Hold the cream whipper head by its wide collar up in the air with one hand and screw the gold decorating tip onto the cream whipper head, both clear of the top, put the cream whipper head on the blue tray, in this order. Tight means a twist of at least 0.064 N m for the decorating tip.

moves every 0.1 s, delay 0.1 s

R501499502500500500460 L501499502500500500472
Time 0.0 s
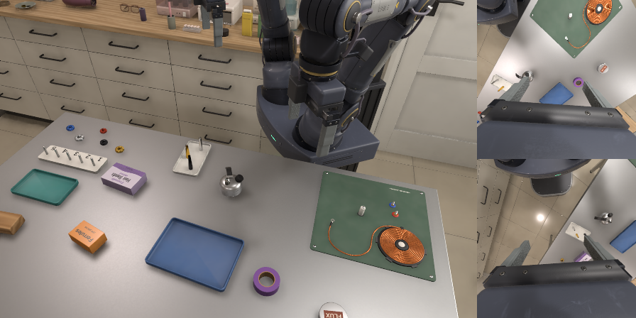C542 R483591473500600500531500405110e518553539 L532601380500600501531500405110e587553435

R500500501500498500460 L500500502501499500500
R500502499500496500460 L499503503502497500500
R499506497500491500500 L498507504505493499500
R497509495500486500500 L497510506508489499500
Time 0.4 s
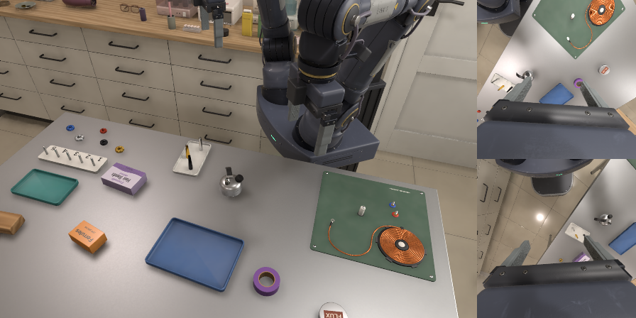C542 R482593471500600500540500408093e518553539 L531604381501600506538505407082e585553434

R496511493500483500460 L495513508510487498500
R496511492499481500460 L494514509511486498500
R496512492499480500461 L494515509512485498500
R496512492500481500500 L494515509512485499500
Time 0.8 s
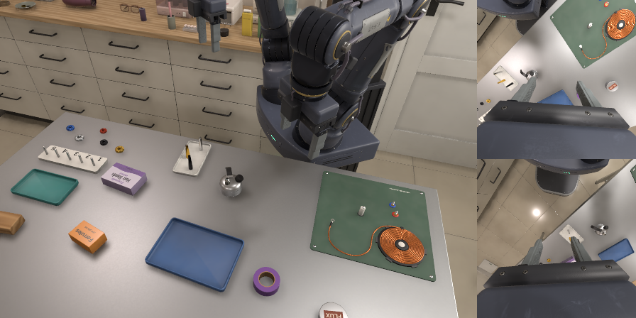C542 R480598468500600500561500421043e515554537 L529609384501598521554516418082e581554430

R496512492500481500500 L494515509511485499500
R496511492500481500500 L494514508511485498500
R496512492500481500500 L493513508511485498500
R496512492499480501500 L493514508512485498500
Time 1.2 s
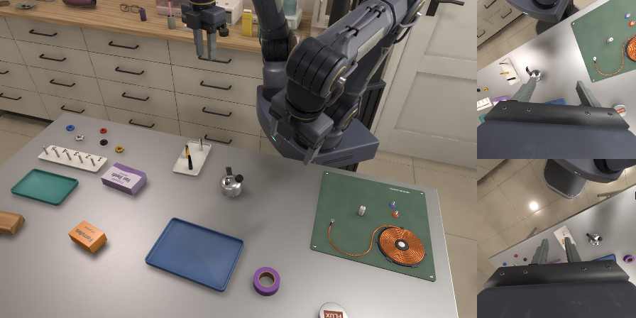C542 R478603464501600501581500441032e512556533 L526616387498593537572527436082e576555426

R496512492499480501500 L493514508512485498500
R496512492500481500500 L493514508511485499500
R496513492500481500500 L493514508511485499500
R496513492500481500500 L493513508511485498500
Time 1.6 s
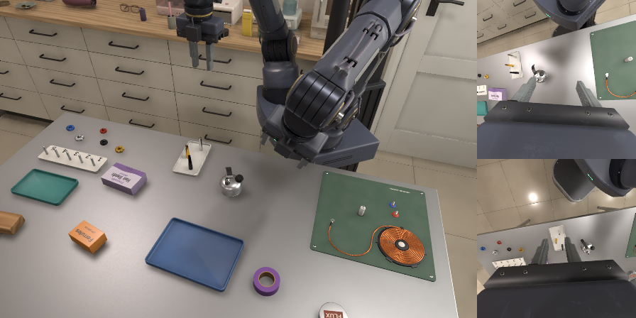C542 R476609460500600500594500467032e509558531 L523622390491585551584534459082e573556423

R496513492500480500500 L492514508511485498500
R495514492500480500500 L492514507511485498500
R496514492499481500500 L492514507512485499500
R496514492499481500500 L492513507512485499500
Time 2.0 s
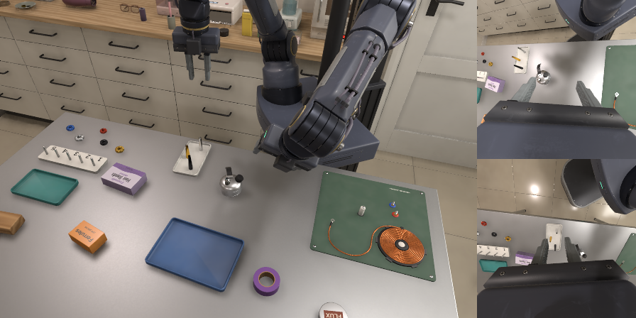C542 R474616455500600500600500499032e505561527 L519629393479575563593536488082e570558419

R496515492500481500500 L493513507511484498500
R496515492500481500500 L492513507511485498500
R496516492499481500500 L492513507511485498500
R496516492499480500500 L492514506511485498500
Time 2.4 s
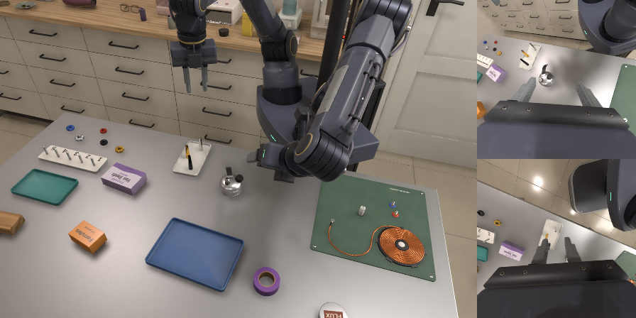C542 R472622452500600500597500524032e502564524 L515635395468566568594533512082e568559416

R495516492500480500500 L492513506511485499500
R496515492500481501500 L492513505511485499500
R496516492500481501500 L492514505511485498500
R496517492500481500500 L492513506511485498500
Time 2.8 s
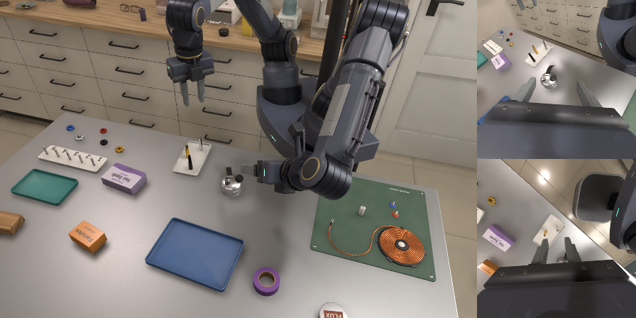C542 R469630447500600500584500555032e498567521 L511642397453554570588524541082e566561413

R495517492499481500500 L492513505511485498500
R496517492499481500500 L492513505512485498500
R497516492500481500500 L492513505511485499500
R496517492500481500500 L492514504511485499500
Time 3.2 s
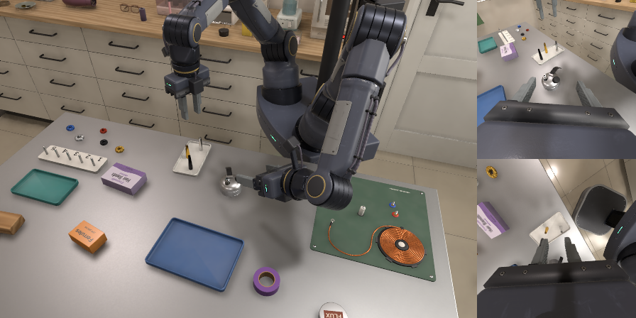C542 R467637444500600500567500574032e494572517 L508647399440545566578514560082e565564410

R496517492500481500500 L492513504511486498500
R495517492499480500500 L492513504511486498500
R496517492499481500500 L494510503508488498500
R496516493500482500500 L497506502505492499500
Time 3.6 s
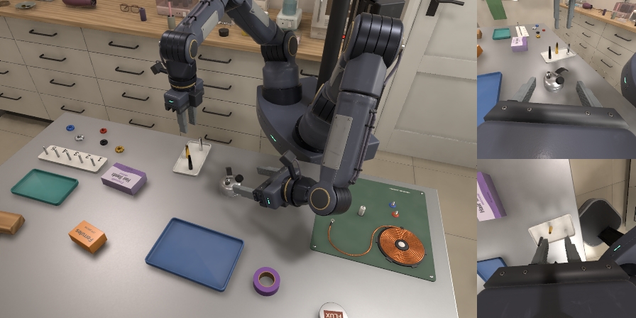C542 R465645439501600500540500592032e491577513 L504653400428537559564501577082e563566406

R497512494500486501500 L499503502503496500500
R498508496499491501500
R500504499499495500500
hold
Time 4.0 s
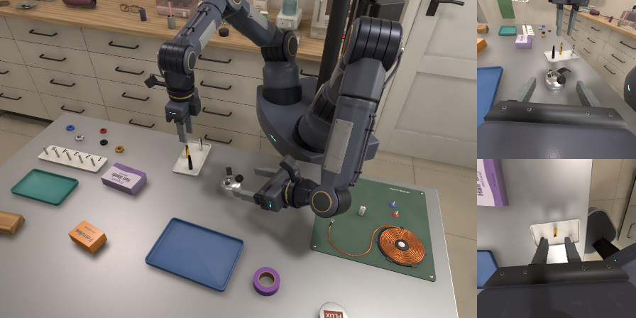C542 R464649437500600500528500596032e489580511 L504654400427536558562499579082e563567406

hold
R500499501500500500500 L500499501
hold
R501499501
L500498502
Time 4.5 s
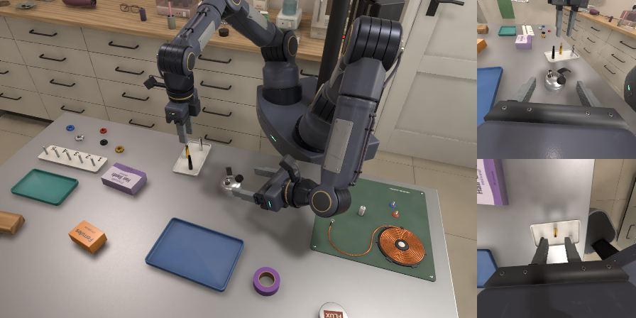C542 R464649437500600500528500596032e489580511 L504654400427536558562499578082e563567406

hold
L501498502
L501499502
hold
R500500501 L500500502
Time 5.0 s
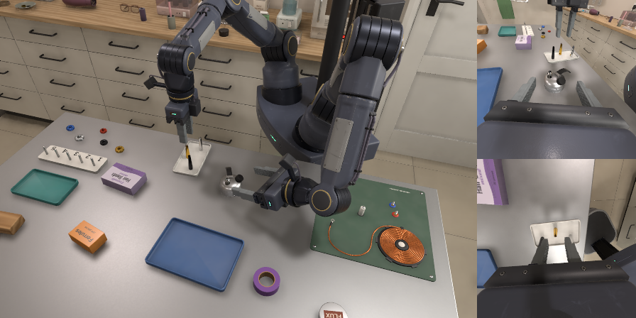C542 R464649437500600500528500596032e489580511 L504653400427536558562500578082e563566406

R500504501 L498502503
R500509501 L496505504
R499515501 L492510507
R499519500 L488514510
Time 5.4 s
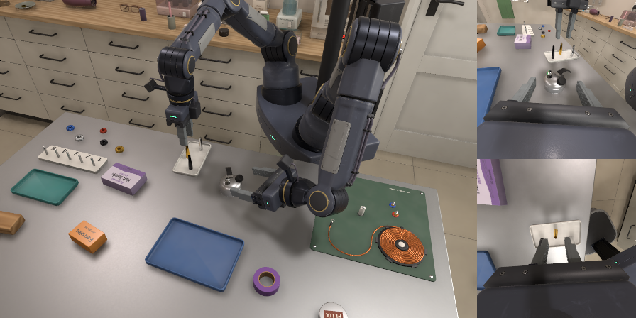C542 R464652437500600500528500596032e488581511 L502656402427536558562499578082e562568405

R499521500 L485516511
R500521501 L485516511
R501518502 L487513511
R501516501 L489509510
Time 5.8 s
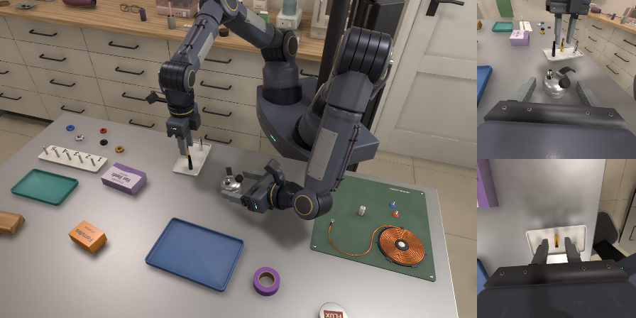C542 R463662437500600500528500596032e487584510 L496663406427536558562499578082e557571401

R500511501 L493504507
R500507501 L495502505
hold
R501500501 L500500502
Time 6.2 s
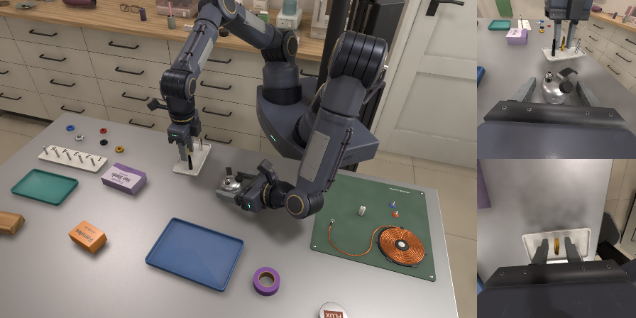C542 R463665437500600500528500596032e486585509 L493665408427536558562499578082e556572401

R501499501500500500468 L501499501500500500460
L501499501500500500460
L500499501499500500460
hold
L501499501500500500460
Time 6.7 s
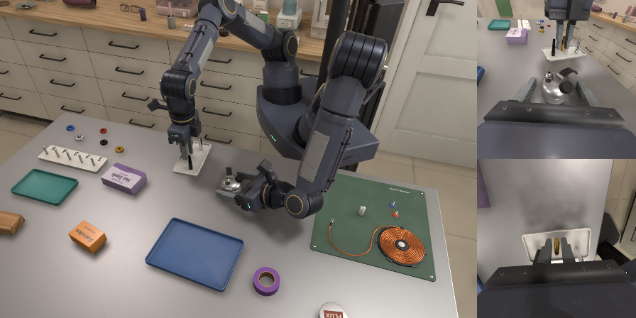C542 R463665437500600500528500596011e486585509 L493665408427536558562500578066e556572401

L501499501500500500460
L501499501500500500490
L500499501500500500490
L500499501500500500490
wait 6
R501499502
R501499503
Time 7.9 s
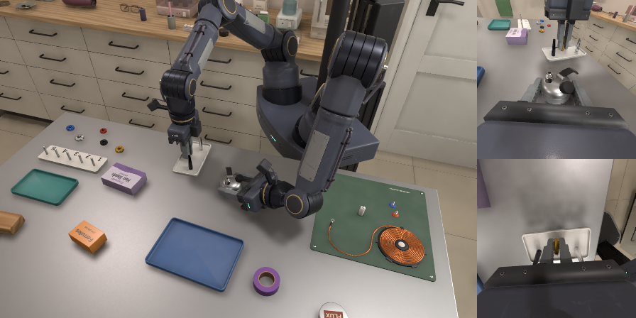C542 R463665437500600500528500596011e486585509 L493665408427536558562500578059e556572401

hold
hold
R501498501 L501498501
R501491501500499500500 L501495501
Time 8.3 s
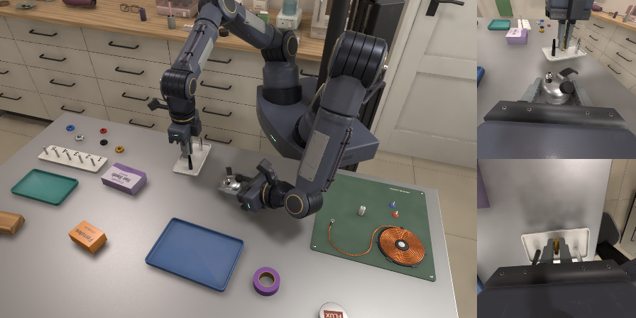C542 R464665437500600500528500596011e486585509 L493664408427536558562500578059e556572401

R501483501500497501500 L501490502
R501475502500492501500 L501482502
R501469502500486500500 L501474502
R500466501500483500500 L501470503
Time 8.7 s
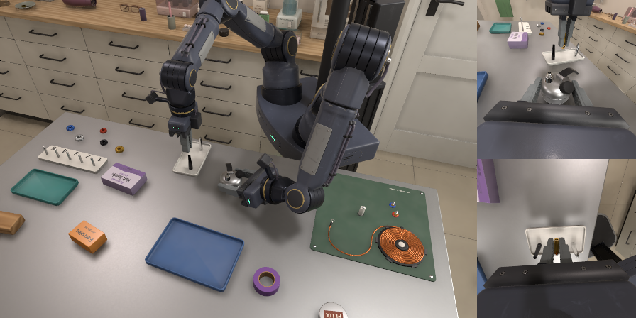C542 R464655437500600500517500599011e488582511 L493658408427537558562500578059e559568405

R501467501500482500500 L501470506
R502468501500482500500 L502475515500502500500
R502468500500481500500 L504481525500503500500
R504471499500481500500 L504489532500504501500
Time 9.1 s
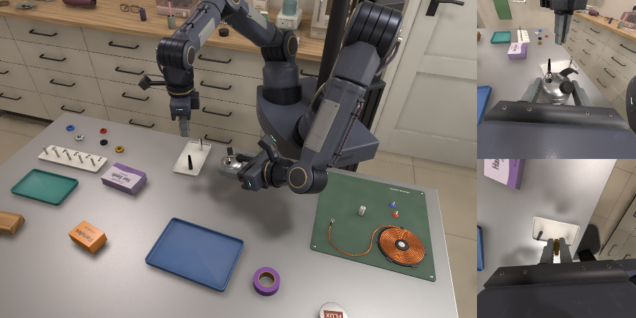C542 R464642437500600500489500599011e489580511 L494648414429537559564499577059e565561413

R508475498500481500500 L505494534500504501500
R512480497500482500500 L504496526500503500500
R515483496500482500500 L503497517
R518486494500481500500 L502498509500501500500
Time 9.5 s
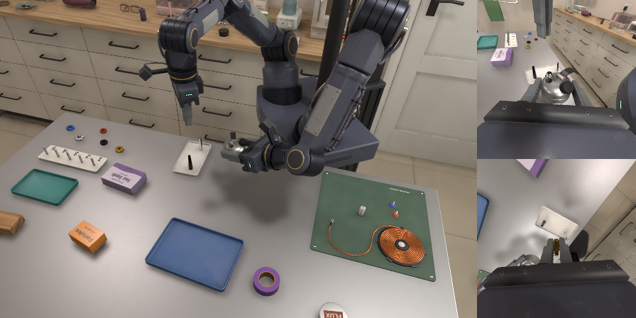C542 R468632435500600500462500593011e492579510 L496646425431536562567500574059e568559417

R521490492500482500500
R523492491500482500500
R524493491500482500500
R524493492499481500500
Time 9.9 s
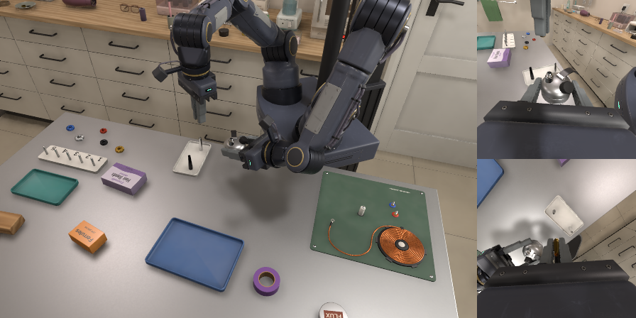C542 R479629430500600500435500576011e495579507 L496646425431536563567500574059e568559418

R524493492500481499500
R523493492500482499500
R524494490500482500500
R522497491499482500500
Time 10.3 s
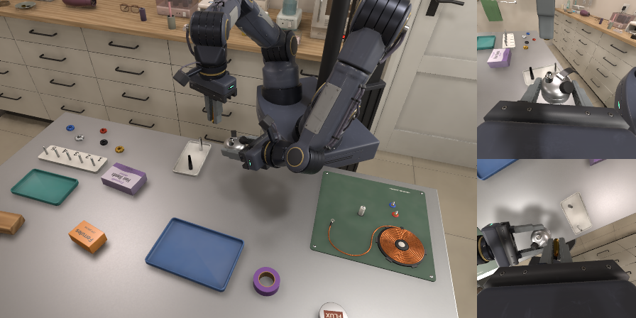C542 R487626426500600500419500558011e499579503 L496646425431536563567500574059e568559418

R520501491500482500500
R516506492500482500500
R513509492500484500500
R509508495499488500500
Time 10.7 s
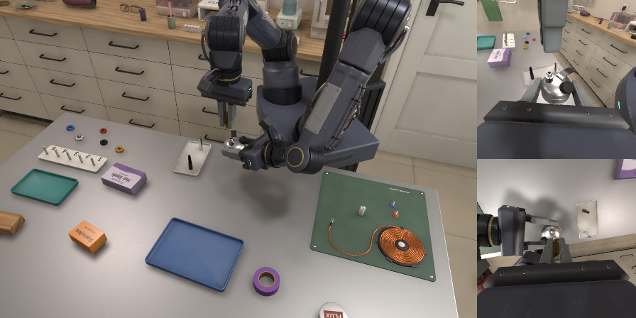C542 R495629421500600500406500533011e501581499 L496646425431536563567500574059e568559418

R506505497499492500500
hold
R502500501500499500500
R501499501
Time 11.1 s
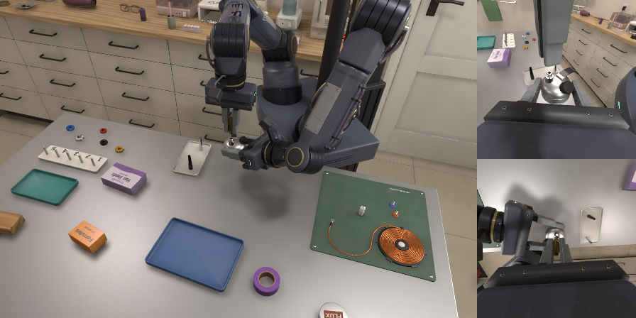C542 R496630421500600500404500529011e501582498 L496646425431536563567500574059e568559418

hold
hold
R500501502
R500503502
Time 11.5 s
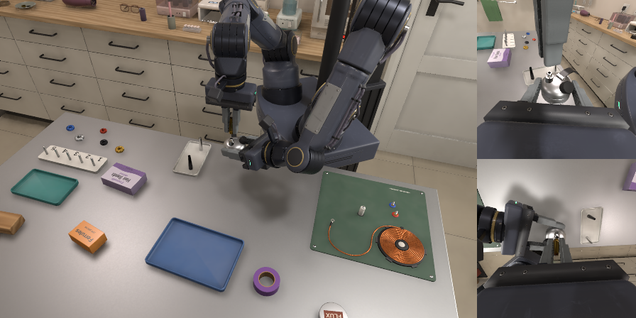C542 R496630421500600500404500529011e501582498 L496646425431536563567500574059e568559418

R500506502
R500508502
R500508502
R500505501
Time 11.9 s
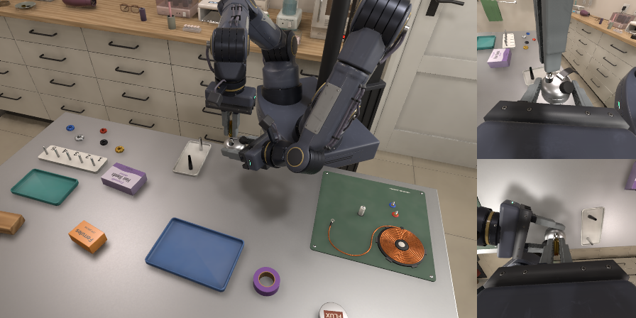C542 R495634421500600500404500529011e500582499 L496646425431536563567500574059e568559418

R501504501
R501503502
R501502502
R501500501500504500500
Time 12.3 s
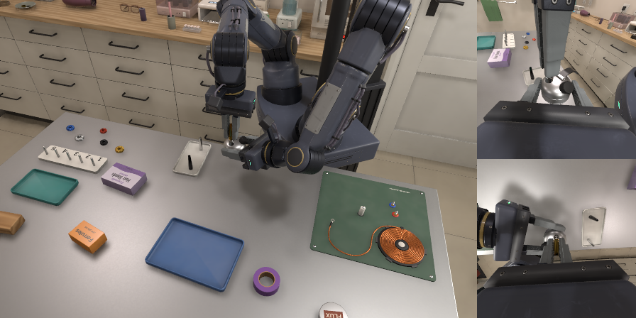C542 R495635421500600500404500529011e500582499 L496646425431536563567500574059e568559418

R501500501500522500500
R501500501500541500500
R501499501500552500500
R501499501500553500500
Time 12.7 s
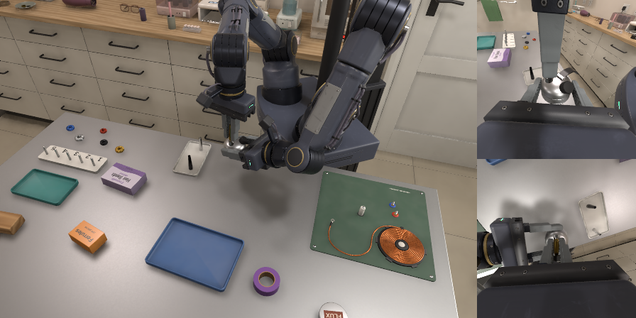C542 R495636421500600500430500572011e502581499 L496646425431536563567500574059e568559417

R500498501500554501500
R500498501500553501500
R500498501499554500500
R500499501499554500500
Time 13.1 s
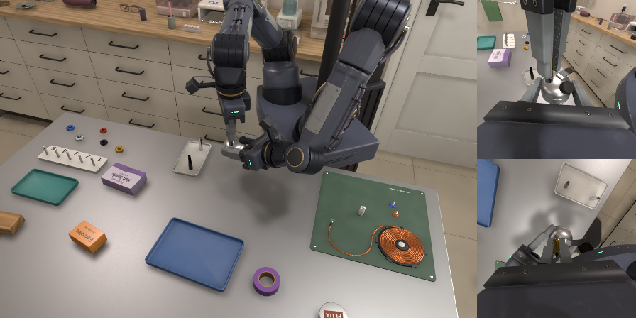C542 R495636421500600500513500599011e505579499 L496646425431536563567500574059e568559417

R501498502500552500500
R501498501500553500500
R500499501500553500500
R500498501500554500500
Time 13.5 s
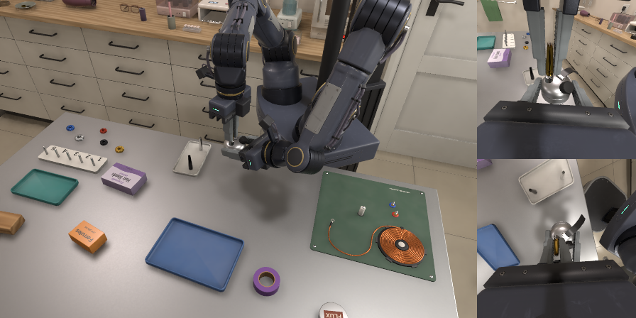C542 R495636421500600500573500568011e508577498 L496646425431536563567500574059e568559418

R500498501500553501500
R501498501500554501500
R501499501500553500500 L501500502
R500499502500554500500
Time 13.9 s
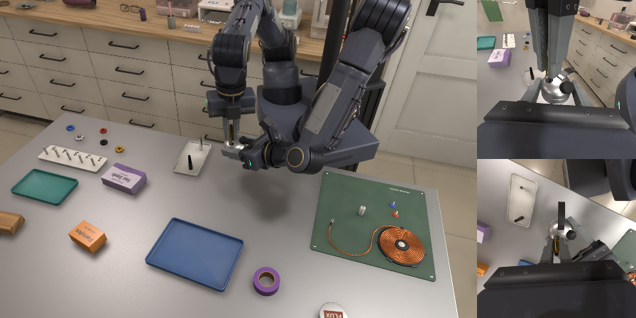C542 R495636421500600500600500496011e512576498 L496646425431536563567500574059e568559417

R500498501500553500500
R501498501500553500500
R501498501499554500500
R501498501499553500500
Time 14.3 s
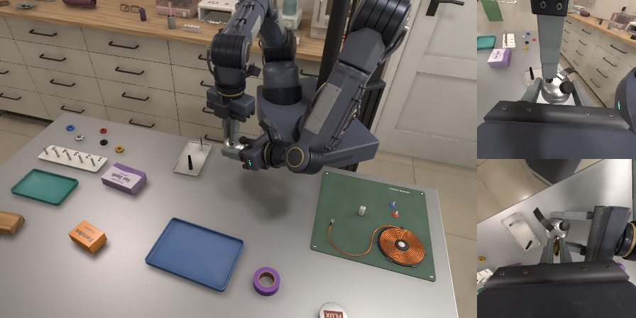C542 R495636421500600500568500426011e516575497 L496646425431536563567500574059e568559417

R500498501500554500500
R500498501500553500500
R500498501500553501500
R501498501500553501500
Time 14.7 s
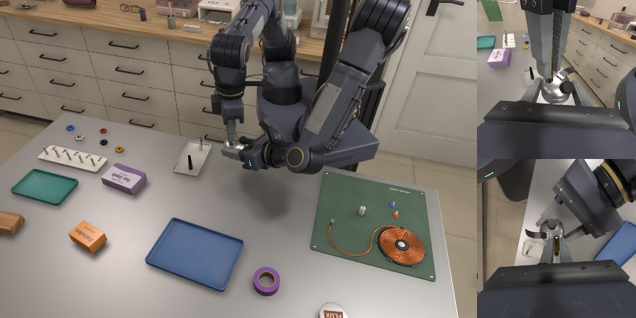C542 R495636421500600500495500400011e519575495 L496646425431536563567500574059e568559417

R501498501499553500500
R501498501499553500500
R500498501500553500500
R500498501500554500500
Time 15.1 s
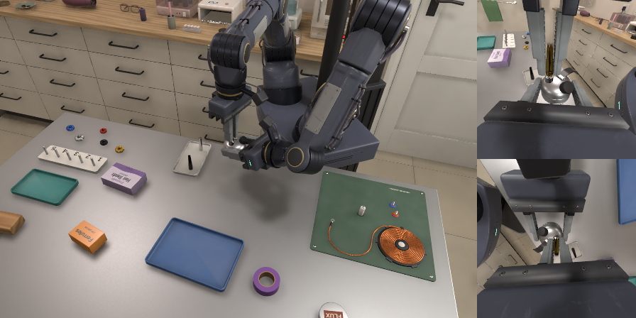C542 R495636421501600500425501433011e523575494 L496646425431536563567500574059e568559417

R500498501500554501500
R501498501500550501500
R501498501500539501500
R500498501500527500500
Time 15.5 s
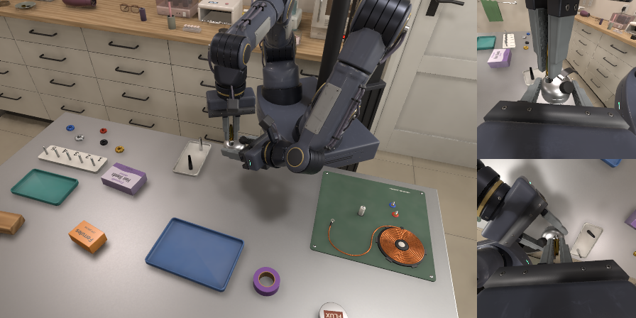C542 R496636421500600500400500498011e527575493 L496646425431536563567500574059e568559417

R500498501499520500500
R500498501499518500500
R500499502500518500500e506503496
R500499501500516500500e514506492
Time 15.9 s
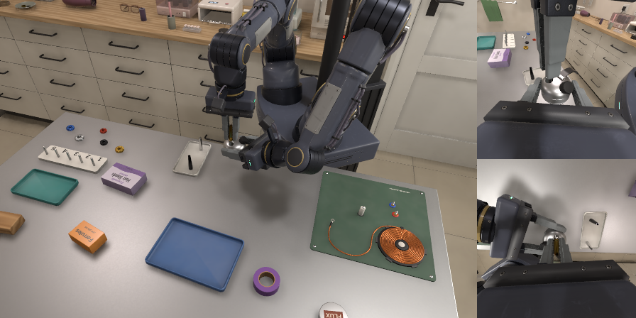C542 R495636421501600500404501527011e528576492 L496646425431536563567500574059e568559418

R501498501
R501498501500502501500
hold
hold
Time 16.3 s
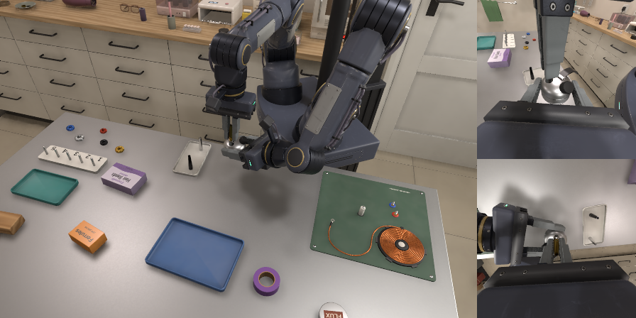C542 R495636421500600500406500534011e531577491 L496646425431536563567500574059e568559417

R500498501500500500510
R500498501500500500508
hold
hold
R501500502500491500500
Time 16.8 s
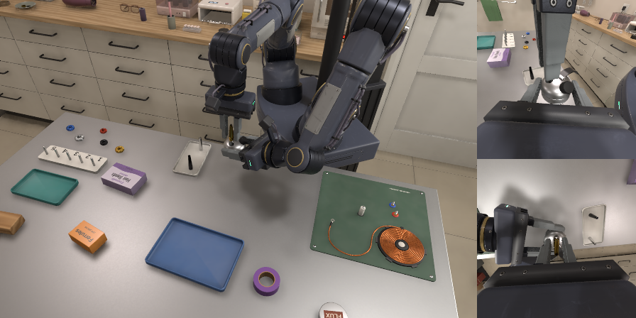C542 R495635421500600500406500534019e531577491 L496646426431536563567500574059e568559417

R501500502500471500500
R500499502499453500500
R500499501499447500500
R501499501500444500500
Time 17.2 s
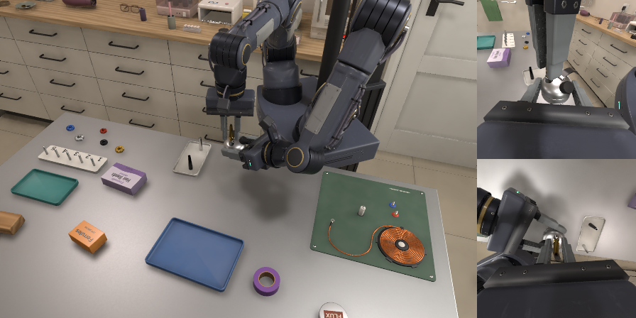C542 R495635421500600500401500486019e528575492 L496646426431536563567500574059e568559417

R501499501500445500500
R501499502500444500500
R501499502500446500500
R501500501500446500500
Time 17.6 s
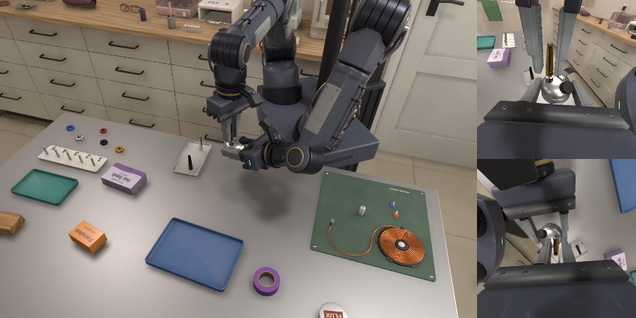C542 R495635421500600500450500413019e524575494 L496646425431536563567500574059e568559417

R501500501500444500500
R500499501500445500500e494501501
R501499502500446500500
R501499502500445500500
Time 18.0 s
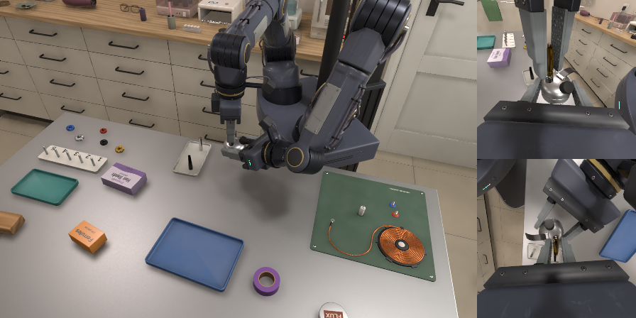C542 R495635421500600500520500402019e521575495 L496646425431536563567500574059e568559417

R500499501500446500500
R500499501500445500500
R501499501500444500500
R501499502500446500500
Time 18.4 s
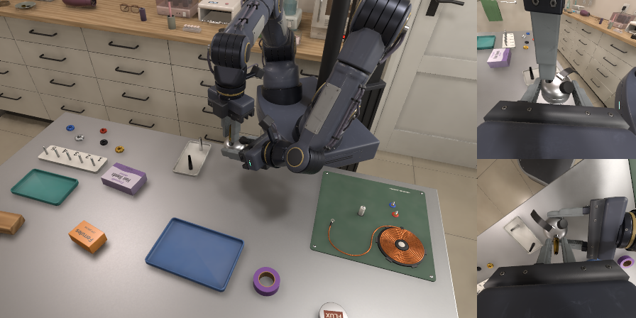C542 R495636421500600500585500447019e517575496 L496646425431536563567500574059e568559417

R501499502500445500500
R501499502500445500500
R501499501500444500500
R500499501500445500500
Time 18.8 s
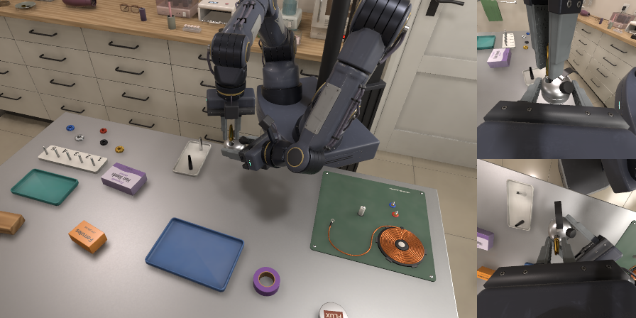C542 R495635421500600500597500526019e513575497 L496646425431536563567500574059e568559417

R501500501500446500500
R501499502500445500500
R501499502500444500500
R500499501500445500500
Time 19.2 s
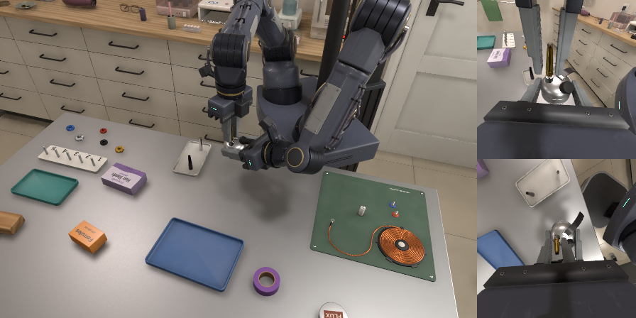C542 R495635421500600500548500588019e509577498 L496646425431536563567500574059e568559417

R500500501500445500500
R501499501500446500500
R501499502500445500500
R501499502500445500500
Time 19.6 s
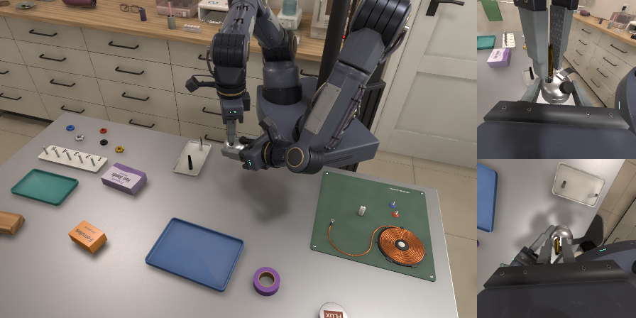C542 R495635421500600500469500595019e506578498 L496646425431536563567500574059e568559417

R501500501500445500500
R501500501500452499500
R501499501499468499500
R500498502499481500500
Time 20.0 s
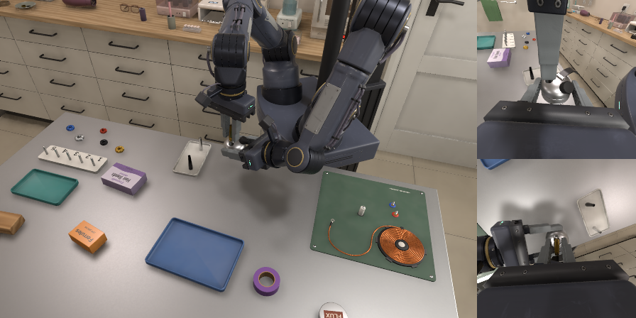C542 R496636421500600501413500550019e503580499 L496646425431536563567500574059e568559417

R500498502500487500500
R501499501500488500500
R501500501500488500500
R501500502500488500500
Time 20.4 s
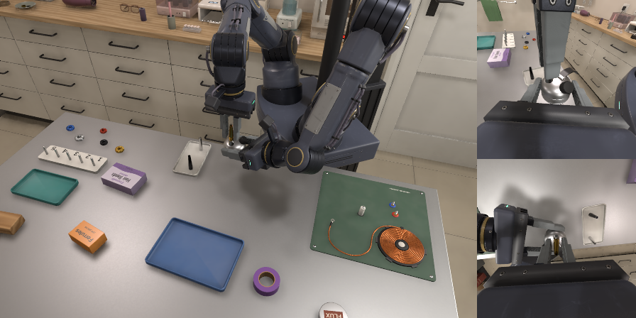C542 R495635421500600500405500531019e502580499 L496646425431536563567500574059e568559417

R502500502500487500500e487511499
R502500501500487500500e475524497
R499499501500491500500e477524497
hold
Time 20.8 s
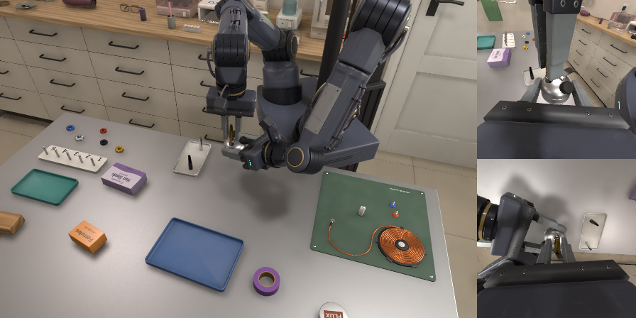C542 R496636421500600500401500512019e495587498 L496646425431536563567500574059e568559417

hold
R501499502500500500481
R501499501
hold
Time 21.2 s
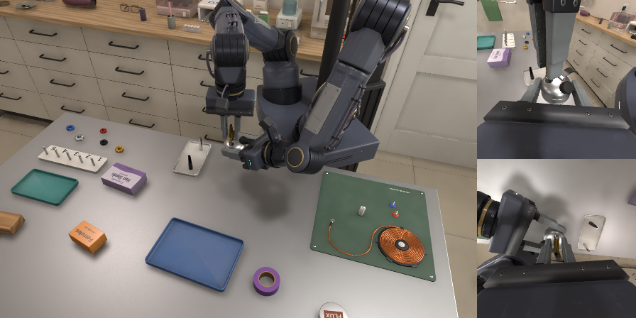C542 R495635421500600500401500511019e494588498 L496646425431536563567500574059e568559417

hold
hold
R501500502499514500500
R501500502499536500500
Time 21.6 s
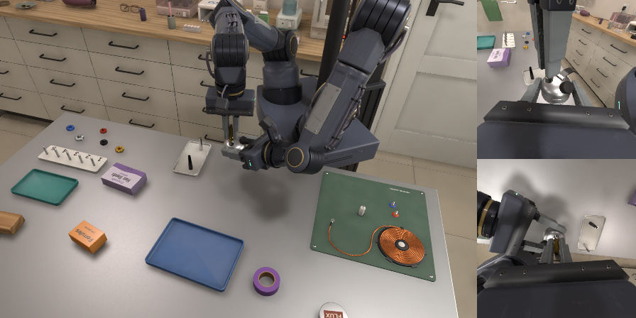C542 R495635421500600500402500519011e494587499 L496646425431536563567500574059e568559417

R500499502500550500500e504498499
R501499501501556500500
R501499501500555500500
R501499501500555501500
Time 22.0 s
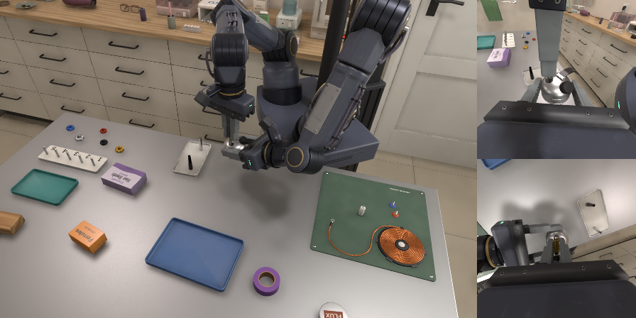C542 R495635421500600500435500576011e496586499 L496646425431536563567500574059e568559418

R501500502500555500500
R501500501500555500500
R501500501500555500500e504497499
R501499501500556500500
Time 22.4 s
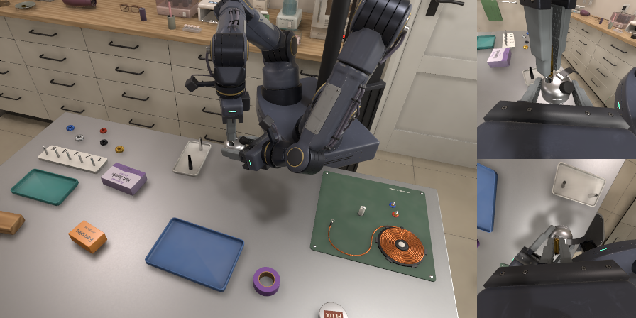C542 R495635421500600500521500598011e499583499 L496646425431536563567500574059e568559417

R501500501500554500500
R501500501500555500500
R501499501499555500500
R501499501499555500500
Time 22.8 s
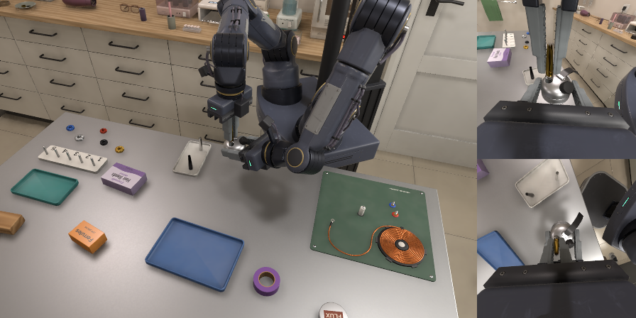C542 R495635421500600500580500560011e501581499 L496646425431536563567499574059e568559417

R501500501500554500500
R501500500500555500500e505499498
R501500500500555500500
R500500501500555500500
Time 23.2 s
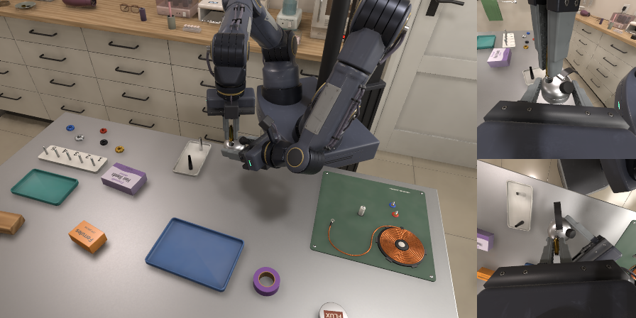C542 R496635421500600500599500483011e504579499 L496646425431536563567499574059e568559417

R500499501500555500500
R500499501499555501500
R500500501499554501500
R500500501500556500500
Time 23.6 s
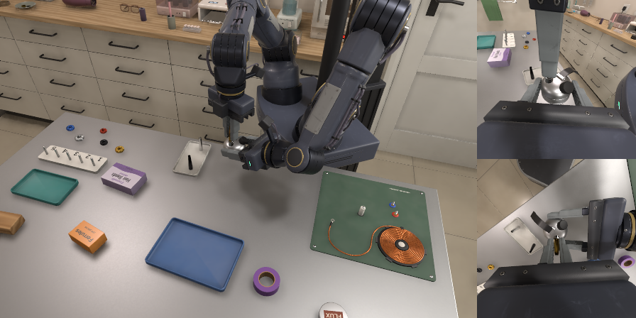C542 R496635421500600500547500412011e508577499 L496646425431537563567500574059e568559417

R500500501500555500500
R500499501500555501500
R500499501500555501500
R500499501499555500500
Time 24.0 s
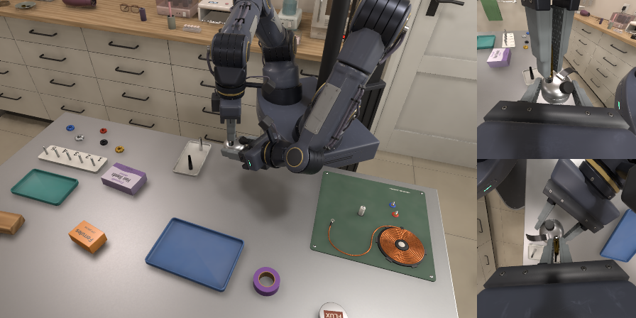C542 R496635421500600501469501405011e512576497 L496646425431536563567499574059e568559417

R500500501499555500500e505499499
R500500501500555500500
R500500501500556500500
R500499501500556501500
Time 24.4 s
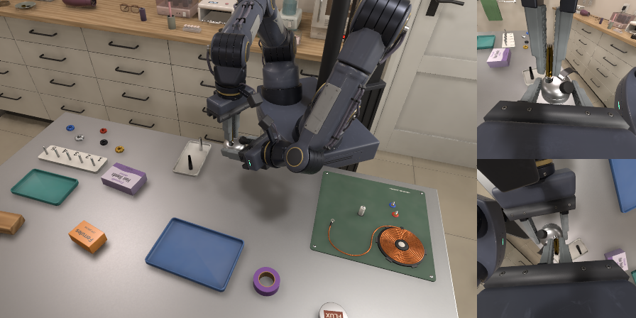C542 R495636421501600500414501449011e515575497 L496646426431537563567499574059e568559418

R500499502500545501500
R500500502500529500500
R500500502500521500500 L501499501500500500500
R501500502501517500500e507501496
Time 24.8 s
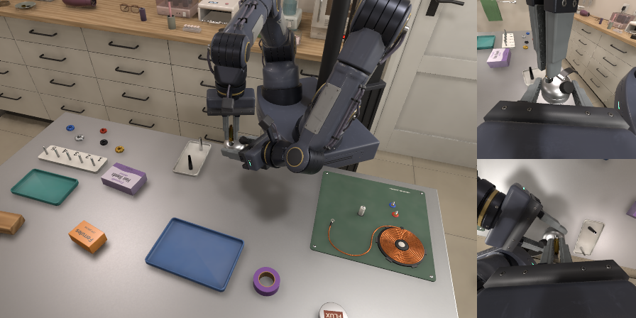C542 R495636421500600500400500508011e518575496 L496646426431537563567499574059e568559418

R501500502501516500500e521501491
R501501502500517500500e535504486
R501500501500515501500e538508485
R501499501500509501500
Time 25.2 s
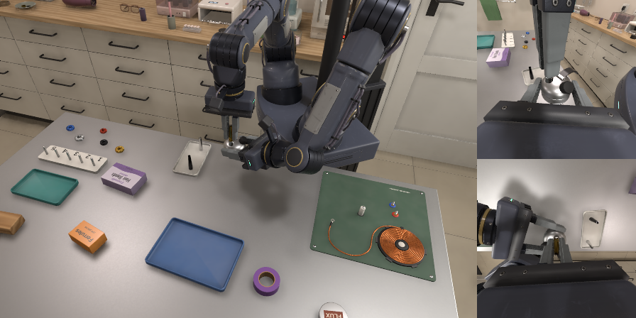C542 R495636421501600500404501530011e529576492 L496646426432537563567499574059e568559417

hold
Re503503498
hold
hold
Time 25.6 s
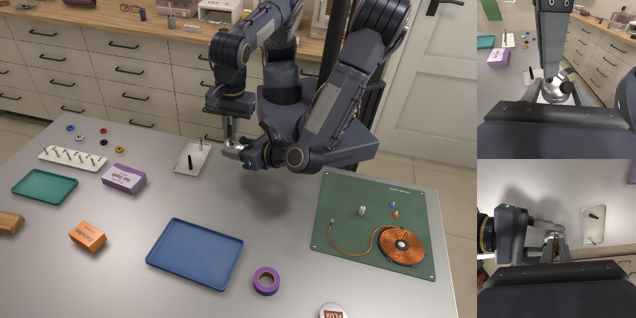C542 R495636421500600500406500534011e532577491 L496646426431537563567499574059e568559417

R501499501500500500510
R501499502500500500508
hold
hold
hold
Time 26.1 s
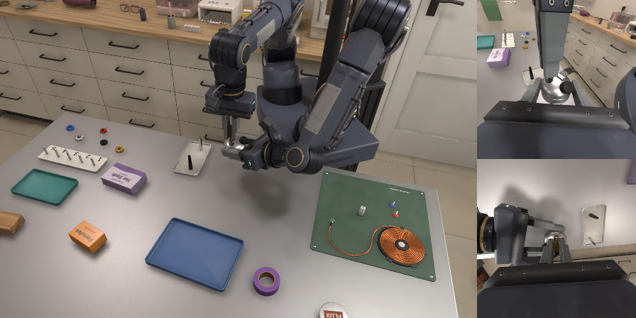C542 R495636421500600500406500534019e532577491 L496646426431536563567499574059e568559418

R500499501
R500499501500495500500
R500500501500475500500
R501499501500456500500
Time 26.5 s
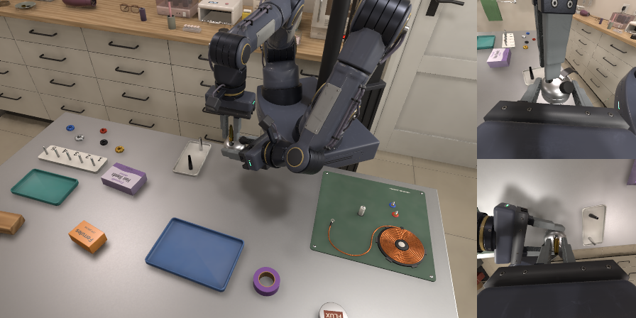C542 R495636421500600500404500527019e531577491 L496646425431536563567499574059e568559417

R501499501499447500500
R501499502499445500500
R501499502500445500500
R500499501500446500500
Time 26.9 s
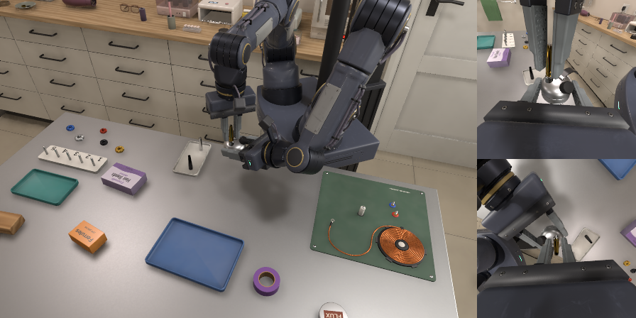C542 R495636421500600500412500452019e527575493 L496646425431536563567499574059e568559417

R500499501500444500500
R501499502500445500500
R501499501500446500500
R501500501500446500500
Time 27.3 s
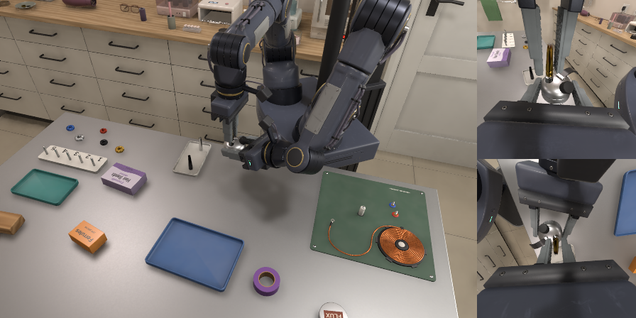C542 R495635421500600500475500403019e523575494 L496646425431536563567499574059e568559417

R500500502500445500500
R501499502500445500500
R500499501500446500500
R501499501500446500500
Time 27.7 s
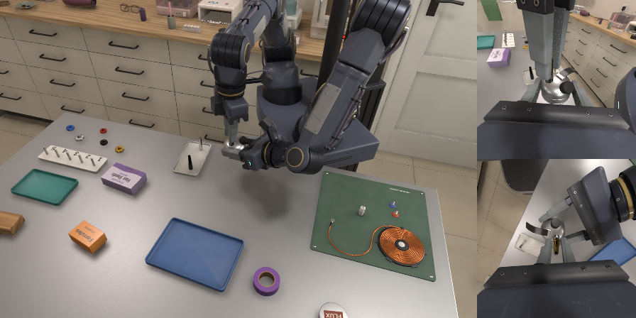C542 R495636421500600500553500415019e519575496 L496646425431536563567499574059e568559417

R501499502500445500500
R501499502500445500500
R500499501500445500500
R500499501500445500500
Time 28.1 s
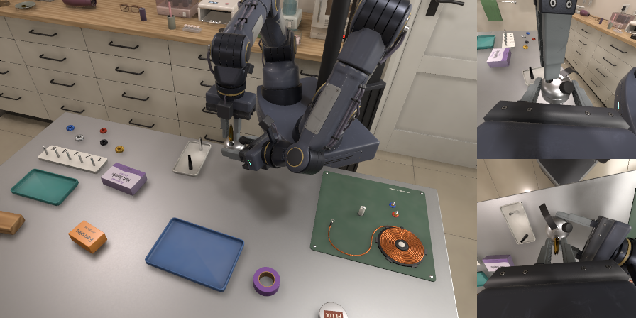C542 R495636421500600500598500480019e515575497 L496646425431536563567499574059e568559417

R501499501500444500500
R501500502500445500500
R501500502500446500500
R500499502500446500500
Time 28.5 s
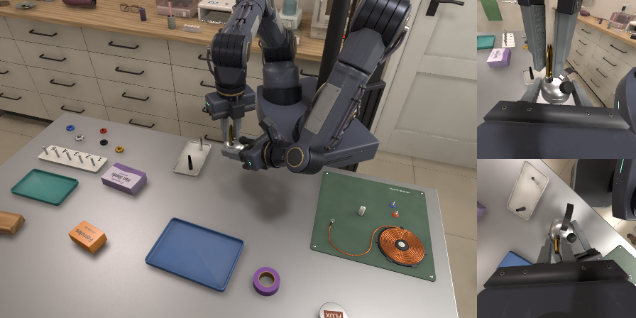C542 R495636421500600500581500559019e511576498 L496646425431536563567499574059e568559418

R501499501500445500500
R501499501500445500500
R501499501499444500500
R500499501499446500500
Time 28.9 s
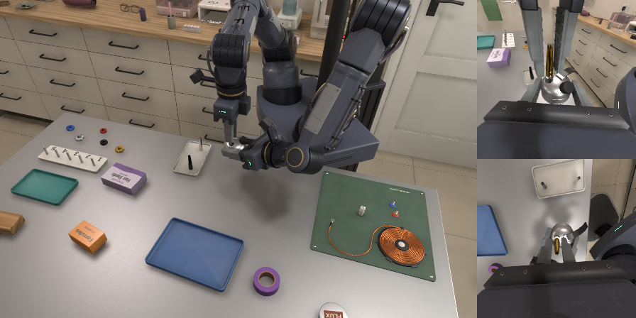C542 R496636421500600500513500599019e507578498 L496646425431536563567499574059e568559418

R500499502500445500500
R501500502500445500500
R501500501500446500500
R501499501500448500500
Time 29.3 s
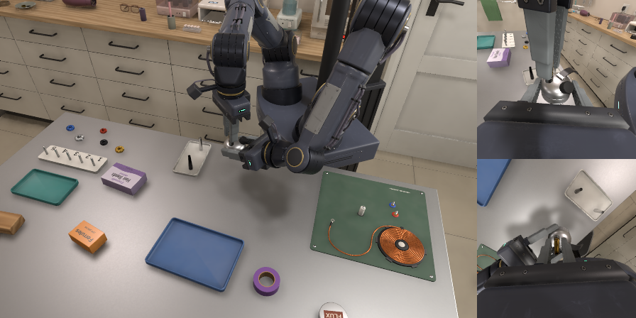C542 R495636421500600500437500578019e504580499 L496646425431536563567499574059e568559418

R501499501500464500500
R500499502500480500500
R500499502500487500500
R500499501499488500500
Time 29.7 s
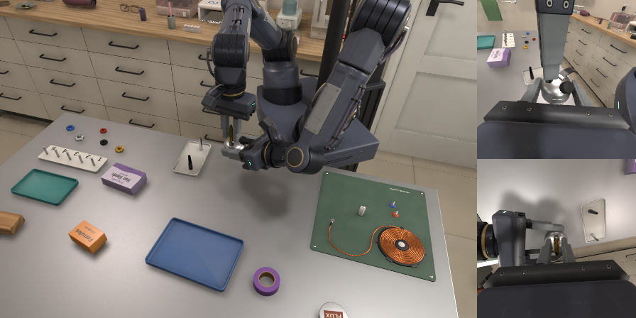C542 R495636421500600500408500540019e502581499 L496646425431536563567499574059e568559418

R501499501499488500500
R502499502500488500500
R502500502500487500500e491507498
R501501501501487500500e478521497
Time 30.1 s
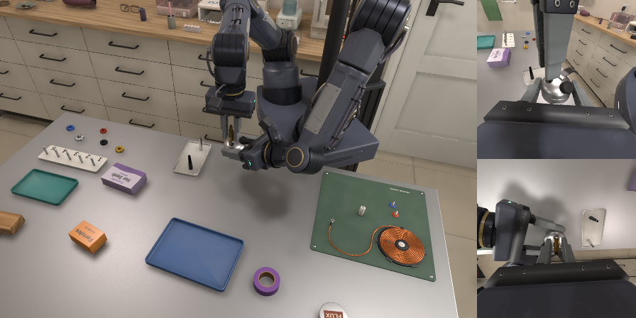C542 R496635421500600500403500523019e500582499 L496646425431536563567499574059e568559417

R499500501500490500500e476525496 L500499501
R499499501
R501498502
hold
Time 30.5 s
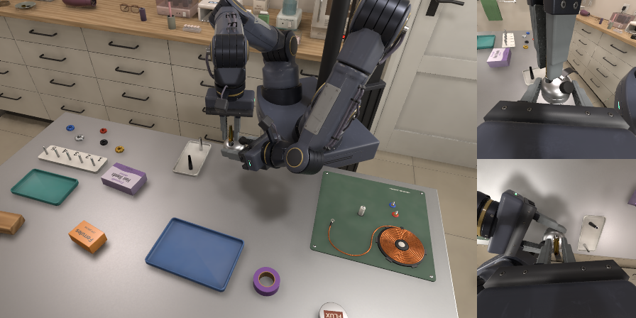C542 R495636421500600500401500511019e494588499 L496646425431537563567499574059e568559417

R501499501500500500481
R500500501
hold
hold
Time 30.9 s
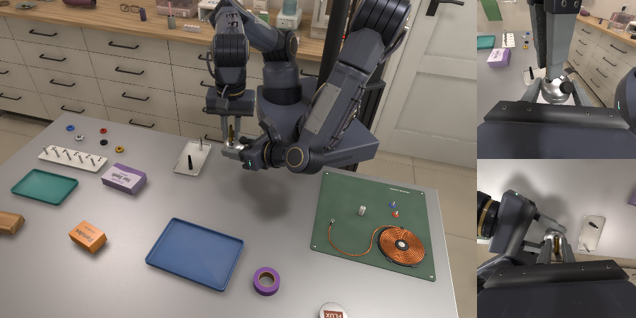C542 R495636421500600500401500511013e494588498 L496646425431536563567499574059e568559417

hold
hold
R501499502500510500500
R501499502500532500500
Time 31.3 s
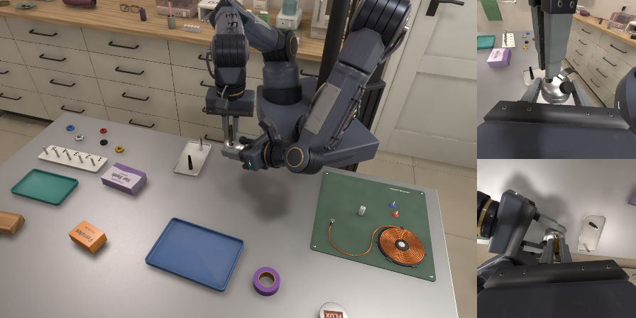C542 R495636421500600500401500516011e494587499 L496646425431536563567499574059e568559417

R501499501500549500500e503498500
R501499501500554500500
R501499501500555500500
R501499502500555501500
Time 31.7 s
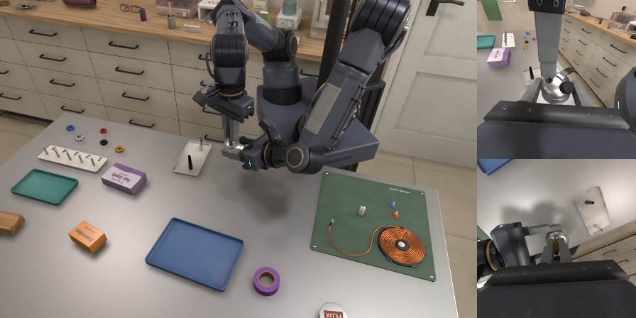C542 R495636421500600500448500585011e496586499 L496646425431536563567499574059e568559417

R501499502500554500500
R501499501500555500500
R501499501500555500500
R501499501500556500500e504497500
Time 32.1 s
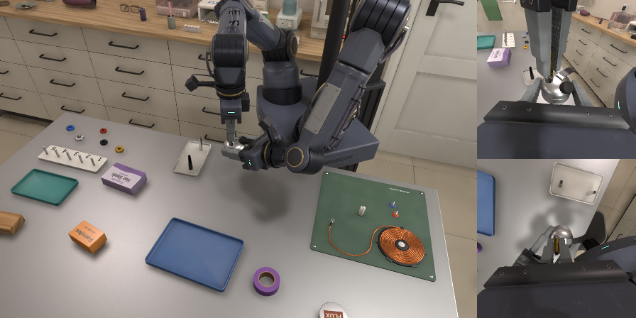C542 R495636421500600500516500599011e499583499 L496646425431536563567499574059e568559417

R501499501500555500500
R501499501500554500500
R501499501500555501500
R501499501499555501500
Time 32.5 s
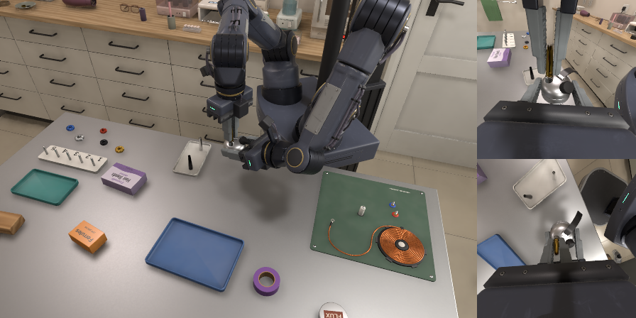C542 R495636421500600501583500556011e501581499 L496646425431536563567499574059e568559417

R501499501499555500500
R501499501500555500500
R501499501500555500500
R501499501499554500500e504498499
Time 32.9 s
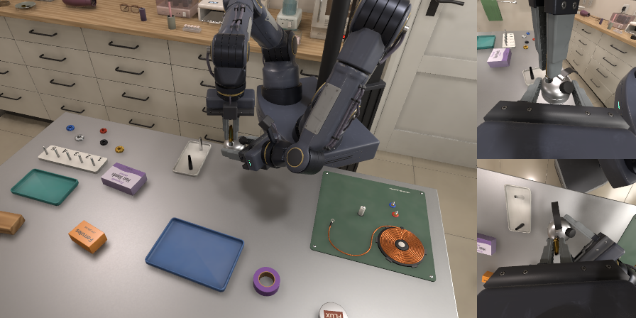C542 R495636421500600501598500478011e505579499 L496646425431536563567499574059e568559417

R500499501499556500500
R500499501500556500500
R500499501500555500500
R500499501500555500500
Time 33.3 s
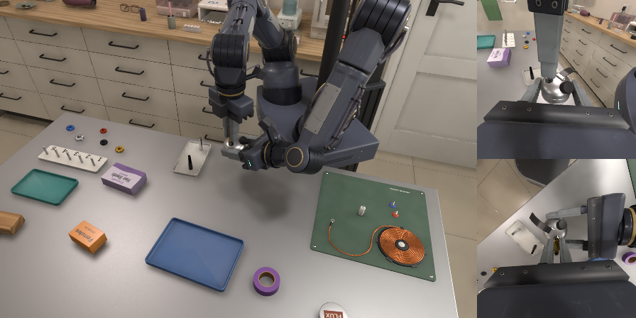C542 R495636421500600501551500414011e508578498 L496646425431537563567499574059e568559417

R500499501499555501500
R500499501499555501500
R500499501500556500500
R500499501500555500500
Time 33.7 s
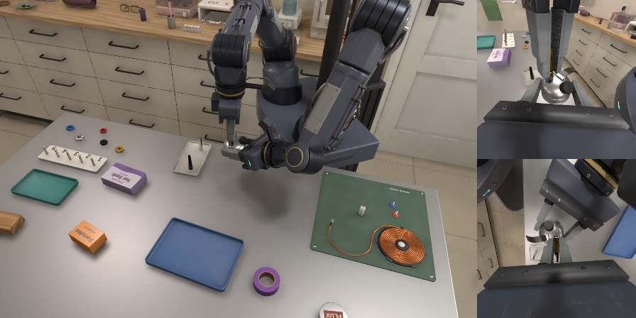C542 R495636421501600500472501404011e512576497 L496646425431537563567499574059e568559418

R500499501500555501500
R500499501500556501500
R500499501499555501500
R500499502499554501500e506498499
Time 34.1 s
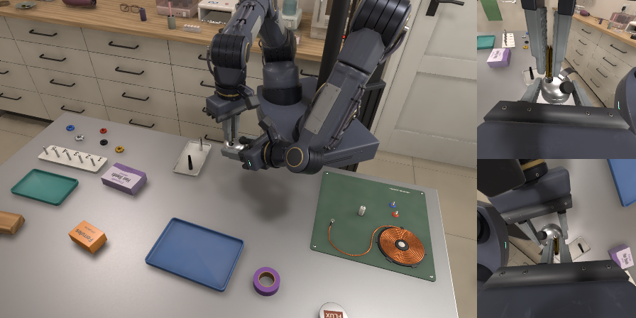C542 R495636421500600500411500454011e516575497 L496646425431537563567499574059e568559417

R501499502500549500500
R501499501500534500500
R501499501500522500500
R501500501500517500500
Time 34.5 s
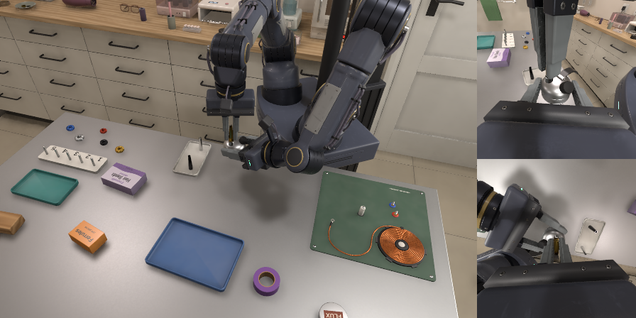C542 R495636421500600500400500507011e518575496 L496646425431536563567499574059e568559418

R501500502500517500500e518500494
R501500502500517500500e534502488
R501499502500515501500e540507484
R501499501500510501500e527507488
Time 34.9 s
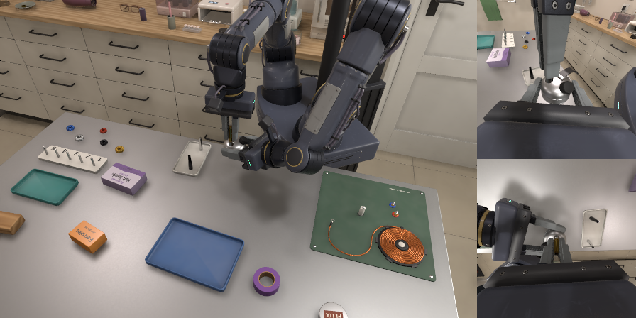C542 R495636421500600500405500531011e529576492 L496646426431537563567499574059e568559418

hold
hold
hold
R501499502500500500510
R501499502500500500508
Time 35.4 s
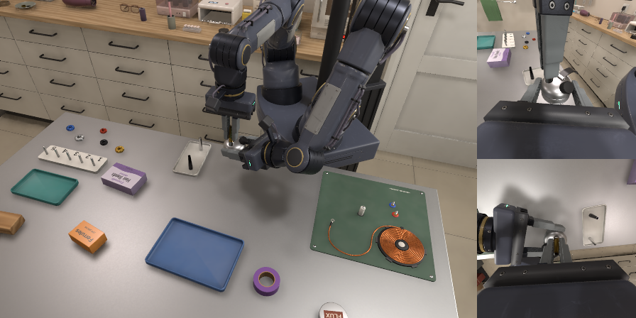C542 R495636421500600500406500534011e531577491 L496646425431536563567500574059e568559417

hold
hold
R500499501500497500500
R500499501500479500500
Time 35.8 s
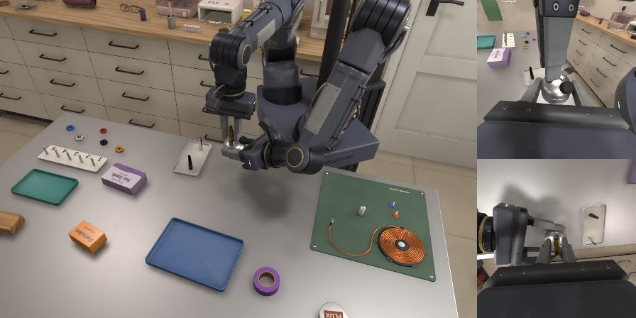C542 R495636421500600500405500533019e531577491 L496646425431536563567499574059e568559417

R500499501500459500500
R500499502499448500500
R501499502499445500500
R501499501500446500500
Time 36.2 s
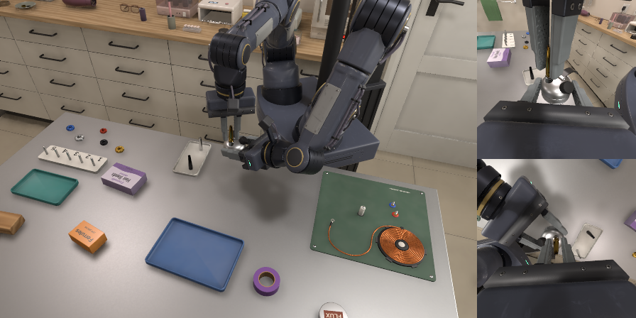C542 R495636421500600500406500465019e528575493 L496646425431536563567499574059e568559417

R501499501500445500500
R501499501500444500500
R500499502500445500500
R500500501500446500500
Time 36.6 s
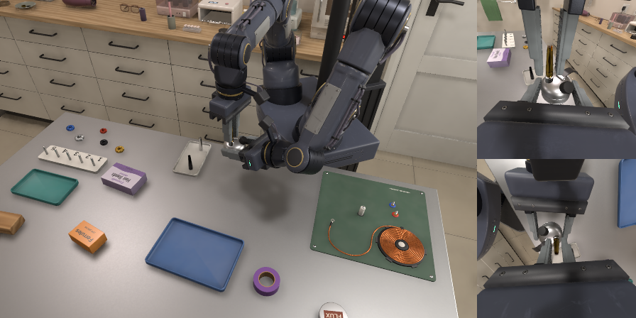C542 R495636421500600500462500407019e524575494 L496646425431536563567499574059e568559417

R501500501500446500500
R501499501500445500500
R501499502500446500500
R500499502500446500500
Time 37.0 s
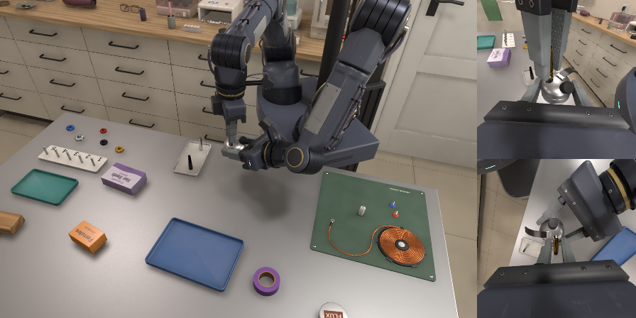C542 R495636421500600500541500409019e520575495 L496646425431536563567499574059e568559417

R501499502500445500500
R500499501500444500500
R501499501500446500500
R501499501500445500500
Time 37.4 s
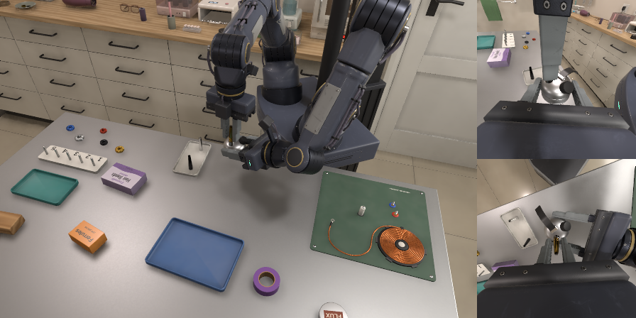C542 R495636421500600500594500467019e516575497 L496646425431536563567499574059e568559417

R501499502500445500500e494502501
R500499502500445500500
R500500502500444500500
R501500501500445500500
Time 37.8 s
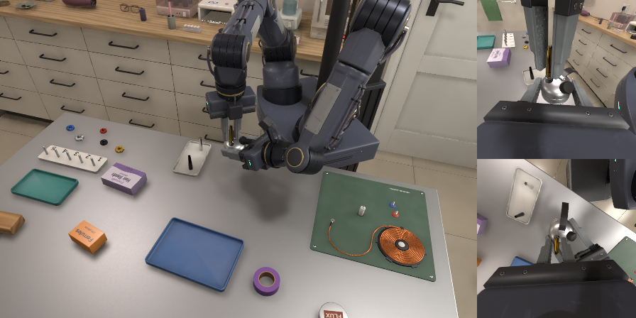C542 R495636421500600500589500546019e512576497 L496646425431536563567499574059e568559417

R501499501500444500500
R501499501500444500500
R501499502500446500500
R501499502500445500500
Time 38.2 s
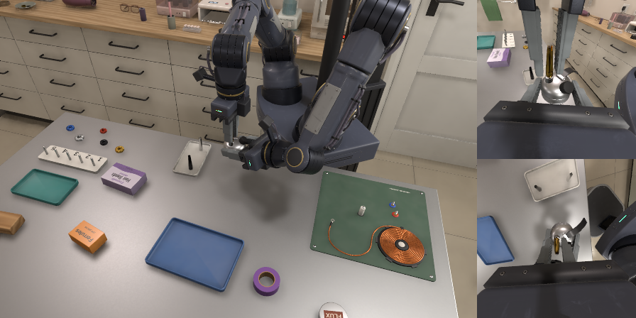C542 R495636421500600501527500596019e509577498 L496646425431536563567499574059e568559417

R500499501499446500500
R500500501499444500500
R500500501500445500500
R501499501500445500500
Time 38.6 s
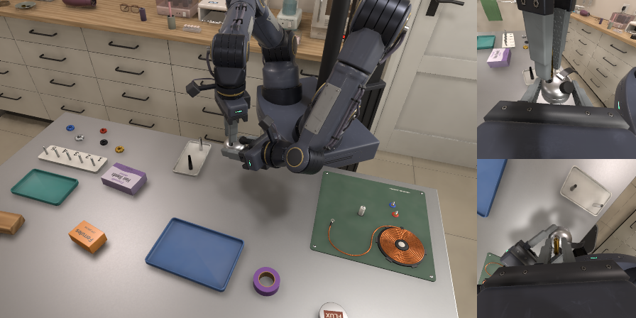C542 R495636421500600500449500586019e505579499 L496646425431536563567499574059e568559417

R501499502500447500500
R501499502500461500500
R501499501500477500500
R500499501500486500500
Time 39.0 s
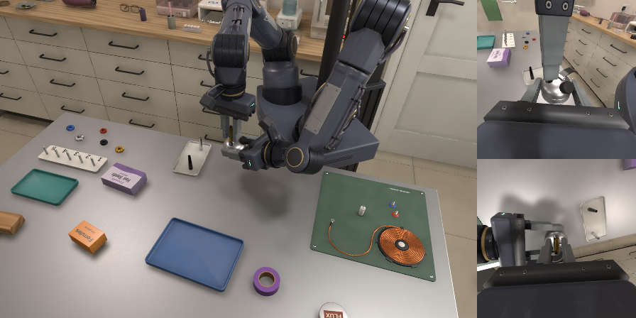C542 R495636421500600500410500543019e503580499 L496646425431536563567499574059e568559417

R501499501500488500500
R501500502500488500500
R501500502500487500500
R501499501500487500500e491508500
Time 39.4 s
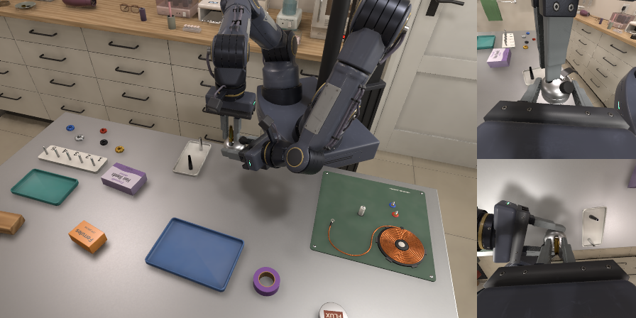C542 R495636421500600501403500525019e502581499 L496646425431536563567499574059e568559417

R502500501500488500500e478519498
R500500502500490500500e474524498
R499499502
R500498501499499500500
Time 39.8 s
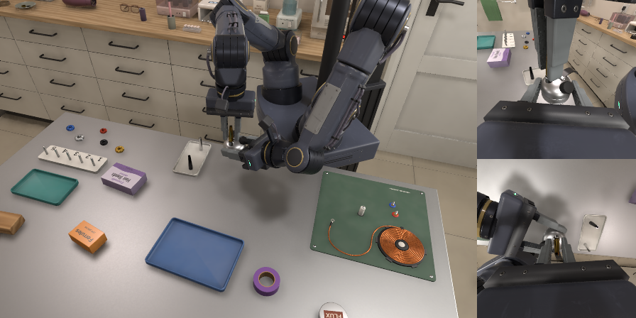C542 R495636421500600500401500511019e494588499 L496646425431537563567499574059e568559417

hold
R501499501500500500481
hold
hold
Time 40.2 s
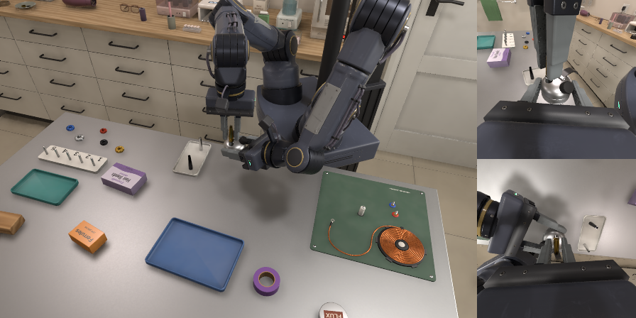C542 R495636421500600500401500511019e494587498 L496646425431536563567499574059e568559417

hold
hold
hold
R500500502500508500500
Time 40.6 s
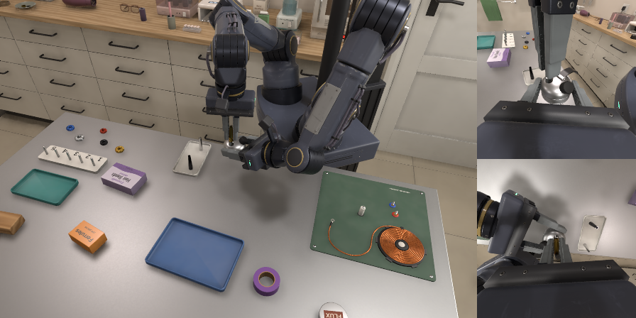C542 R495636421500600500401500511011e494587498 L496646425431536563567499574059e568559417

R500500502500529500500
R501500502500547500500e503498500
R501499501500554500500
R501499501500554500500
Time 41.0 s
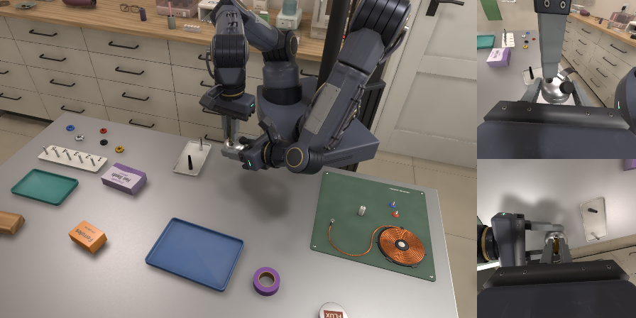C542 R495636421500600500423500564011e495586499 L496646425431537563567499574059e568559417

R501499502500555500500
R501500502500556500500
R501500501500556500500
R501500501500555500500e505497499
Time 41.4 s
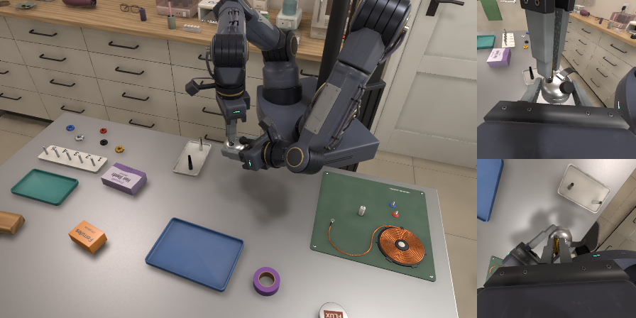C542 R495636421500600500495500600011e498583499 L496646425431537563567499574059e568559417

R501499501500554500500
R501499501500555500500
R501499501500555500500
R501500501500556500500
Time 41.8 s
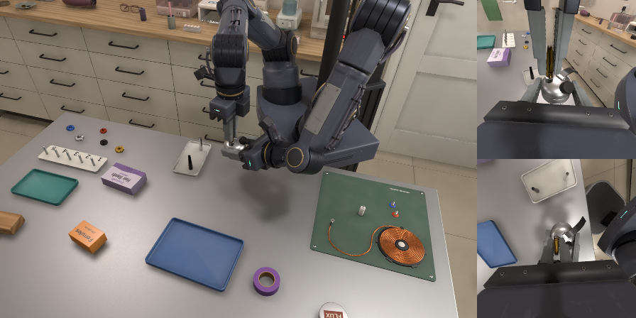C542 R495636421500600500576500565011e501581499 L496646425431536563567499574059e568559417

R501500501500556500500
R501500501500554500500e504498499
R501499501500555500500
R501500501500555500500
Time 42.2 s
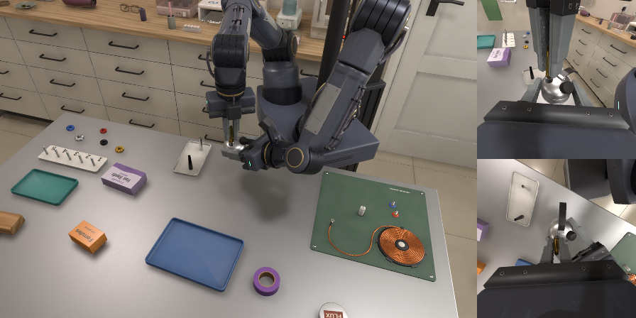C542 R495636421500600500600500500011e503580499 L496646425431536563567499574059e568559417

R501500501500555500500
R500500501499555500500
R500499501499556500500
R500499501500555500500
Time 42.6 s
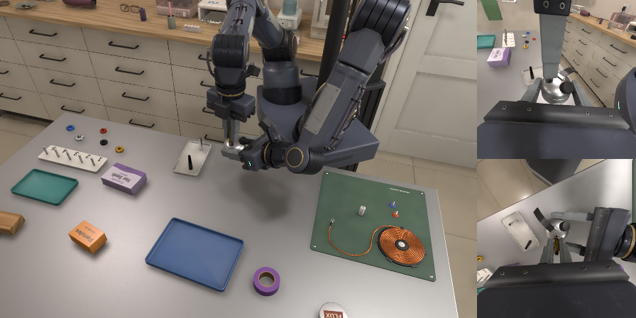C542 R495636421500600500569500427011e507578499 L496646425431537563567499574059e568559417

R500499501500555501500
R500500501500555501500
R500500501500554500500
R500500501499555500500
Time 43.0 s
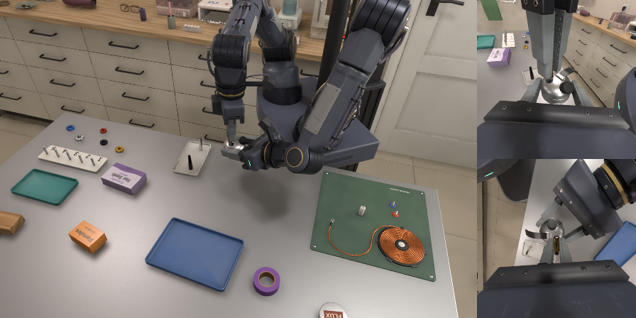C542 R496636421501600500494501400011e511576498 L496646425431537563567499574059e568559417

R500499501500555501500e506499499
R500499501500555501500
R500500501500556500500
R500500502500556500500
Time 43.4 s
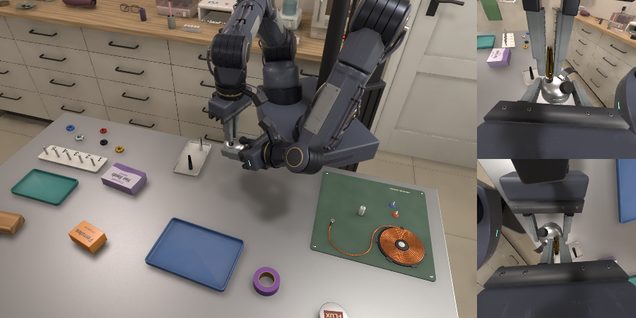C542 R495636421500600500424501436011e514576497 L496646425431537563567499574059e568559417

R500500502500555501500
R501499502500549501500
R501499501500535500500
R501500501500522500500
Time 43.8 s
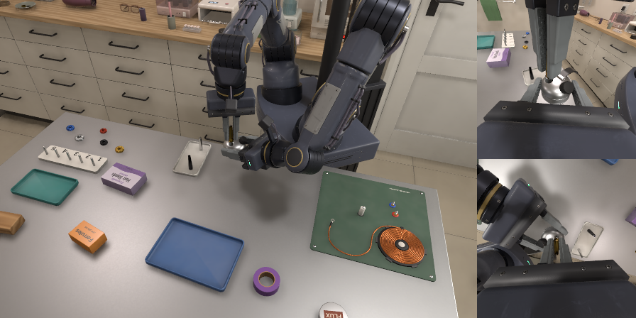C542 R495636421500600500400500503011e518575496 L496646425431537563567499574059e568559417

R501500502500518500500
R501500502500517500500e516501494
R501501502500517500500e532504488
R501500501500516501500e539508484
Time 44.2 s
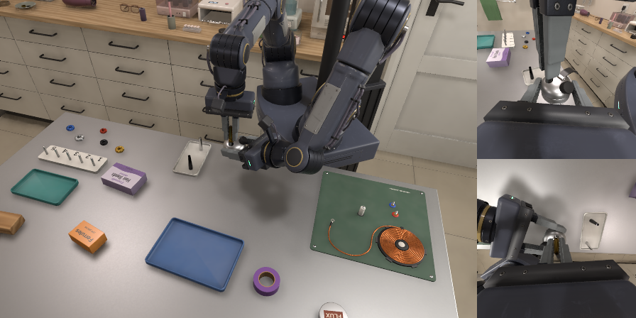C542 R495636421501600500403501525011e525575494 L496646426432537563567499574059e568559417

R501499501500510501500e527508487
hold
R500500502500501500500
hold
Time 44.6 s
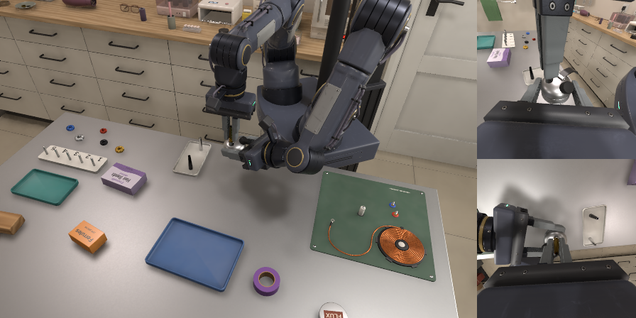C542 R495636421500600500406500534011e531577491 L496646425431537563567499574059e568559417

R501500502500500500500
R501499502500499500510
R501499501500500500508
hold
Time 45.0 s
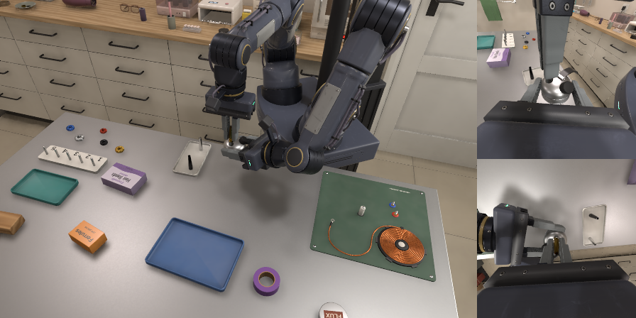C542 R495636421500600500406500534011e531577491 L496646425431537563567499574059e568559418

hold
R501499502500497500500
R501499502500479500500
R500499502500458500500
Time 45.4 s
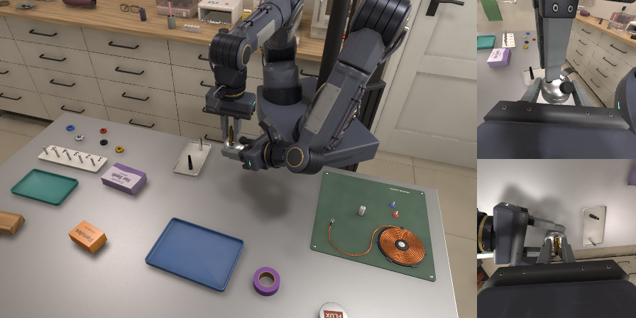C542 R496636421500600500402500522019e531577491 L496646425431536563567499574059e568559417

R500499501500448500500
R500500501500446500500
R501500501500445500500
R501499502499446500500
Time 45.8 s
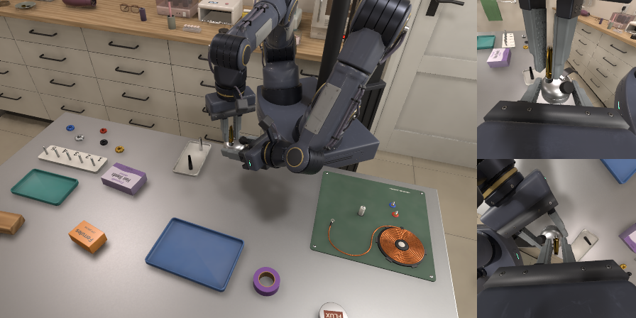C542 R495636421500600501416500446019e527576492 L496646425431536563567499574059e568559417

R501498501499445500500
R500499501500445500500
R500500501500445500500
R501499502500446500500
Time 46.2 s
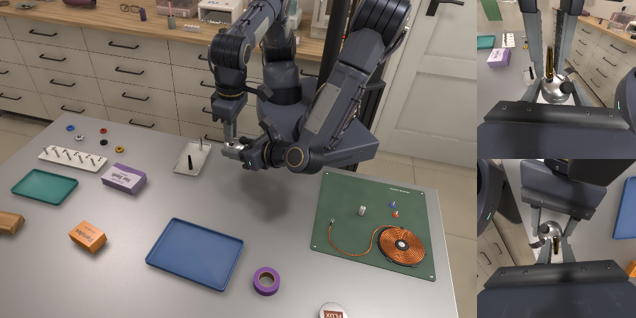C542 R495636421500600500481500402019e523575494 L496646425431536563567499574059e568559417

R501499502500445500500
R501499502500445500500
R500499501500446500500
R501499501500445500500
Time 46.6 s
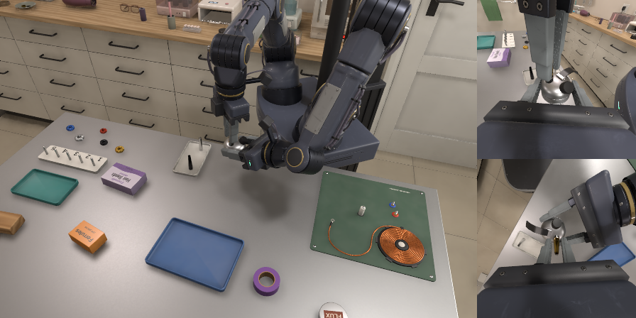C542 R495636421500600500559500419019e519575496 L496646425431536563567499574059e568559417

R501500502500446500500
R501499502500446500500e494500501
R500499501500445500500
R500499501500445500500
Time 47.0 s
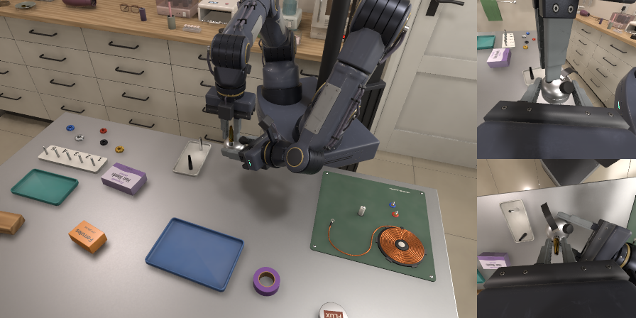C542 R495636421500600500600500497019e515575497 L496646425431536563567499574059e568559417

R501500501500445500500
R501499502499446500500
R501499502499445500500
R500499501500446500500
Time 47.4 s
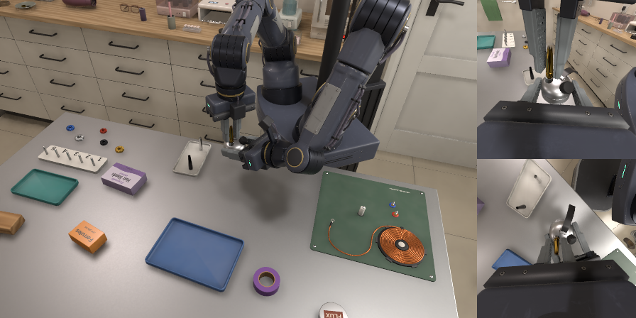C542 R495636421500600500578500563019e511576498 L496646425431536563567499574059e568559417

R501500501500445500500
R501499501500446500500
R501499502500445500500
R501499501500445500500
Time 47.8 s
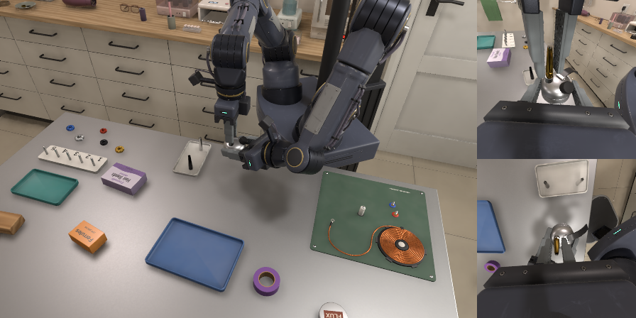C542 R495636421500600500507500600019e508577498 L496646425431536563567499574059e568559417

R500500501500446500500
R500499501499445500500
R501499502499445500500
R501499502500446500500
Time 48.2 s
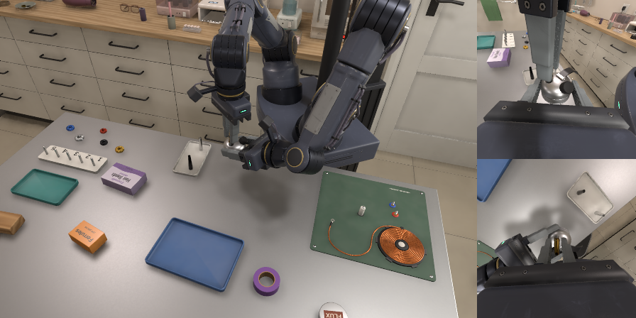C542 R495636421500600500433500574019e504579499 L496646425431536563567499574059e568559417

R501500501500460500500
R500500501500477500500
R501499502500486500500
R501498502500488500500
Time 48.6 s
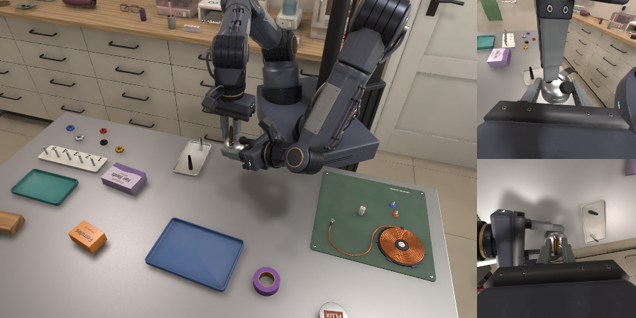C542 R495636421500600500408500539019e502580499 L496646425431536563567499574059e568559417

R501499501499487500500
R501500501499487500500
R501499501500487500500e491509499
R501500502501487500500e480520497
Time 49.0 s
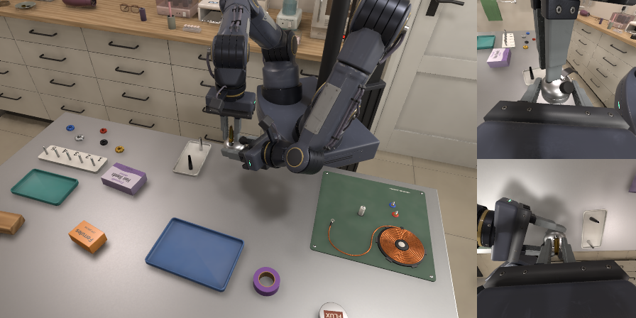C542 R496636421500600500402500518019e501581499 L496646425431536563567499574059e568559417

R500500502500490500500e475525497
R499499501499495500500
R500498501
hold
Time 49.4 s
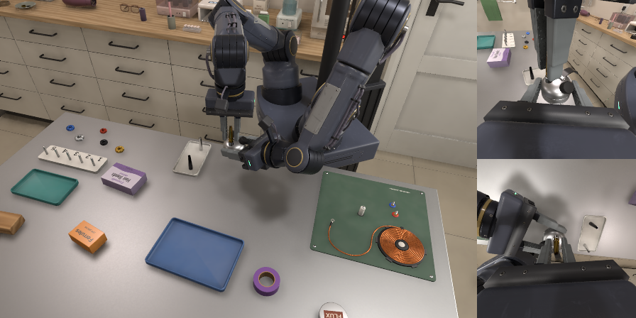C542 R495636421500600500401500511019e494588499 L496646425431536563567499574059e568559417

R501499502500500500481
hold
hold
hold
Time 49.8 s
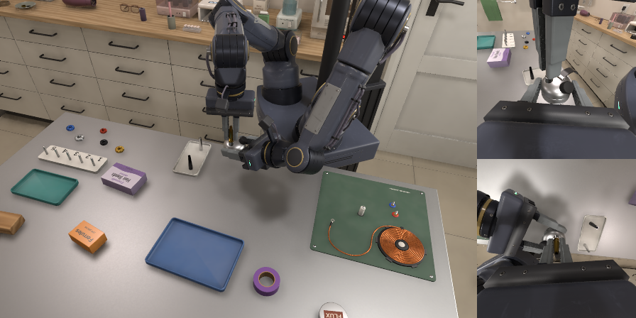C542 R495636421500600500401500511011e494587499 L496646425431536563567499574059e568559417

hold
hold
R501500501500509500500
R501500501500529500500
R501499501500547500500
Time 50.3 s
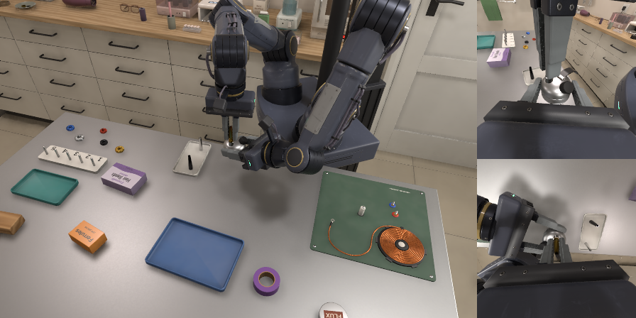C542 R495636421500600500408500538011e495587499 L496646425431537563567499574059e568559417

R501499501500555500500e504497499
R501499501500555500500
R501499501500555500500
R501499501500555500500
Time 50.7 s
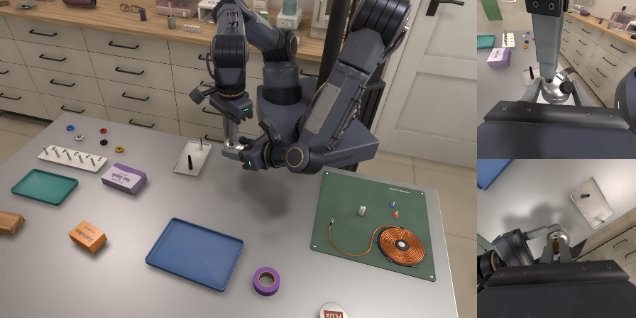C542 R495636421500600500455500589011e497585499 L496646425431537563567499574059e568559417

R501500501500556500500
R501500501500555500500
R501499501500555501500
R501499501500554501500e504498499
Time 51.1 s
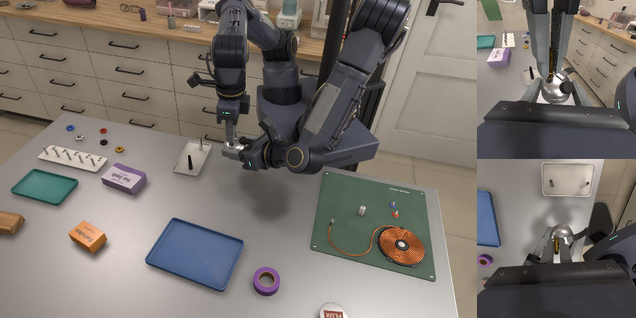C542 R495636421500600500543500590011e500582499 L496646425431536563567499574059e568559417

R501500501500556500500
R500500501499556500500
R500499501500555500500
R501499501500555500500
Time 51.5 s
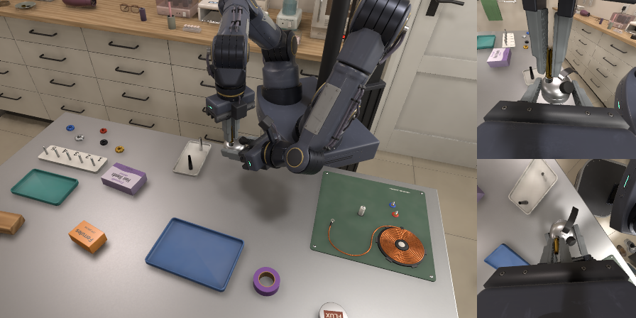C542 R495636421500600500592500539011e502581499 L496646425431536563567499574059e568559417

R501500501500555500500
R501499501499556500500
R500499501499556500500
R501499501500554500500
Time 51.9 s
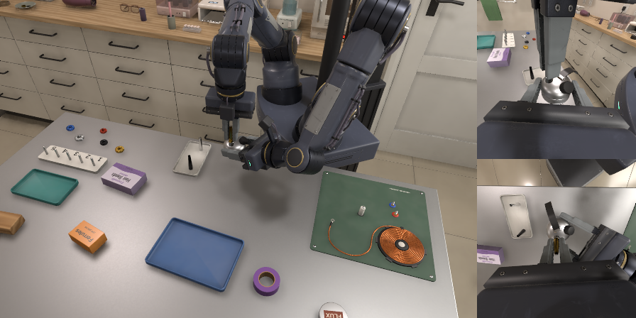C542 R495636421500600500592500460011e505578499 L496646425431537563567499574059e568559417

R501500501500555500500
R501500501500554500500
R500499501500555500500
R500499501500556500500
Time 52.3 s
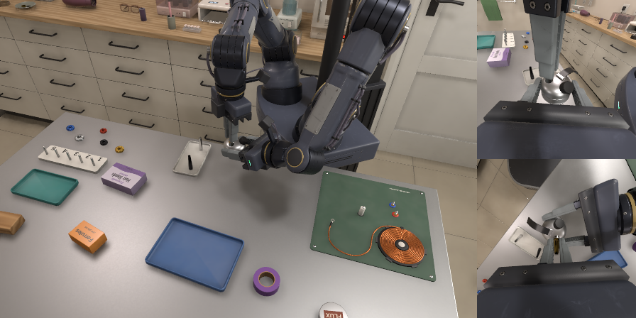C542 R495636421500600501533500406011e509577498 L496646425431537563567499574059e568559417

R501499501499555501500
R501499501499554501500e506498500
R501500501500554500500
R500500501500554500500
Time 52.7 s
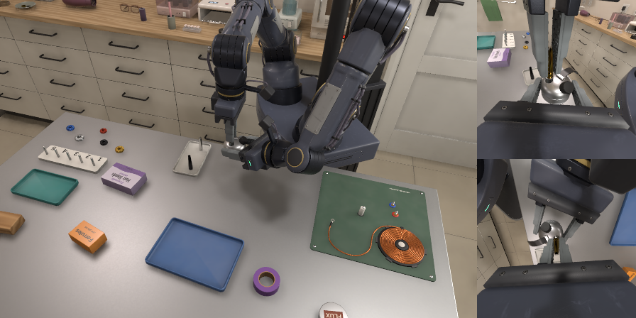C542 R495636421500600501445501416011e512576497 L496646425431537563567499574059e568559417

R500499501499555500500
R501499501499555501500
R501499501500555501500
R501500501500547500500
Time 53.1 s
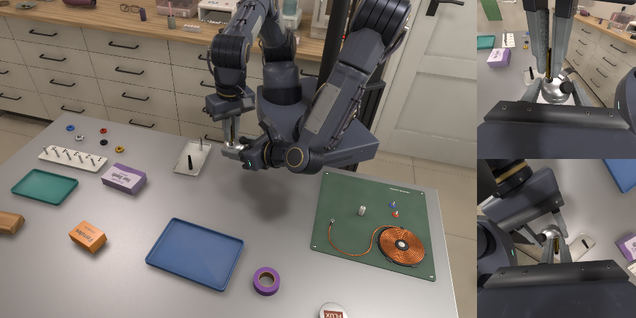C542 R495636421500600500404500472011e517575496 L496646425431536563568499574059e568559417

R500500501499526500500
R500499502499508500500
hold
hold
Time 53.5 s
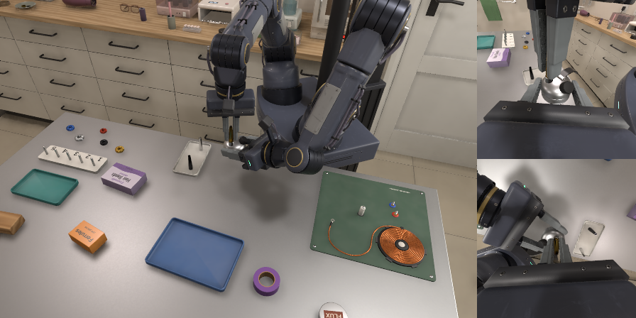C542 R495636421500600500400500495011e518575496 L496646425431536563567499574059e568559417

R501500501500507500500
R501500501500514500500
R501500501501517500500
R501500502501517500500e512501494
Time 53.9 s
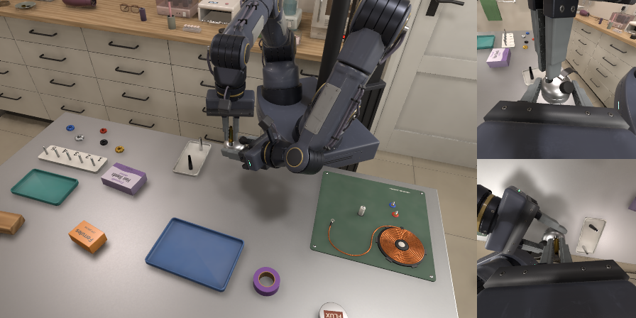C542 R495636421501600500401500514011e519575496 L496646426432537563568499574059e568559417

R501500502500517500500e527502490
R501500502500517501500e538506485
R501499501500512501500e530508487
hold
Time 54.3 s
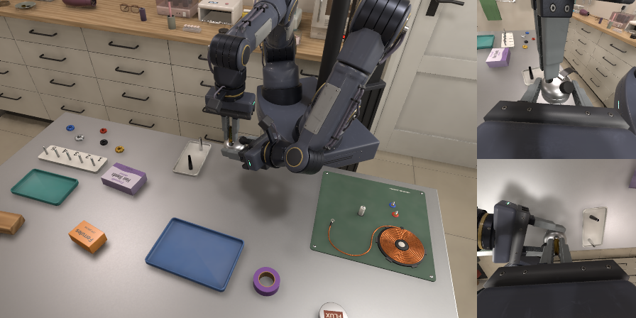C542 R495636421500600500406500533011e531577491 L496646426431537563568500574059e568559417

R500500502500501500500
hold
R501499502500501500519
hold
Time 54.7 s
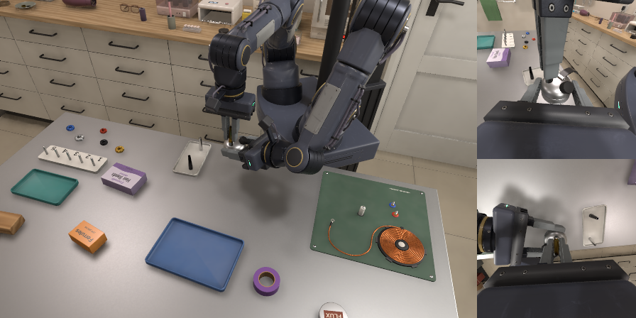C542 R495636421500600500406500534011e531577491 L496646426432537563568499574059e568559417

hold
hold
hold
hold
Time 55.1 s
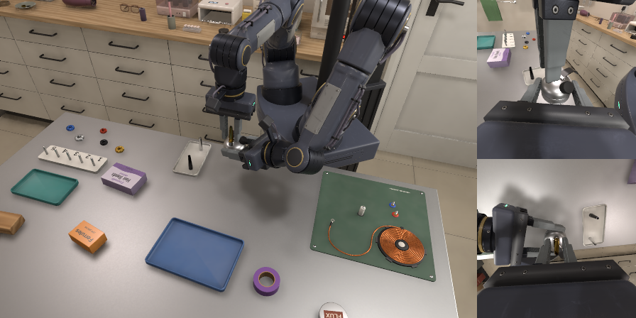C542 R495636421500600500406500534030e531577491 L496646425431536563567499574059e568559417

hold
R500495501500498500500
R500488501500497500500
R500476502500494500500
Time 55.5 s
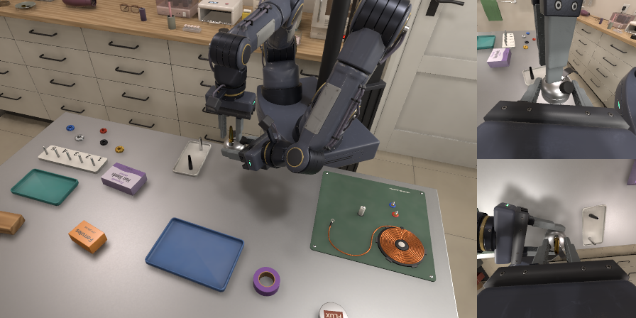C542 R495634421500600500405500532030e531577491 L496646425431536563567499574059e568559417

R501465502500490500500
R496463511500487500500
R489469523500485500500
R482473536499483500500 L499499498
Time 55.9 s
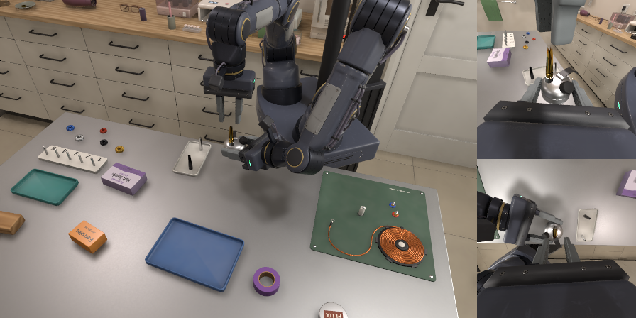C542 R493620425500600500401500514030e528573495 L496646425431536563567499574059e568559417

R478478543500482500500 L496499492500499500500
R477480545500483500500 L491500480500497500500
R478482543500483500500 L485500469500495500500
R483485536500486500500 L481501461500494500500
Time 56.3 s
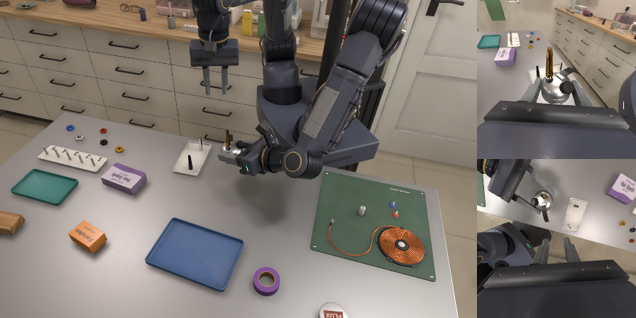C542 R484611443500600499401500489030e526562509 L492646417429537560565499576059e565561414

R488490525501491500500 L480501457500494500500
R494495513501496500500 L480501456499493501500
L479501455499493501500
L479501456500493500500
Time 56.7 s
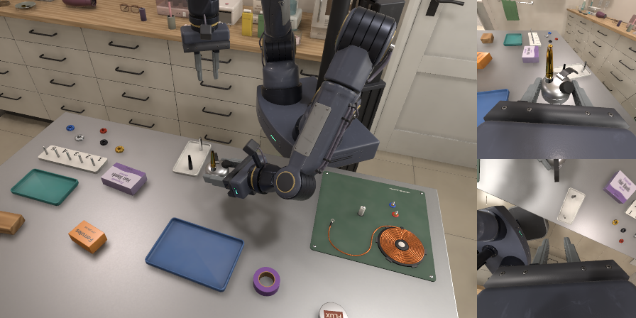C542 R480609450500600500402500480030e525560514 L482647398424537554557500582059e558566407

L480500457500493500500
L480502458500493500500
L481505459499494500500
L482508462499495500500
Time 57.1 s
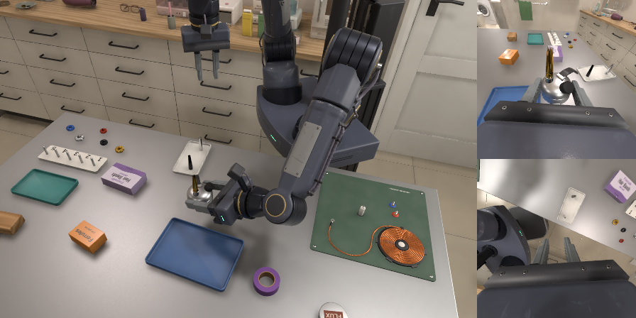C542 R481609450500600500402500480030e525560514 L473649380420537547550499587059e552573400

R501499502 L484510464500495500500
L486511468500495501500
L487512471499496501500
L489510479499497500500
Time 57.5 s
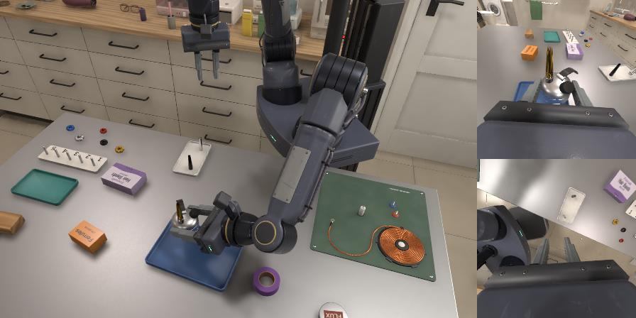C542 R481609450500600500402500480030e525560514 L465655364417537542545500590059e546583394

L493507487
L498503494500499500500
hold
hold
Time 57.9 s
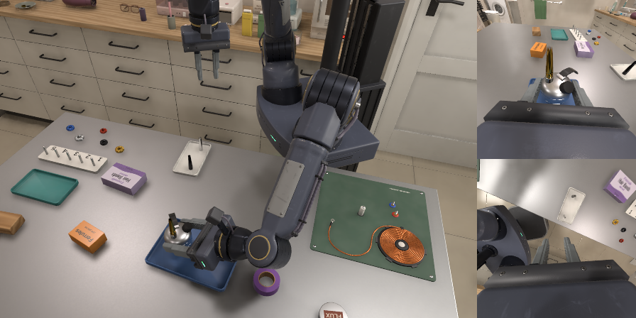C542 R481609450500600500402500480030e525560514 L464657362416537541543499590059e544586392

L500498501
hold
L500500501
L501504501
L501508500
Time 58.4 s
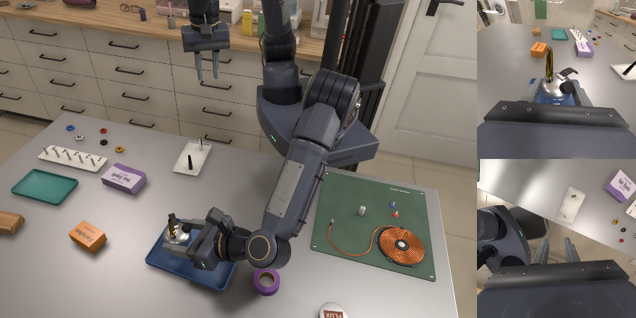C542 R481609450500600500402500480030e525560514 L464657361416537541543499590059e544587391

L501512499
L500513500
L500510501
L500504501
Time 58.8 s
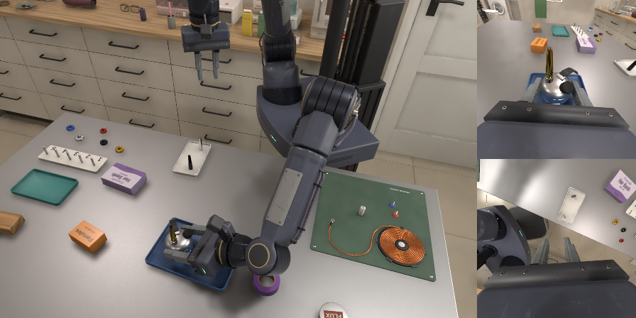C542 R481609450500600500402500480030e525560514 L464663361417537541544499590059e543591390

hold
hold
L501499501500500500519
hold
hold
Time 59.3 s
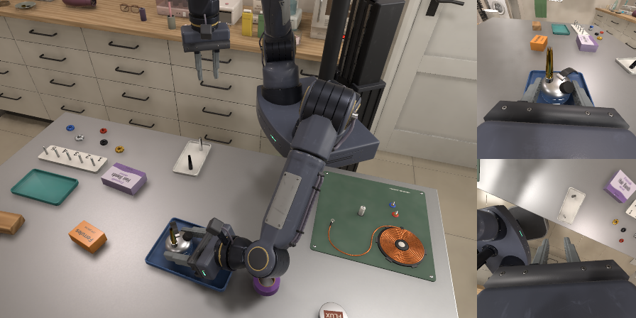C542 R481609450500600500402500480030e525560514 L464664361416537541543499590059e543591389

hold
hold
hold
L501498501
L505496500
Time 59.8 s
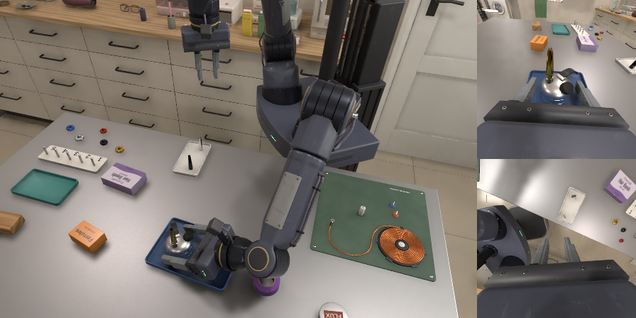C542 R481609450500600500402500480030e525560514 L464663361416537541543499590078e543591389

L510491497
L517484494
L521477492499500499500
L523469491498500497500
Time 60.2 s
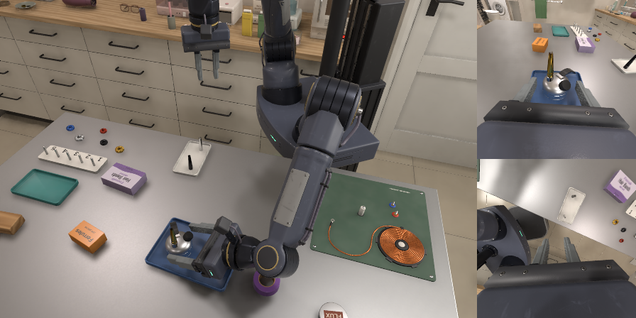C542 R481609450500600500402500480030e525560514 L470658358417538540543499590078e546587390

L523463491498500496500
L521463493498500496500
L519468493498500496500
L513476495499500497500
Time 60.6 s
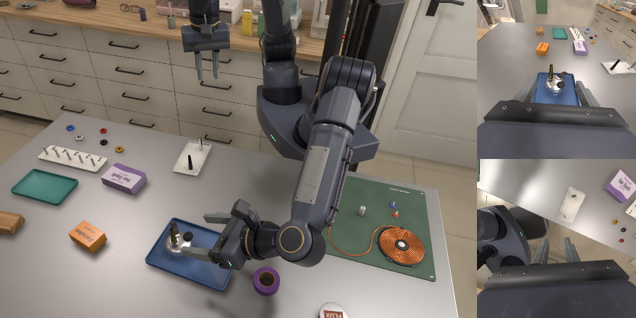C542 R481609450500600500402500480030e525560514 L479643354419544539543500590078e552579395

L508485498
L504493500
hold
hold
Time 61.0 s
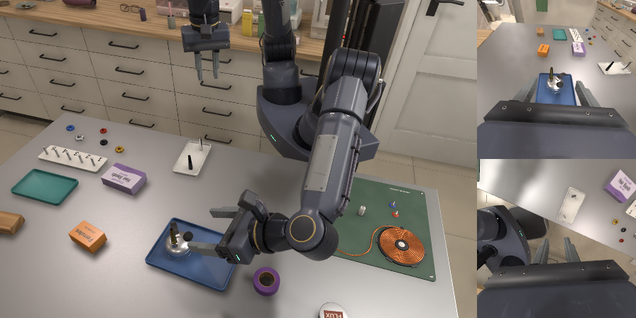C542 R481609450500600500402500480030e525560514 L481639353419545539543499590078e553577396

hold
hold
hold
hold
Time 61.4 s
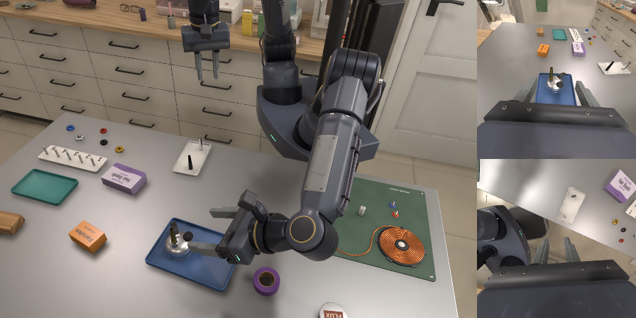C542 R481609450500600500402500480030e525560514 L481639353419545539543499590078e553578396

hold
hold
hold
hold
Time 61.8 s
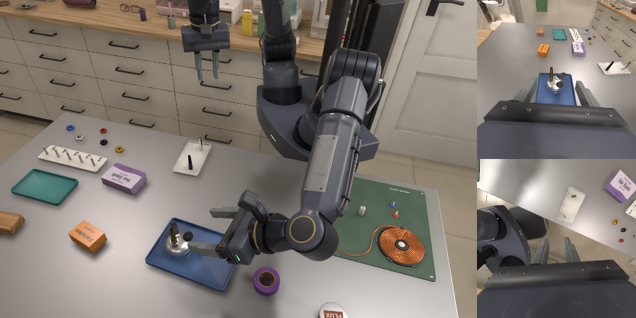C542 R481609450500600500402500480030e525560514 L481639353419545539543499590078e553578396

done
